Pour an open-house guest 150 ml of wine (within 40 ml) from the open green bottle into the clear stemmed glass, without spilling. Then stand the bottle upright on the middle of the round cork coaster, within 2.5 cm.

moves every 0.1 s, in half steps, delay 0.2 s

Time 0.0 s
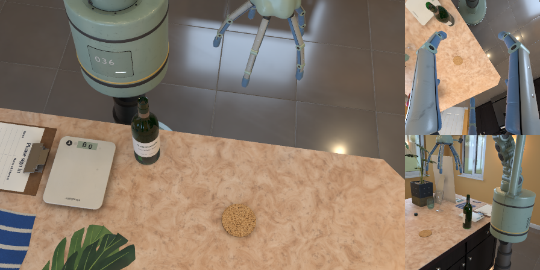C560 R546708418500600500599500489182t500400692i595469692m559581692r441581692l405469692e507627451

hold
R495500497502502499500
R489500493504504499500
R476500485506508500500
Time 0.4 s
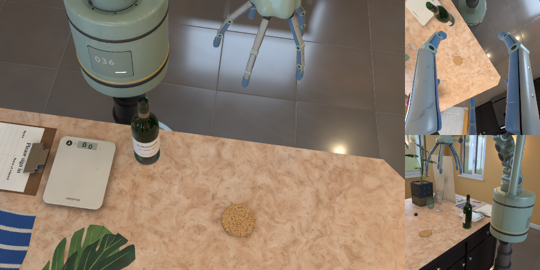C560 R546708418500600501599500488182t500400692i595469692m559581692r441581692l405469692e507627450

R460500475510512499500
R443500466516516497500
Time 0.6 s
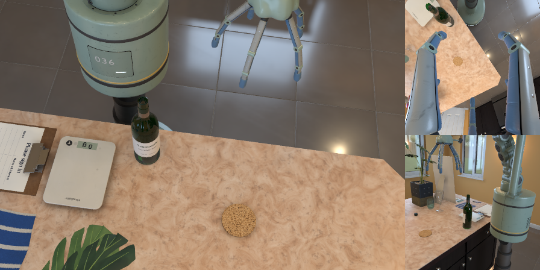C560 R544708417500600503599500486182t500400692i595469692m559581692r441581692l405469692e505627449

R428502460522520495500
R419504459525524494500
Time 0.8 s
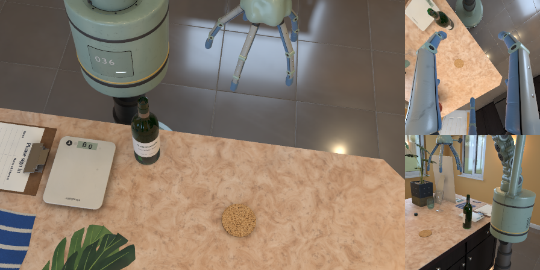C560 R538708414502600508598500480182t500400692i595469692m559581692r441581692l405469692e501627444

R414506463525526492500
R412508468525528492500
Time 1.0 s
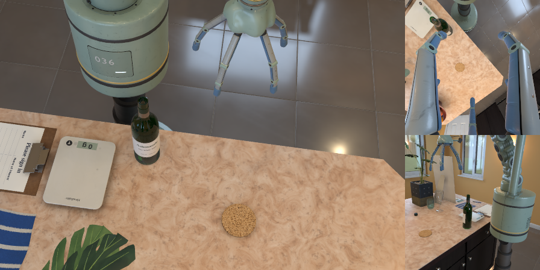C560 R531708410505598517596499472182t500400692i595469692m559581692r441581692l405469692e494628437

R413510472525528492500
R419514476526528489500
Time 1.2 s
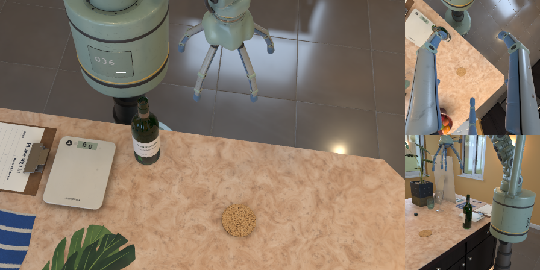C560 R522709407511596524593499462182t500400692i595469692m559581692r441581692l405469692e486630431

R419518482525526488500
R419522491523526486500
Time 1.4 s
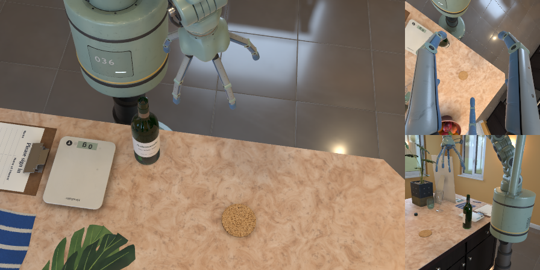C560 R514710405518593532588499453182t500400692i595469692m559581692r441581692l405469692e477632425

R422524492523526486500
R427528496522526484500
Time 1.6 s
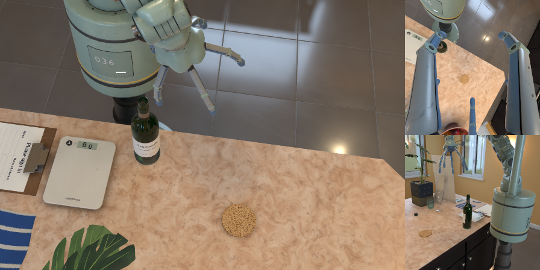C560 R505712404526589537583499445182t500400692i595469692m559581692r441581692l405469692e467635421

R428532498522526484500
R430536504520526483500
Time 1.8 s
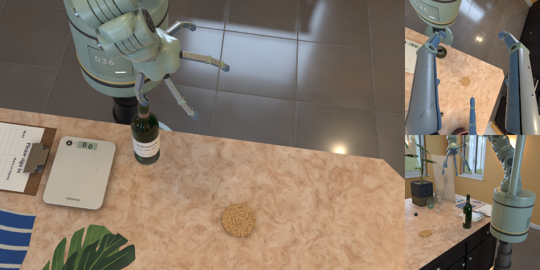C560 R498714404535584542578499437182t500400692i595469692m559581692r441581692l405469692e457638419

R433540507519528481500
R436546510517528482500
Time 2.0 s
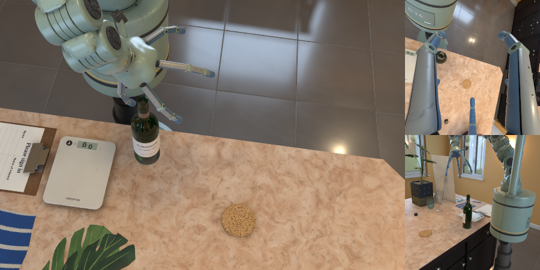C560 R492718404544578544571500430182t500400692i595469692m559581692r441581692l405469692e447642417

R439550512517526480500
R444556516517526480500
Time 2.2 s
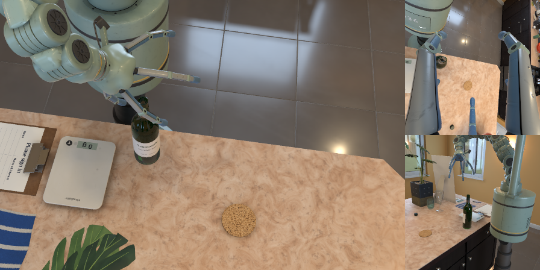C560 R486722405554572544563500423182t500400692i595469692m559581692r441581692l405469692e437647418

R447560517514526479500
R448566521512526479500e408562520
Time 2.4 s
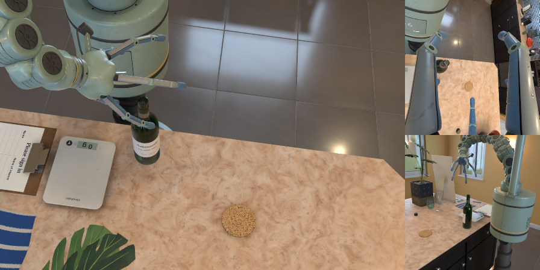C560 R480727407564564543556500417182t500400692i595469692m559581692r441581692l405469692e427654419

R451570524512526477500e411568525
R455576523512528477500e413576522
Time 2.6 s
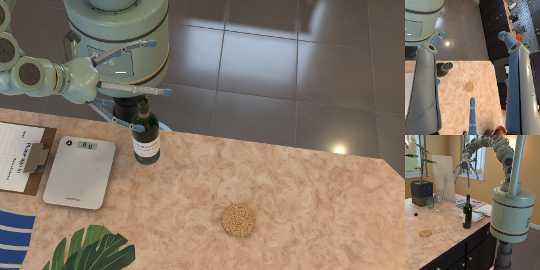C560 R476733409573557539548500412182t500400692i595469692m559581692r441581692l405469692e417661421

R459580524511526475500e420580520
R461590528509526476500e422588519
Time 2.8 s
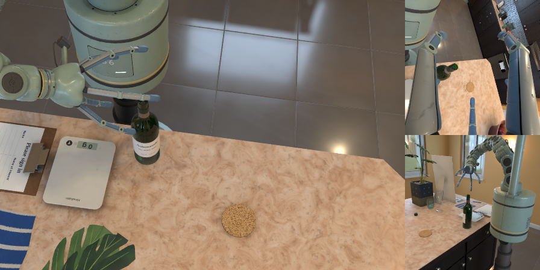C560 R471741411581548533538500408182t500400692i595469692m559581692r441581692l405469692e408669423

R462596527507528477500e426602524
R468598531505526477500e437612525
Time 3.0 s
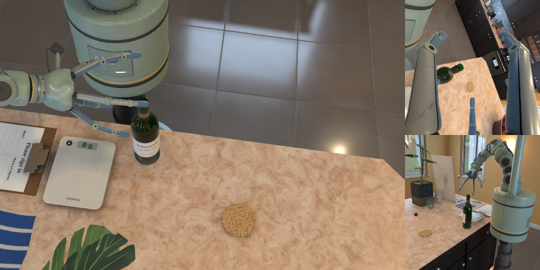C560 R468750413588539527529500404182t500400692i595469692m559581692r441581692l405469692e400679424

R472604530505526475500e448624521
R475608527503526478500e458632514
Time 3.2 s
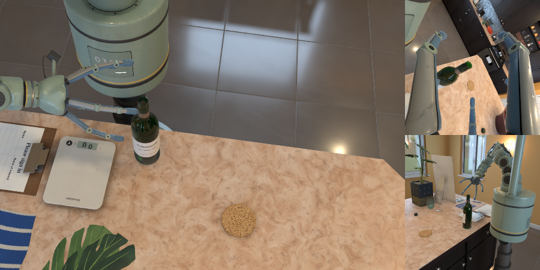C560 R465759416594530519520500402182t500400692i595469692m559581692r441581692l405469692e393691427

R479606526502524480500e463630510
R484600528500522481500e465630507
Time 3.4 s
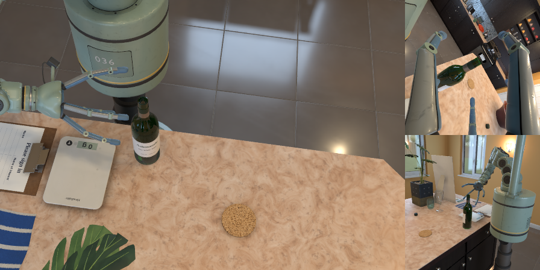C560 R462770418597520510510500401182t500400692i595469692m559581692r441581692l405469692e388706429

R486602528500520481500e465636509
R488598523501520483500e467632521
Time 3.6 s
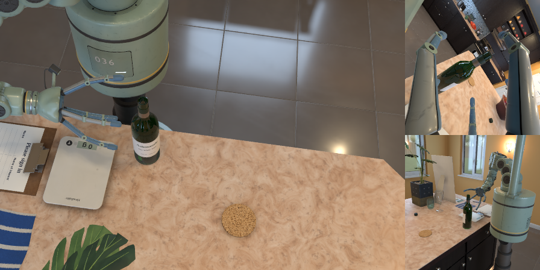C560 R461780420599512502502500400182t500400692i595469692m559581692r441581692l405469692e385720429

R494582519500516487500e475610527
R492560515499512492500
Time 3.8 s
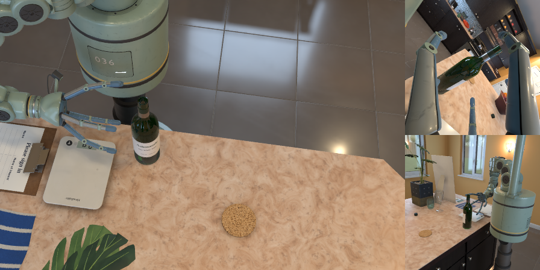C560 R460790422600505495495500400182t500400692i595469692m559581692r441581692l405469692e382735431

R492540509499508496500e485550524
R499522504499506498500
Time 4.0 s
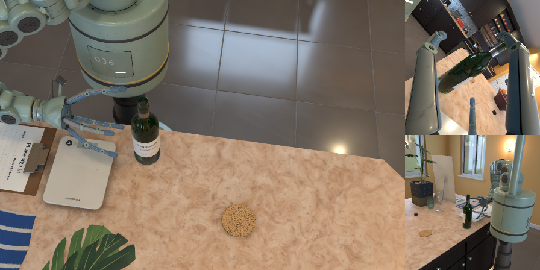C560 R459796424600501491491500400182t500400692i595469692m559581692r441581692l405469692e380745433

R499508503
hold
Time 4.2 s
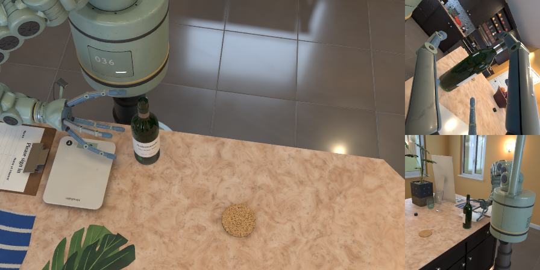C560 R458799424599499489489500401182t500400692i595469692m559581692r441581692l405469692e379748435

hold
hold
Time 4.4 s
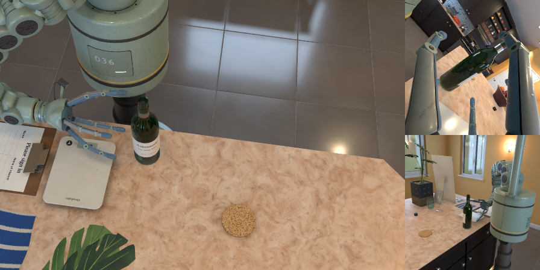C560 R458799424599499488488500401182t500400692i595469692m559581692r441581692l405469692e379749436

R509506501
R521514501e504512499
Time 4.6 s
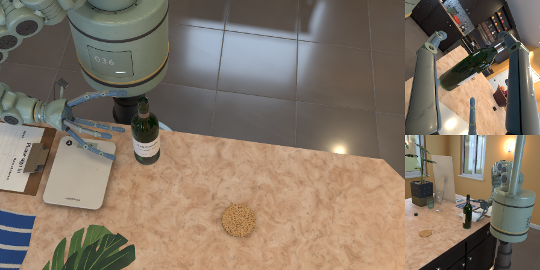C560 R458799424599500488488500401182t500400692i595469692m559581692r441581692l405469692e379748436

R540524502e510524497
R555532501
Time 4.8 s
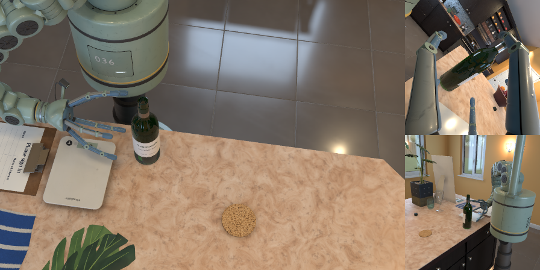C560 R461800424599499489489500401182t500400692i595469692m559581692r441581692l405469692e379750435

R566530497
R570520496
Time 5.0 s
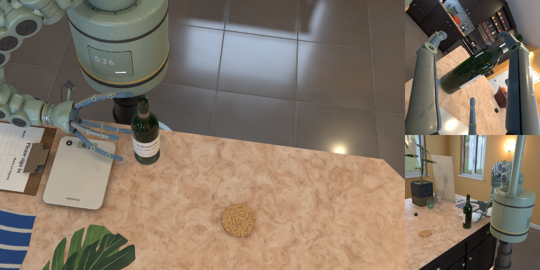C560 R466804424599499489489500401182t500400692i595469692m559581692r441581692l405469692e382753434

R568510495
R561502495
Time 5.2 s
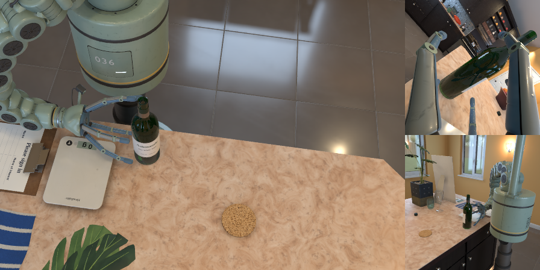C560 R473806424599499489489500401182t500400692i595469692m559581692r441581692l405469692e386756432

R547500495
R531500498
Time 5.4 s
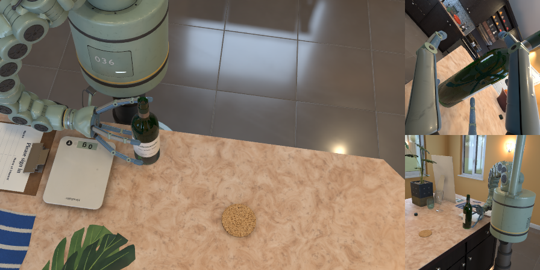C560 R480806423599499489489500401182t500400692i595469692m559581692r441581692l405469692e390757430

R516500499
hold
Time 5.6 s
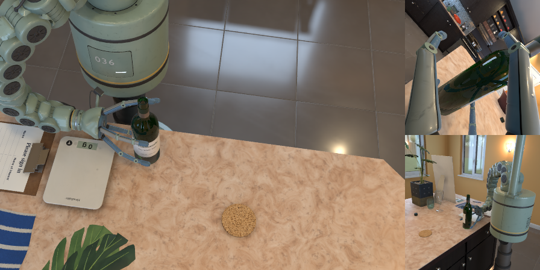C560 R484806423599500488488500401182t500400692i595469692m559581692r441581692l405469692e392757429

hold
hold
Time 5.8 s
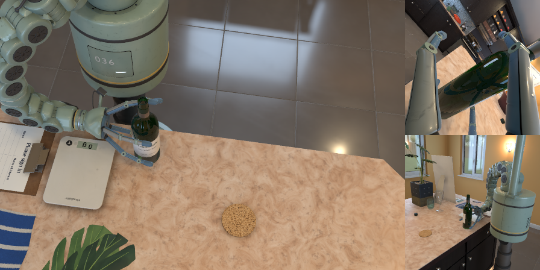C560 R484806423599500488488500401182t500400692i595469692m559581692r441581692l405469692e392757428

Rt500499498i495502500m497496500r503496500l505502500
Rt500518506i479507506m487482506r513482506l521507506
Rt500524508i479507506m487482506r513482506l521507506
Rt500524507i479507505m487482505r513482505l521507505
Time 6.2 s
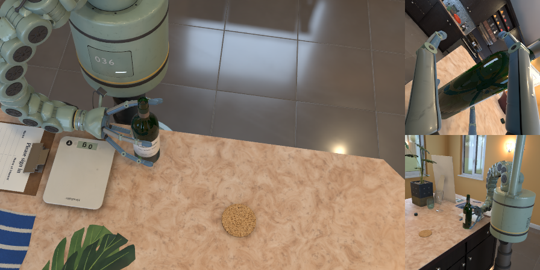C560 R484806423599500488488500401182t500400691i591470692m557578692r443578692l409470692e392757428

Rt500525505i478507503m487482503r513482503l522507503
Rt500525503i478507502m487482502r513482502l522507502
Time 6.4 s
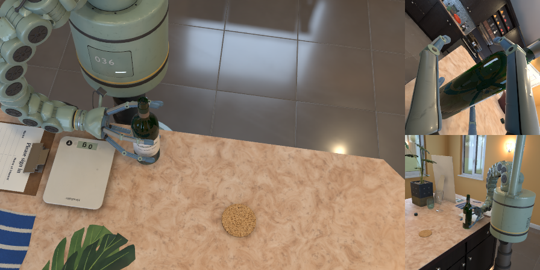C560 R484806423599500488488500401147t500420698i575475697m547564697r453564697l425475697e392757428

R501498502t500525502i478507501m487482502r513482502l522507501
Rt500528499i478507500m487482501r513482501l522507500
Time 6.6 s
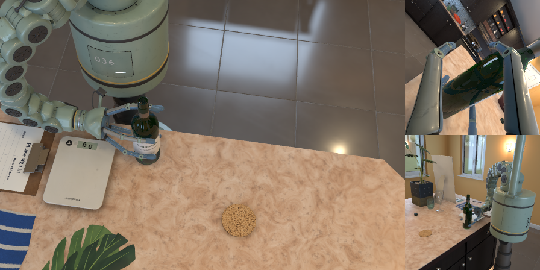C560 R484806423599500488488500401126t500435701i563479699m542557698r458558698l435479698e392757428

Rt500530496i478507500m487482501r513482501l522507500
Rt500532494i478507500l522507500
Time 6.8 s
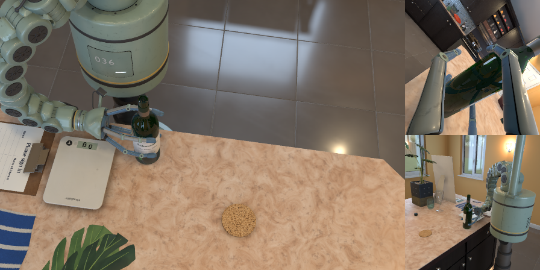C560 R484806423599500488488500401113t500451702i560480699m541556698r458557698l439480698e392757428

Rt500532490m488483501r513482501
hold
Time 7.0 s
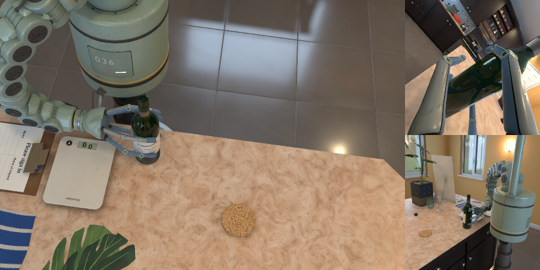C560 R484806423599500488488500401099t500473699i559481698m540556698r459557698l441481698e392757428

Rt500530486l519506500
R500496500t500529485i483506500m487482501r514480501l514505500
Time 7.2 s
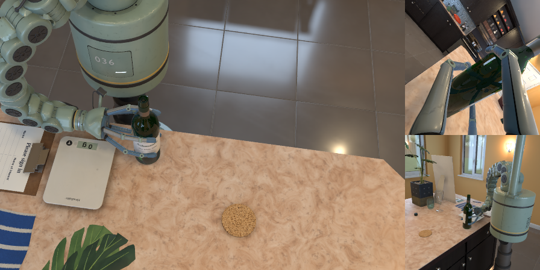C560 R484806423599500489489500401091t500486696i558481699m541556698r458558698l444482698e392757428

R500490500t500528486i487505500m486481501r515479501l510504500
R498478501t500527487i490504500m485480501r517478501l505503500
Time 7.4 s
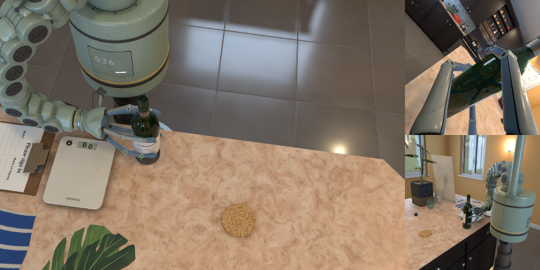C560 R484806423599500489489500401091t500488694i555482699m541557698r457559697l447483698e392757428

R498460501i493504500r518477501l503503500
R500448500i495505500m485480501r518477501l502503500
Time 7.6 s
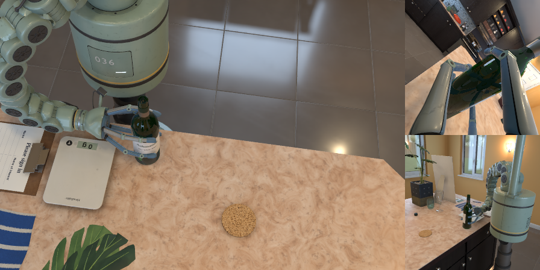C560 R485805423599500488488501401091t500489694i554483699m541557698r457559697l448483698e392755428

R500438500
R500442500
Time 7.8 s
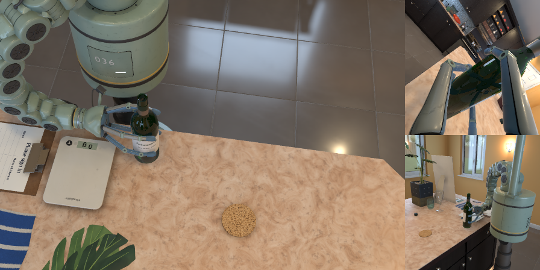C560 R484801423599500488488500401090t500489694i554482699m541557698r458558697l448483698e391751428

R498458501
R501476502
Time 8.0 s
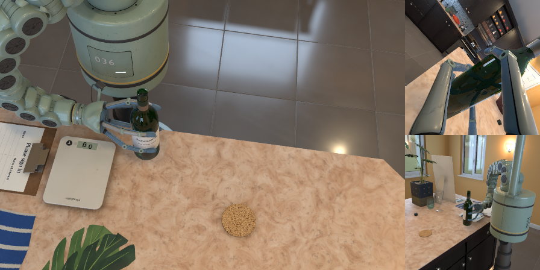C560 R484795423599500488488500401090t500489694i555482698m541557698r458558697l447483698e389745428

hold
R497494499
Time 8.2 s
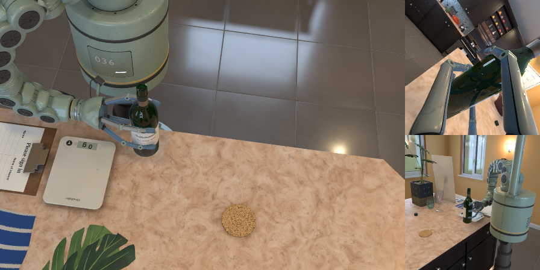C560 R485792423599500488488501401090t500489694i555482698m541557698r458558697l447483698e389743428

hold
hold
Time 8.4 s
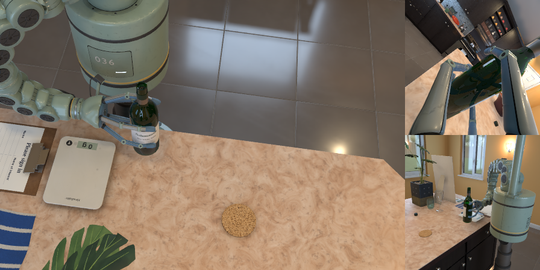C560 R484791423599500488488501401090t500489694i554482698m541557698r458558697l447483698e389743428

R500496494502500499500
R500494487508502498500
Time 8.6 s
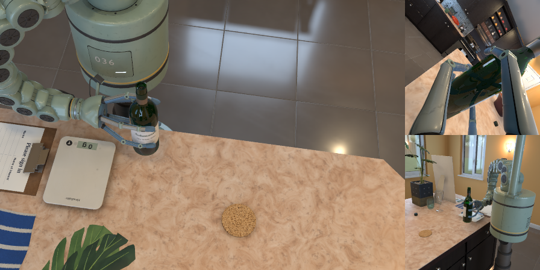C560 R484791423599499488488500401090t500489694i554482698m541557698r458558697l447483698e389743428

R500490475514504498500
R499486465520508498500
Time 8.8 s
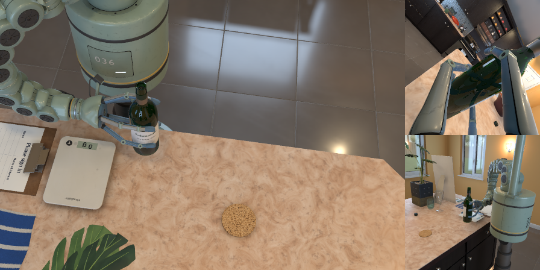C560 R484791422599499488488502401090t500489694i554482698m541557698r458558697l447483698e389743427

R499482452527510498500
R498482444532512496500
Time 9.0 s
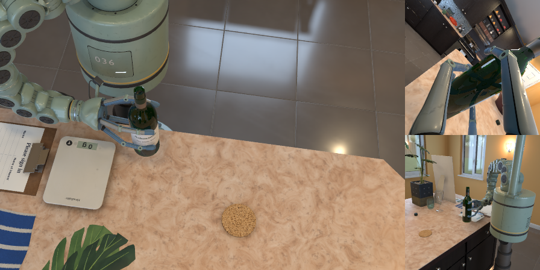C560 R484790419599498487487509401090t500489694i554482698m541557698r458558697l447483698e390742426

R498480435534512495500
R500478435535512493500
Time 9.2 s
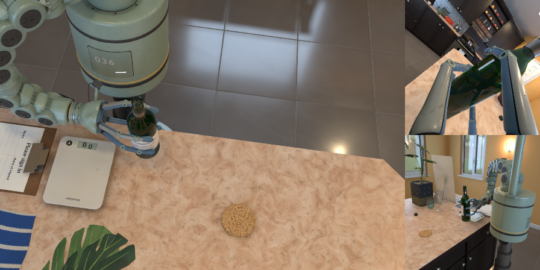C560 R484788413598498483483519403090t500489694i554482698m541557698r458558697l447483698e391740425

R500476435535514493500
R500476435535514491500
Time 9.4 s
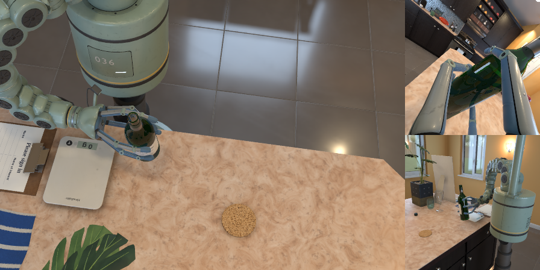C560 R484787406598499478480532408090t500489694i554482698m541557698r458558697l447483698e392738423

R499476433535514491500
R499478433536514488500
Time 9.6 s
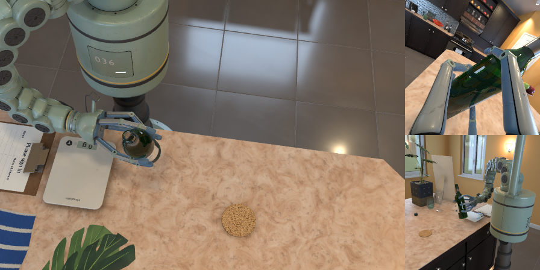C560 R484785399596499474477545414090t500489694i554482698m541557698r457558697l448483698e394735421

R499476433536514488500
R499476433534514489500
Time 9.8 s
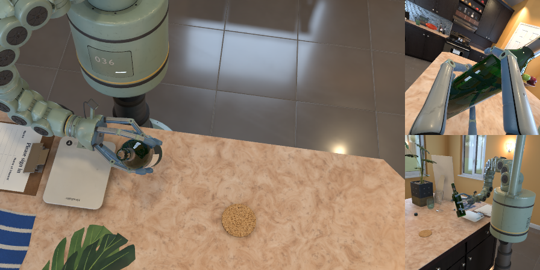C560 R484783392595499469475557422090t500489694i554482698m541557698r457559697l448483698e395733419

R499476431534514487500
R499478433536514486500
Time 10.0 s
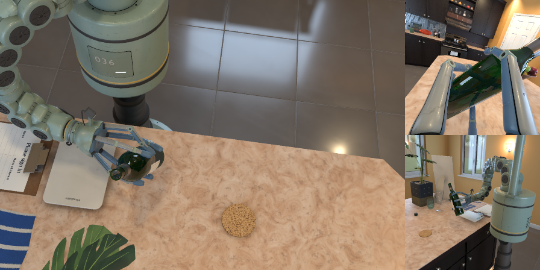C560 R484780384594499465475568431090t500489694i554482698m541557698r457559697l448483698e397731416

R498478435535514484500
R498476435535514484500
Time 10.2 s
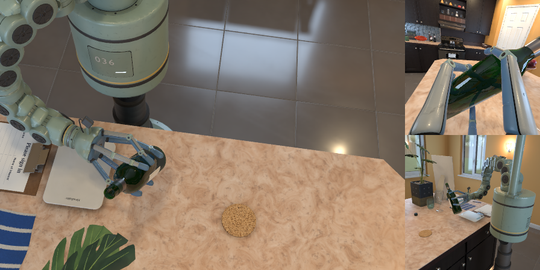C560 R484778377592499460476577441090t500489694i554482698m541557698r457559697l448483698e400729414

R500476435533512485500
R500476437530512484500
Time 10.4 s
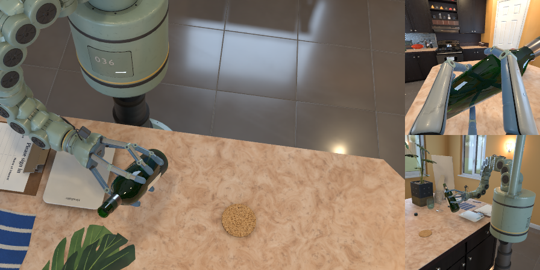C560 R483777370590499456478585453090t500489694i554482698m541557698r457559697l448483698e402727412

R500480448527512485500
R499484458522510489500
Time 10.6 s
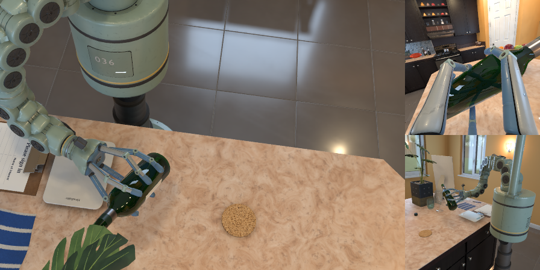C560 R483774362588499452481591464090t500489694i554482698m541557698r457559697l448483698e404725410

R499488471516506493500
R500492481511504496500
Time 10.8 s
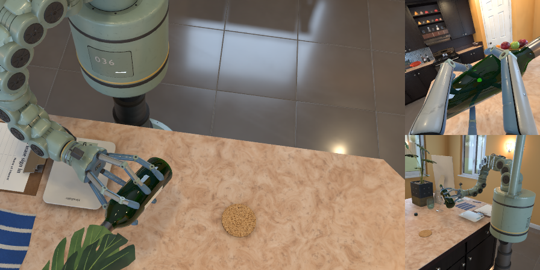C560 R483773357586499449485595473090t500489694i554482698m541557698r457559697l448483698e406724409

R500494494
R500496500502502499500i492503500l505502500
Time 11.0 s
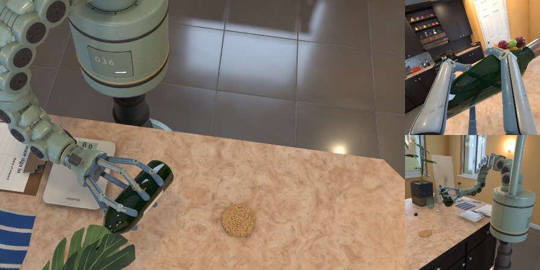C560 R483772354585499448488597478090t500489694i554482698m541557698r457559697l448483698e407723408

Ri488504500l509503500
Ri486505499l512504499
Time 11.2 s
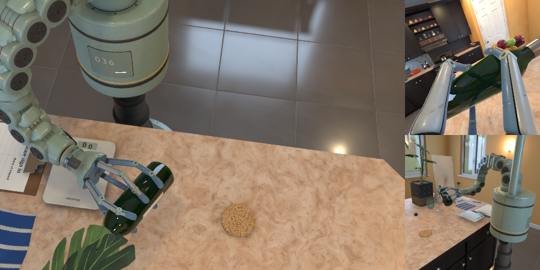C560 R483772353585499447488597479090t500489694i554482698m541557698r457559697l448483698e407723408

Ri485505499l513504499
hold
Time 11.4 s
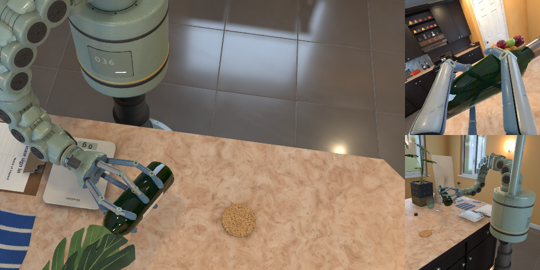C560 R483772353585499447488597480091t500489693i554483698m541557698r457559697l449483698e407723408

Ri487505500m485479501r518476501l510504500
hold
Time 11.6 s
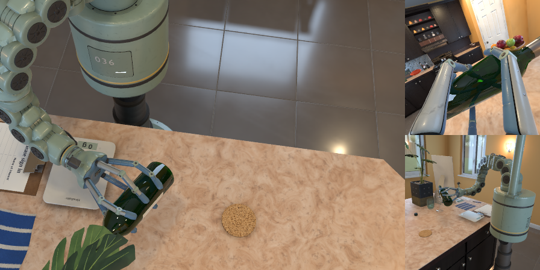C560 R483772353585499447488597479091t500489693i552483698m542557697r457559697l452484698e407723408

hold
R501496502503500501500
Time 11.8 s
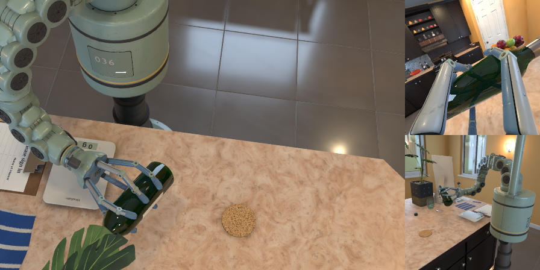C560 R483772353585499447488597479091t500489693i552483698m542557697r457559697l452484698e407723408

hold
hold
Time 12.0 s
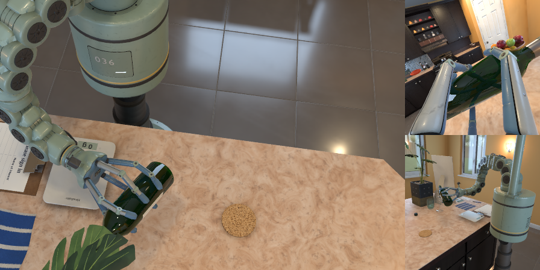C560 R483772353585499447488597479091t500489693i552483698m542557697r457559697l452484698e407723408

hold
hold
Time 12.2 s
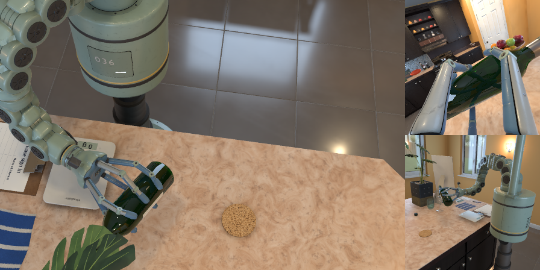C560 R483772353585500447488597480091t500489693i552483698m542557697r457559697l452484698e407723408

hold
R500496500
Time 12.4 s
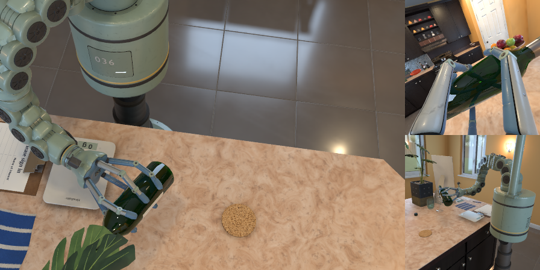C560 R483772353585500447488597480091t500489693i552483698m542557697r457559697l452484698e407723408

hold
hold
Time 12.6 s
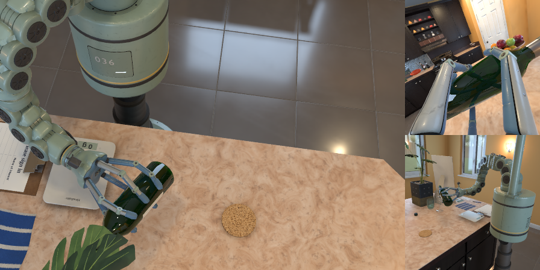C560 R483772353585500447488597480091t500489693i552483698m542557697r457559697l452484698e407723408

hold
hold
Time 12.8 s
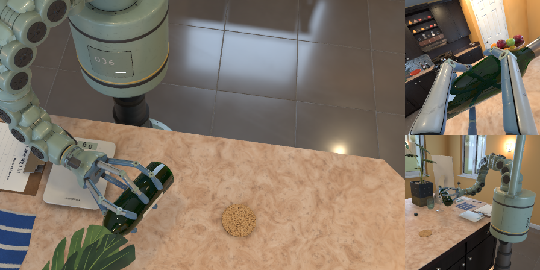C560 R483772353585500447488597480091t500489693i552483698m542557697r457559697l452484698e407723408

hold
hold
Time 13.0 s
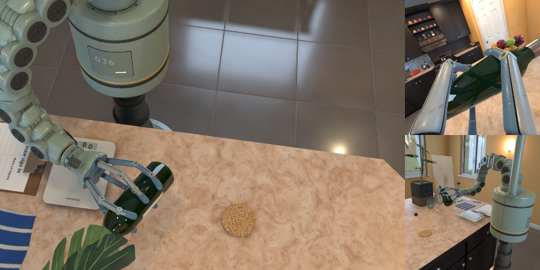C560 R483772353585500447488597480091t500489693i552483698m542557697r457559697l452484698e407723408

hold
hold
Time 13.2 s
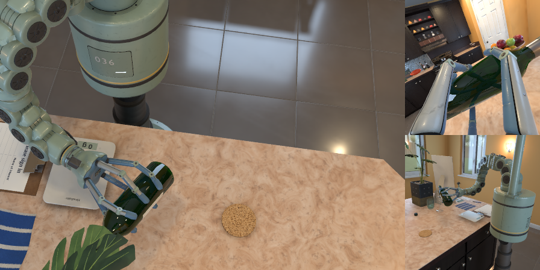C560 R483772353585500447488597480091t500489693i552483698m542557697r457559697l452484698e407723408

R497496499504500499500
R497494497508500498500
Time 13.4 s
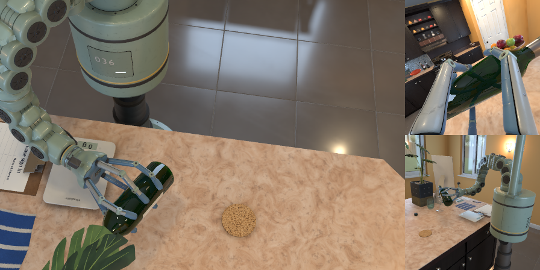C560 R483772353585500447488597480091t500489693i552483698m542557697r457559697l452484698e407723408

R496492495513500494500
R498488494516500491500
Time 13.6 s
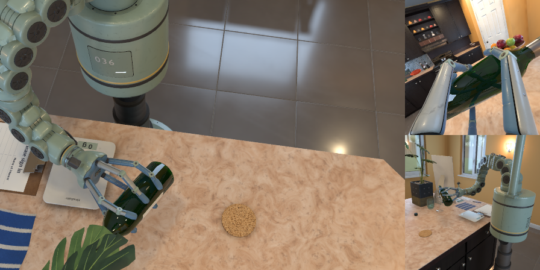C560 R483772353585500447489598481091t500489693i552483698m542557697r457559697l452484698e407723408

R498488494514500491500
R496488495513500494500
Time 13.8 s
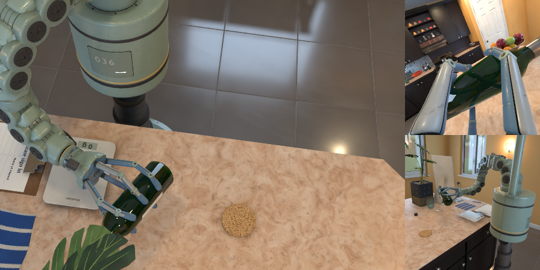C560 R482771352585500447491599486091t500490693i552483698m542557697r457559697l452485698e407722408

R497490497510500497500
R497490499508500498500
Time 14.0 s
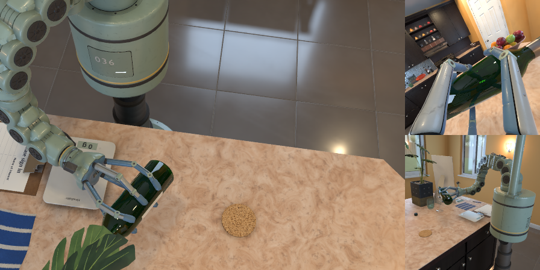C560 R482771352585499447494599490091t500490693i552483698m542557697r457559697l452485698e407721408

hold
R500494500
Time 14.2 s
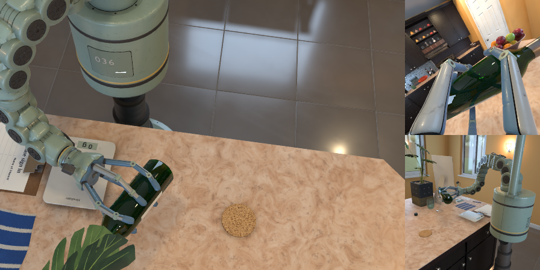C560 R482770351585500447496600493091t500490693i552483698m542557697r457559697l452485698e407721408

R500494500502500499500
hold
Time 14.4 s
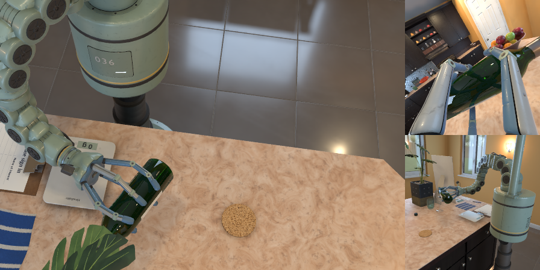C560 R482770351585500447496600494091t500490693i552483698m542557697r457559697l452485698e407721408

hold
hold
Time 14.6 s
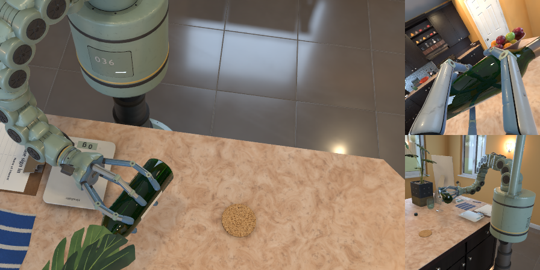C560 R482769351585500447497600495091t500490693i552483698m542557697r457559697l452485698e407720408

hold
hold
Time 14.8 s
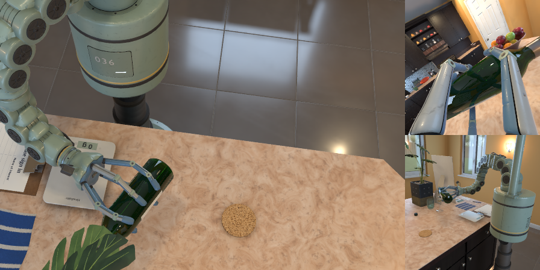C560 R482769351585500447497600495091t500490693i552483698m542557697r457559697l452485698e407720408

hold
R500492500504500499500
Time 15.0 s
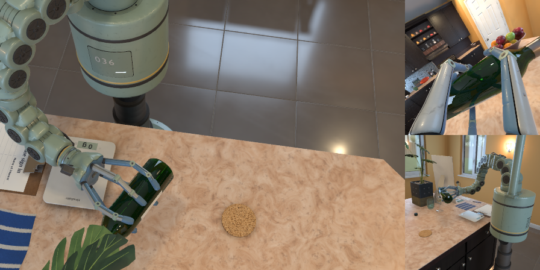C560 R482769351585500447497600494091t500490693i552483698m542557697r457559697l452485698e407721408

hold
R498492501504500499500
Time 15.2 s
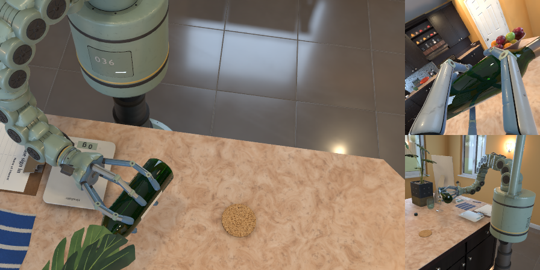C560 R482769351585500447497600495091t500490693i552483698m542557697r457559697l452485698e407720408

R498494501
hold
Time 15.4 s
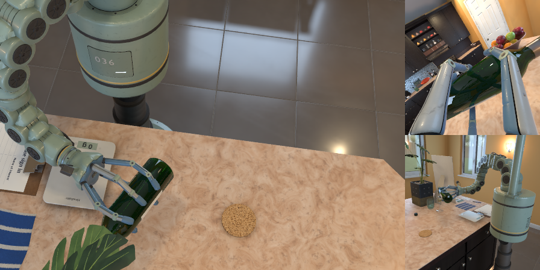C560 R482769351585500447498600496091t500490693i552483698m542557697r457559697l452485698e407720408

hold
R500494500503500501500
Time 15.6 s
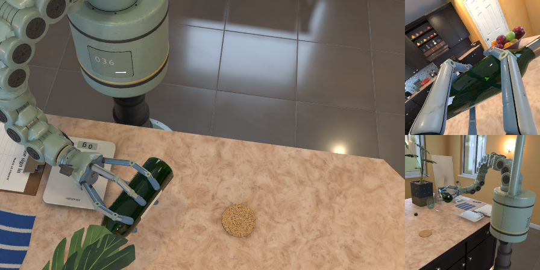C560 R482769351585500447498600496091t500490693i552483698m542557697r457559697l452485698e407720408

hold
hold
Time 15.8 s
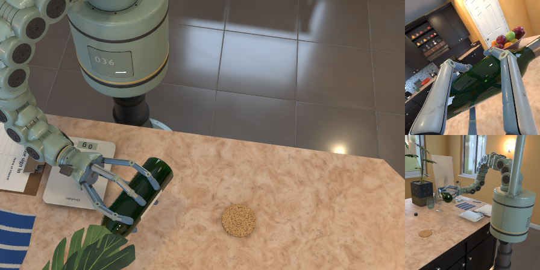C560 R482769351585500447498600497091t500490693i552483698m542557697r457559697l452485698e407720408

hold
hold
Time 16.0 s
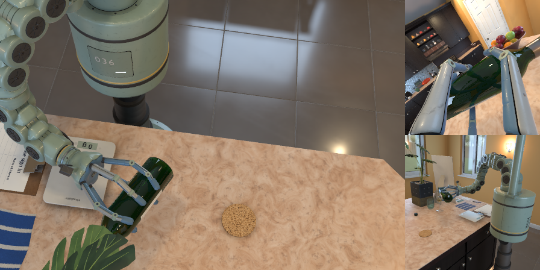C560 R482768351585500447498600497091t500490693i552483698m542557697r457559697l452485698e407719408

hold
hold
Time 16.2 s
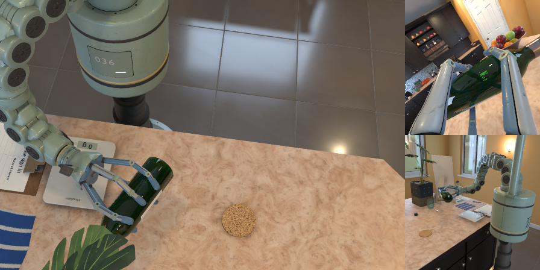C560 R482768351585500447498600497091t500490693i552483698m542557697r457559697l452485698e407719408

R501496502502500499500
R501494502
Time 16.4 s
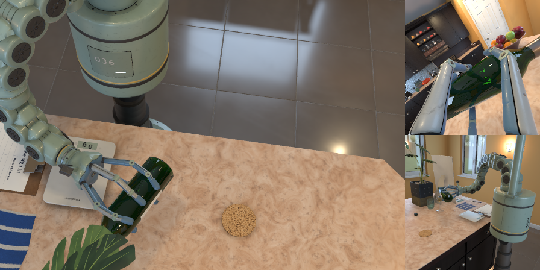C560 R482768351585500447498600497091t500490693i552483698m542557697r457559697l452485698e407719408

hold
hold
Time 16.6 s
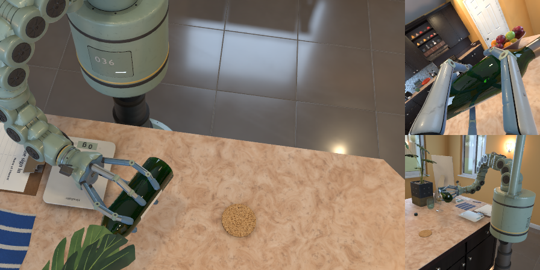C560 R482768351585500447498600497091t500490693i552483698m542557697r457559697l452485698e407719408

R500496500502500499500
hold
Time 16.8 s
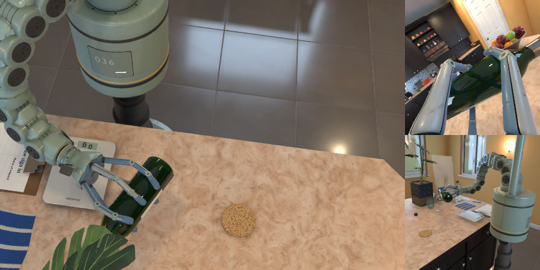C560 R482768351585500447499600498091t500490693i552483698m542557697r457559697l452485698e407719408

R500496500
R498494501
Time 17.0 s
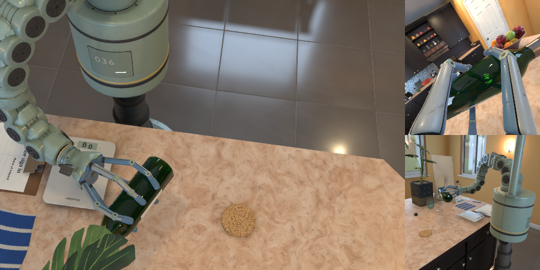C560 R482768351585500447499600498091t500490693i552483698m542557697r457559697l452485698e407719408

hold
hold
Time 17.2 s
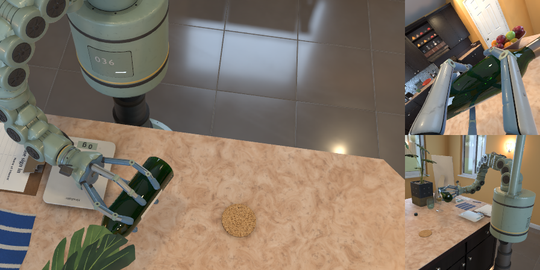C560 R482768351585500447499600498091t500490693i552483698m542557697r457559697l452485698e407719408

R500496500503500501500
hold
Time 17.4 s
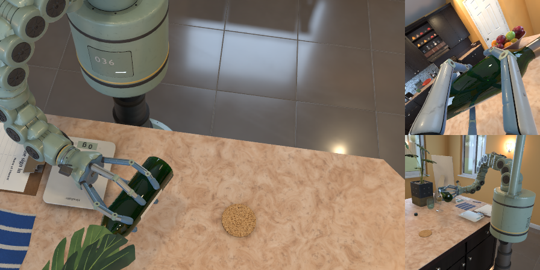C560 R482768351585500447499600498091t500490693i552483698m542557697r457559697l452485698e407719408

hold
hold
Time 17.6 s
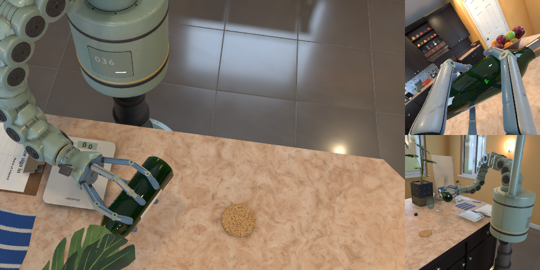C560 R482768351585500447499600499091t500490693i552483698m542557697r457559697l452485698e407718408

hold
hold
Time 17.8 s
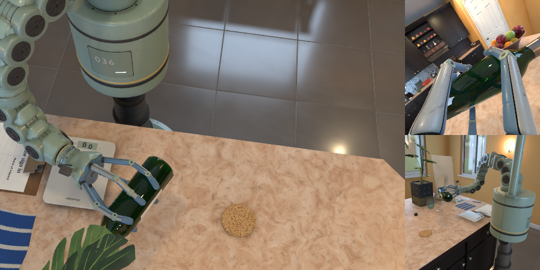C560 R482768351585500447499600499091t500490693i552483698m542557697r457559697l452485698e407718408

hold
R501496502502500499500
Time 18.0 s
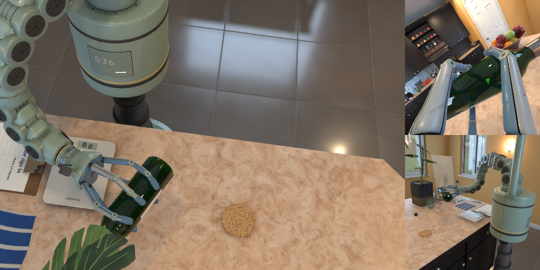C560 R482768351585500447499600499091t500490693i552483698m542557697r457559697l452485698e407718408

hold
R500494500
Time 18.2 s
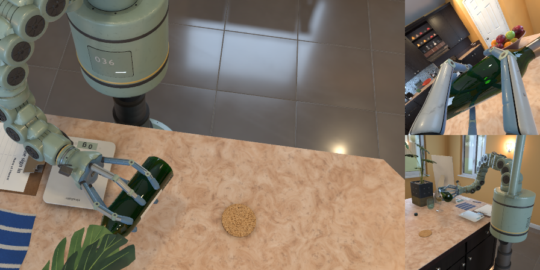C560 R482768351585500447499600499091t500490693i552483698m542557697r457559697l452485698e407719408

R500494500502500499500
hold
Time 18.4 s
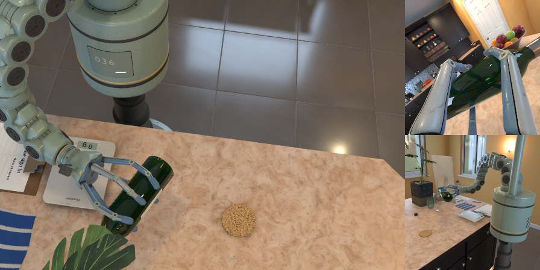C560 R482767351585500447499600499091t500490693i552483698m542557697r457559697l452485698e407718408

hold
R498496501
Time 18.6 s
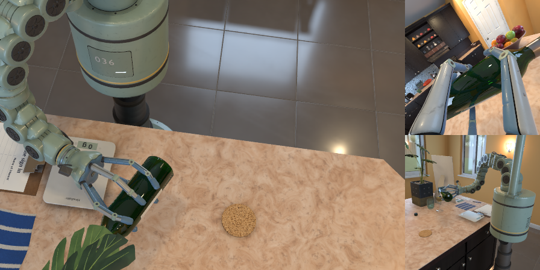C560 R482767351585500447500600499091t500490693i552483698m542557697r457559697l452485698e407718408

hold
R497500499499500503500
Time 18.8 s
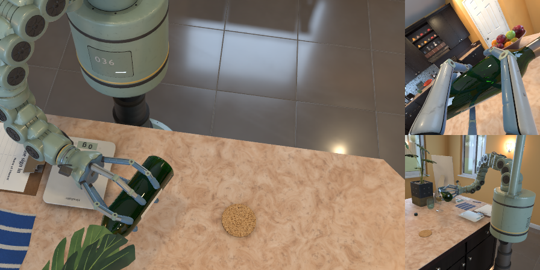C560 R482767351585500447500600500091t500490693i552483698m542557697r457559697l452485698e407718408

R499506498494500506500
R499514496487500511500
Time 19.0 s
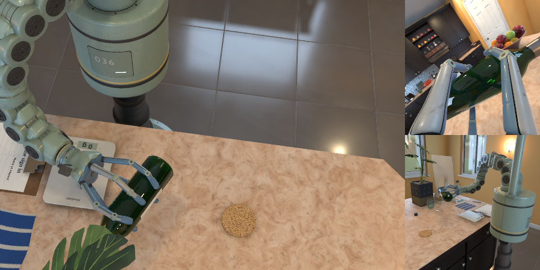C560 R482767351585500447500600499091t500490693i552483698m542557697r457559697l452485698e406719408

R496522495479500513500
R496530493472500518500
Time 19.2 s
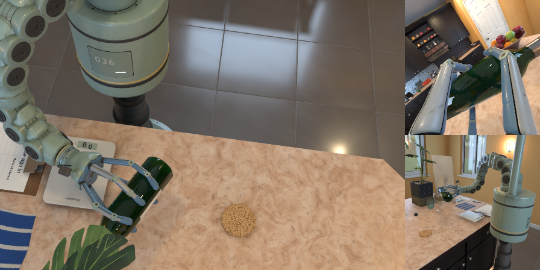C560 R481768350585500447497600496091t500490693i552483698m542557697r457559697l452485698e407720407

R498536492469500521500
R507532496467502521500
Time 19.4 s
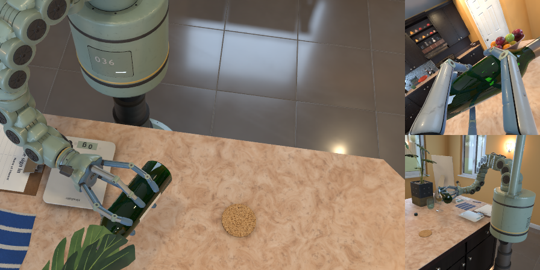C560 R481771350585500447492599487091t500490693i552483698m542557697r457559697l452485698e407724407

R521528501467502521500
R548522512467502521500
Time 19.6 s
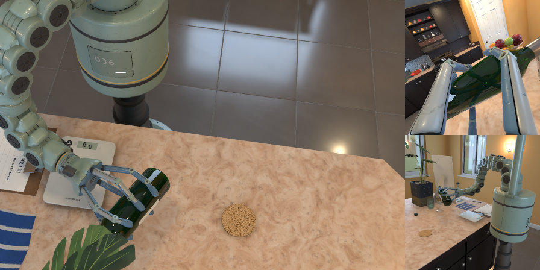C560 R481775349585500447485596475091t500490693i552483698m542557697r457559697l452485698e408727406

R571518519467502521500
R588512526468502523500
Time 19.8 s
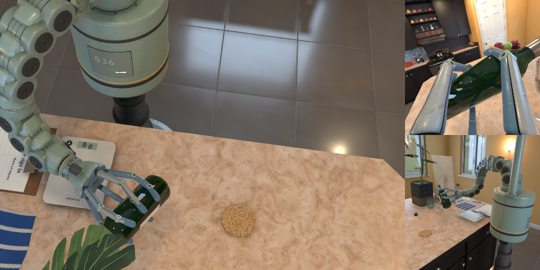C560 R483778349584499446477590463091t500490693i552483698m542557697r457559697l452485698e412730406

R593510527468504523500
R593510527468504523500
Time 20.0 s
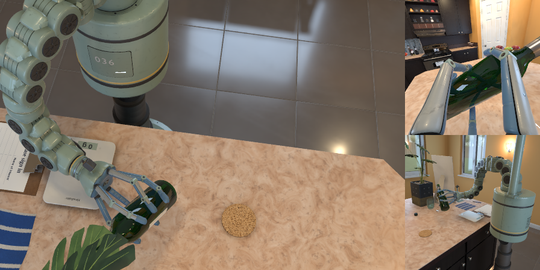C560 R492781351584499446470583453091t500490693i552483698m542557697r457559697l452485698e418732405

R593512528469502523500e575516486
R592510525469500523500e575516486
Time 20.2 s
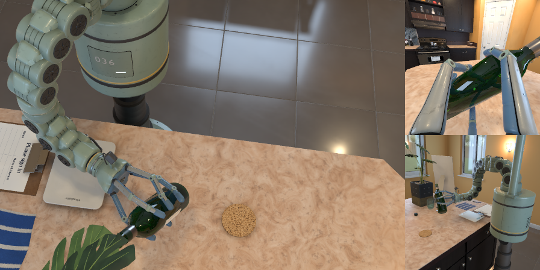C560 R501782354583499444463574444091t500489693i552483698m542557697r457559697l452484698e426733404

R591510527468500523500
R590512525468502525500
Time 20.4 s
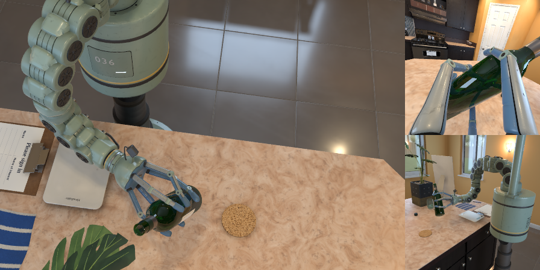C560 R511783356582499443457564436091t500489693i551483698m542557697r457559697l452484698e434735403

R588514526468502525500
R591512527468502523500
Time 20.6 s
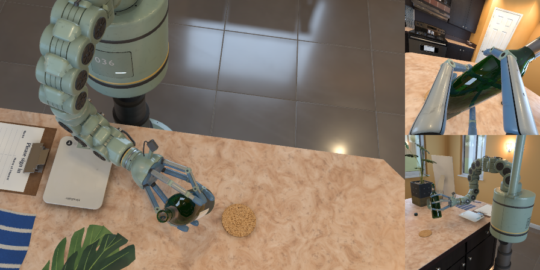C560 R521785359582499443452552429090t500489693i551483698m542557697r457559697l452484698e443736403

R593510527468502523500
R593510527468502523500
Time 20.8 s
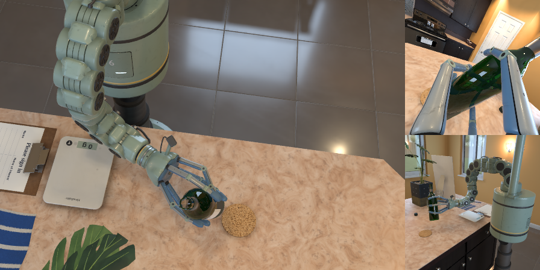C560 R530787362582499443447539424090t500489693i551483698m542557697r457559697l452484698e454738404

R590516525468502525500
R579534523473502521500
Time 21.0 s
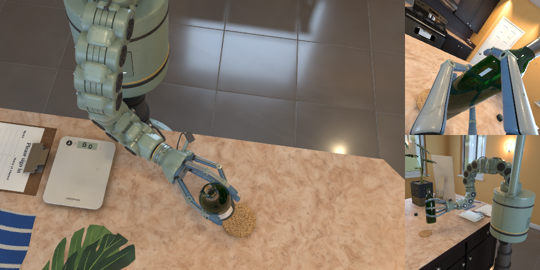C560 R540788364581499442444525421090t500489693i551483698m541557697r457559697l452484698e465740405

R563554519478502518500
R533564512489502510500
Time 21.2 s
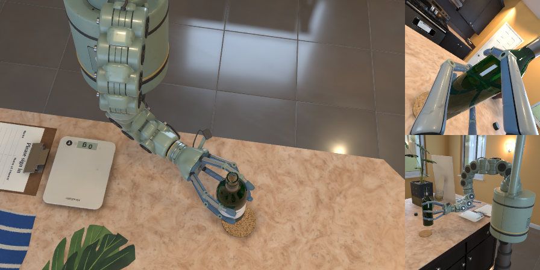C560 R549790367581499441442511419090t500489693i552483698m541557697r457559697l452484698e477742408

R512558505
R498542501501502502500
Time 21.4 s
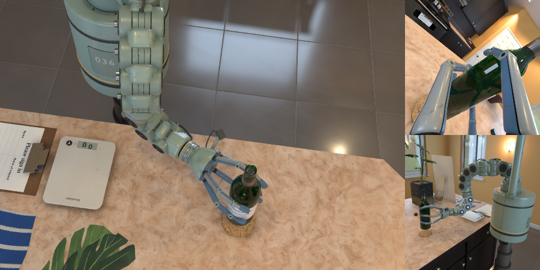C560 R555797369581499441441503419090t500489693i551483698m541557697r457559697l452484698e485749411

R497524499l511504500
R497510499l513504499
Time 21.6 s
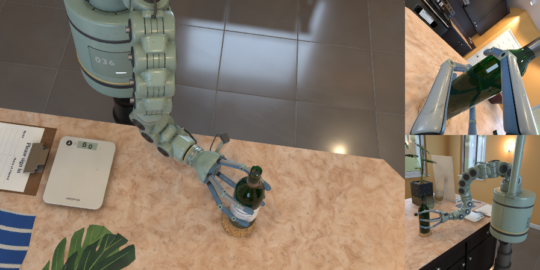C560 R556803369581498441441502419090t500489693i551483698m541557697r457559697l452484698e487754413

Rl515505499
hold
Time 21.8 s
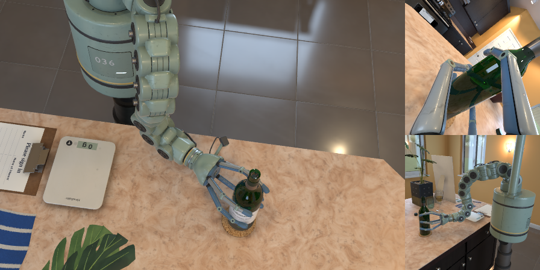C560 R556805369581498441441502419090t500489693i552483698m541557697r457559697l452485698e488755414

Rl513504499
hold
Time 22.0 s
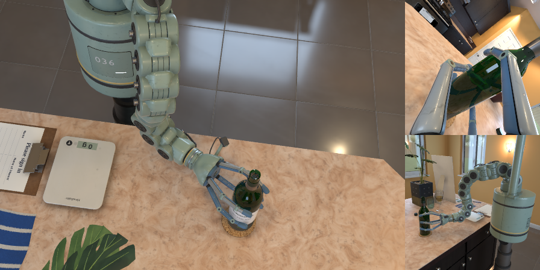C560 R556805369580499441441502420090t500489693i552483698m541557697r457559697l453485698e488755414

R498500501
hold
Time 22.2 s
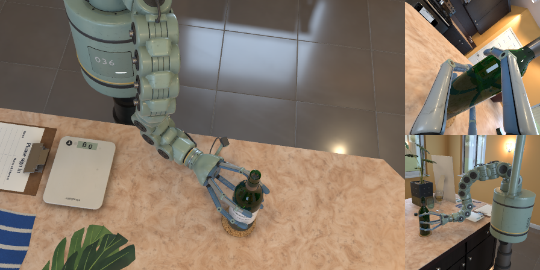C560 R556805369580499441441502420090t500489693i552483698m541557697r457559697l453485698e488755414

hold
hold
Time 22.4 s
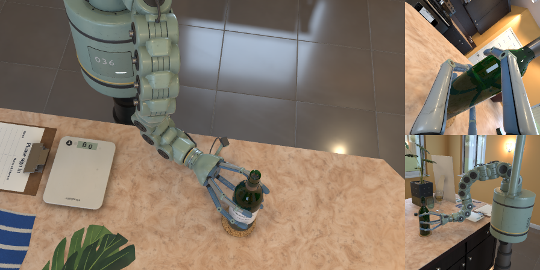C560 R556805369580499441441502420090t500489693i552483698m541557697r457559697l453485698e488755414

hold
hold
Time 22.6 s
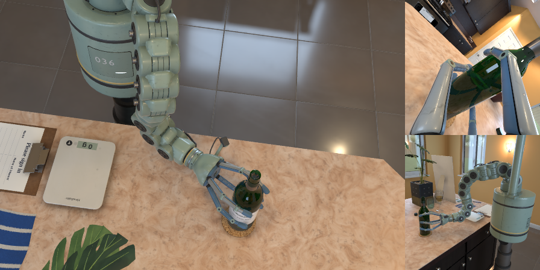C560 R556805369580499441441502420090t500489693i552483698m541557697r457559697l453485698e488755414

hold
hold
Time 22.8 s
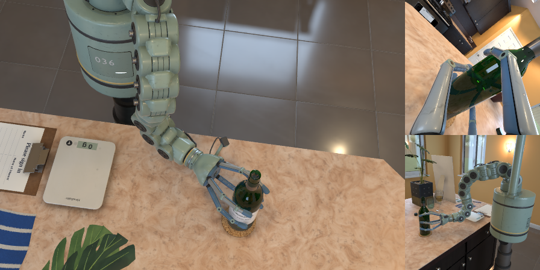C560 R556805369580499441441502420090t500489693i552483698m541557697r457559697l453485698e488755414

hold
hold
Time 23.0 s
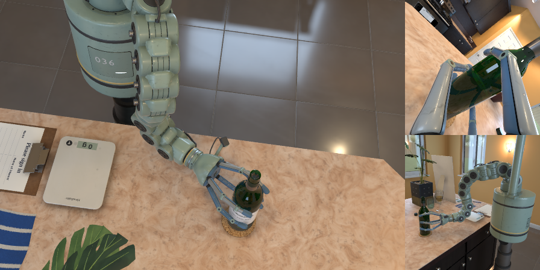C560 R556805369580499441441502420090t500489693i552483698m541557697r457559697l453485698e488755414

hold
hold
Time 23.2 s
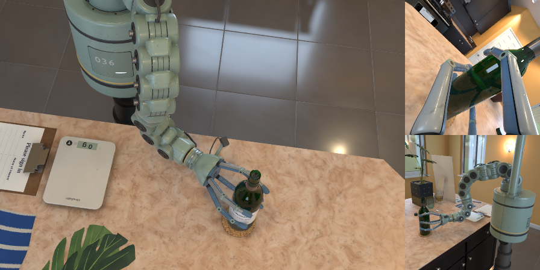C560 R556805369580499441441502420090t500489693i552483698m541557697r457559697l453485698e488755414

hold
Rt500491498i518494499m503504501r497505501l479493499
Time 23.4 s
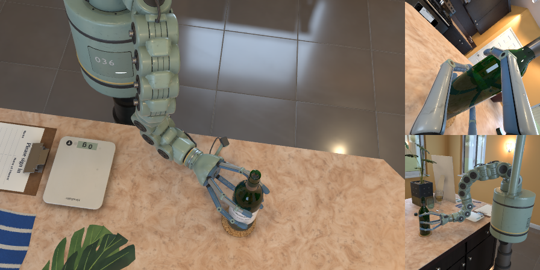C560 R556805369580499441441502420090t500489693i552483698m541557697r457559697l453485698e488755414

Rt500486501m508511499r492511499
Rt500476505i522493498m511515497r490513497l479493499
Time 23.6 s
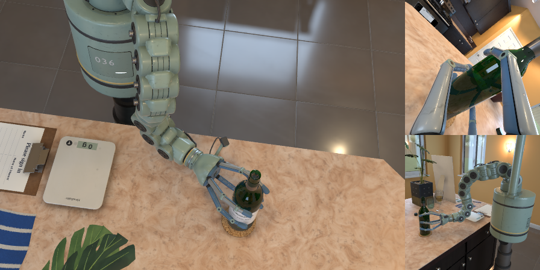C560 R556805369580499441441502420091t500489693i552483698m542557697r457559697l453485698e488755414

Rt500476504i516495498m512517495r489515496l479493497
R500502500498500501500t500476503i515495498m511515495r490513496l482494497
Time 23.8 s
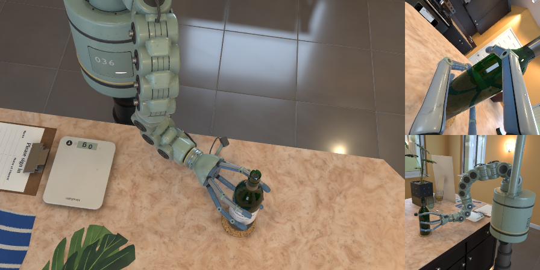C560 R555805369580499440440502420109t500479693i567478697m547564697r452566697l436479697e487755414

Rt500476501i515495497m510514495r491512496l483495497
Rt500476500i515495496m508511495r492511495l487496497
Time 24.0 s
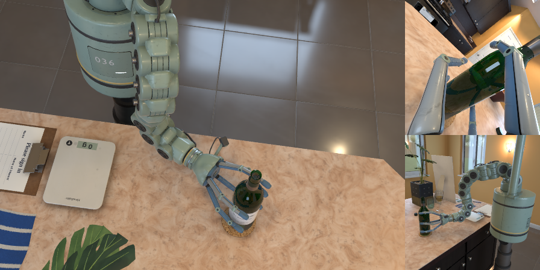C560 R555805369580499440440502420137t500462697i577475696m555575694r445575694l424475696e487755414

Rt500475498i514496496l488496497
Rt500475497i509497497l490497497
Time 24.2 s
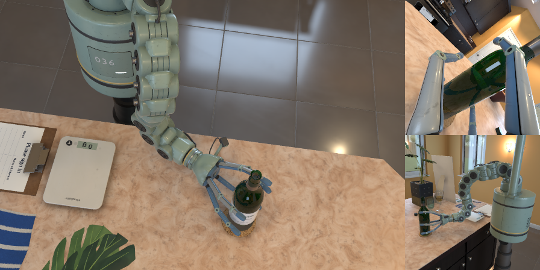C560 R555805369580499440440501420162t500445698i587472694m561584691r440583691l414472694e487755414

Rt500479495m501501499r499501499
Rt500487496l497499499
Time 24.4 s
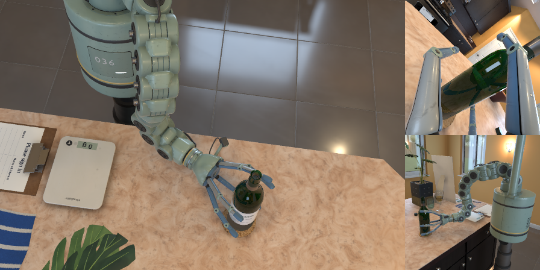C560 R555805369580499440440501420180t500429696i596469692m564588689r436588689l406470692e487755414

Rt500494497
hold
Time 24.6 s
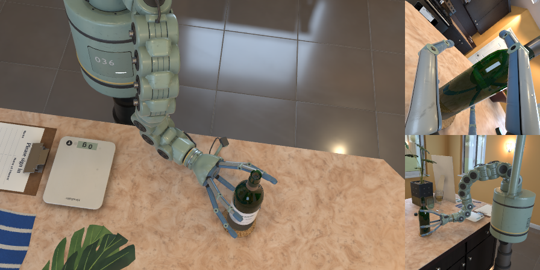C560 R555805369580499440440501420182t500415693i598468691m564588688r436588688l403468691e488755414

R497500503t500500499
R489498510t500502500
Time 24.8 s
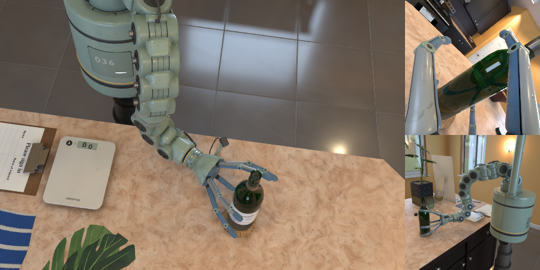C560 R555805369580499440440501420182t500412692i598468691m564589688r436588688l402468691e488755414

R473498519t500503500
R454496532
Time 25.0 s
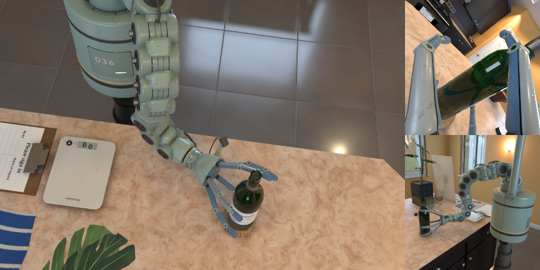C560 R555805369580499440440501420182t500412691i598468691m564589688r436588688l402468691e487755414

R440490543t500502500
R436480548t500502500
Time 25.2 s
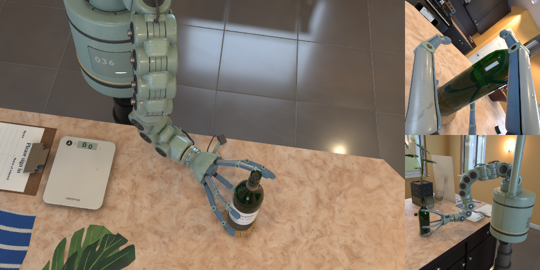C560 R551805372580499440440501420182t500414691i598468691m564589688r436588688l402468691e482755414

R438468548
R444460541
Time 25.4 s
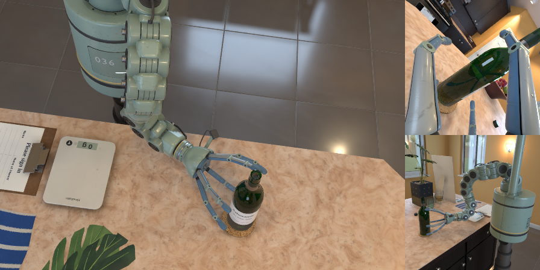C560 R545803376580499440440501420182t500415691i598468691m564589688r436588688l402468691e473754414

R456462533t500499500e410484500
R471470522
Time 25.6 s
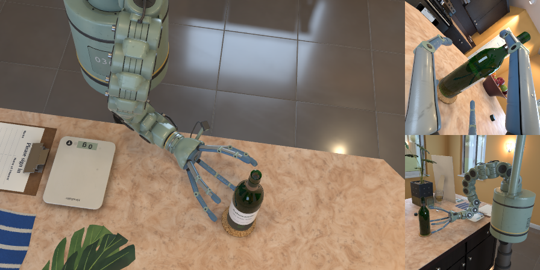C560 R539800381580500440440501420182t500416691i598468691m564589688r436588688l402468691e462751415

R485482511
Rt500499500
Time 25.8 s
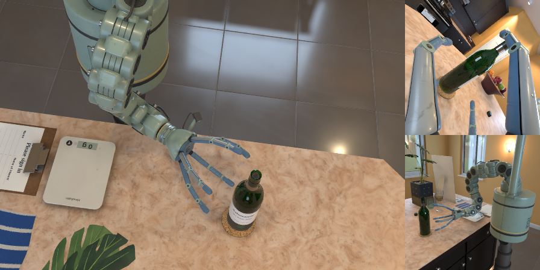C560 R534796384580500439439501420182t500416691i598468691m564589688r436588688l402468691e455750415

hold
hold
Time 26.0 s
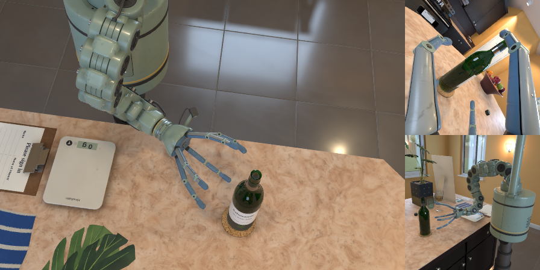C560 R533794385580499440440501420182t500415691i598468691m564589688r436588688l402468691e454750415

hold
hold
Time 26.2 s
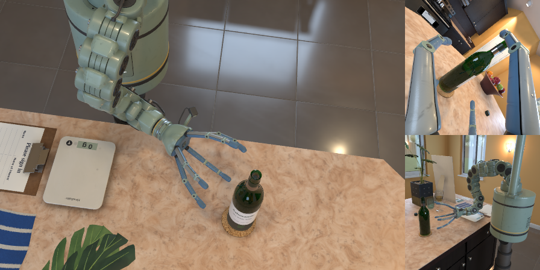C560 R533794385580499440440501420182t500415691i598468691m564589688r436588688l402468691e454750414

R498500501
hold
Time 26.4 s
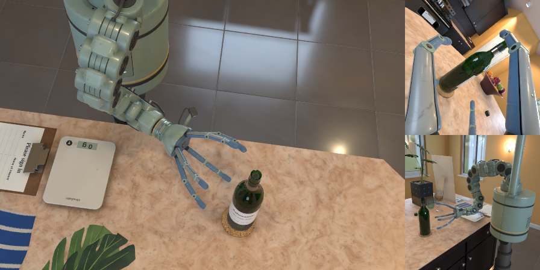C560 R533794385580499440440501420182t500415691i598468691m564589688r436588688l402468691e454750414

hold
hold
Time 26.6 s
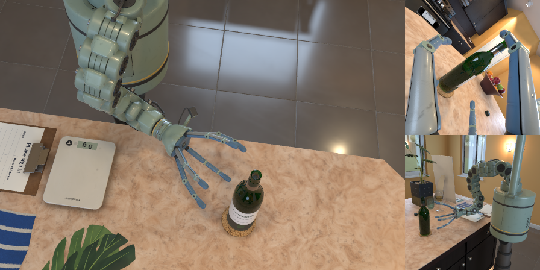C560 R533794385580499440440501420182t500415691i598468691m564589688r436588688l402468691e453750415

hold
hold
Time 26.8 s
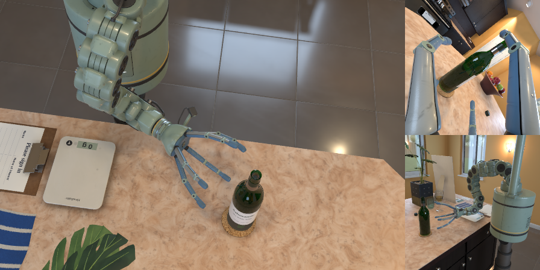C560 R533794385580499440440501420182t500415691i598468691m564589688r436588688l402468691e453750415

hold
hold
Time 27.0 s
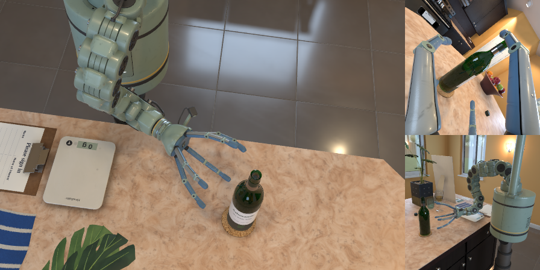C560 R533794385580499440440501420182t500415691i598468691m564589688r436588688l402468691e453750415

hold
hold
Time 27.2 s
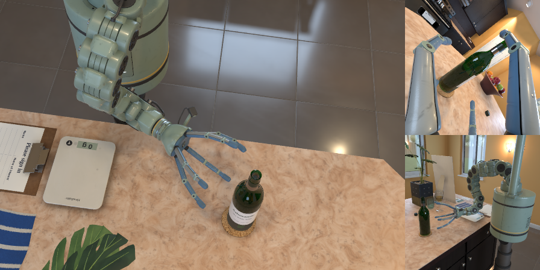C560 R533794385580499440440501420182t500415691i598468691m564589688r436588688l402468691e453750415

hold
hold
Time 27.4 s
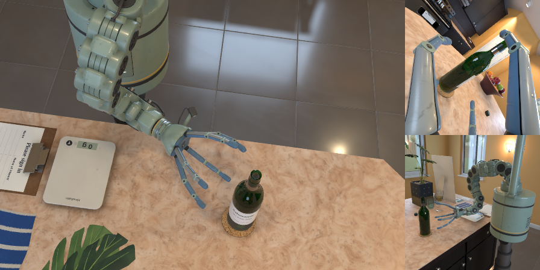C560 R533794385580499440440501420182t500415691i598468691m564589688r436588688l402468691e453750415

done
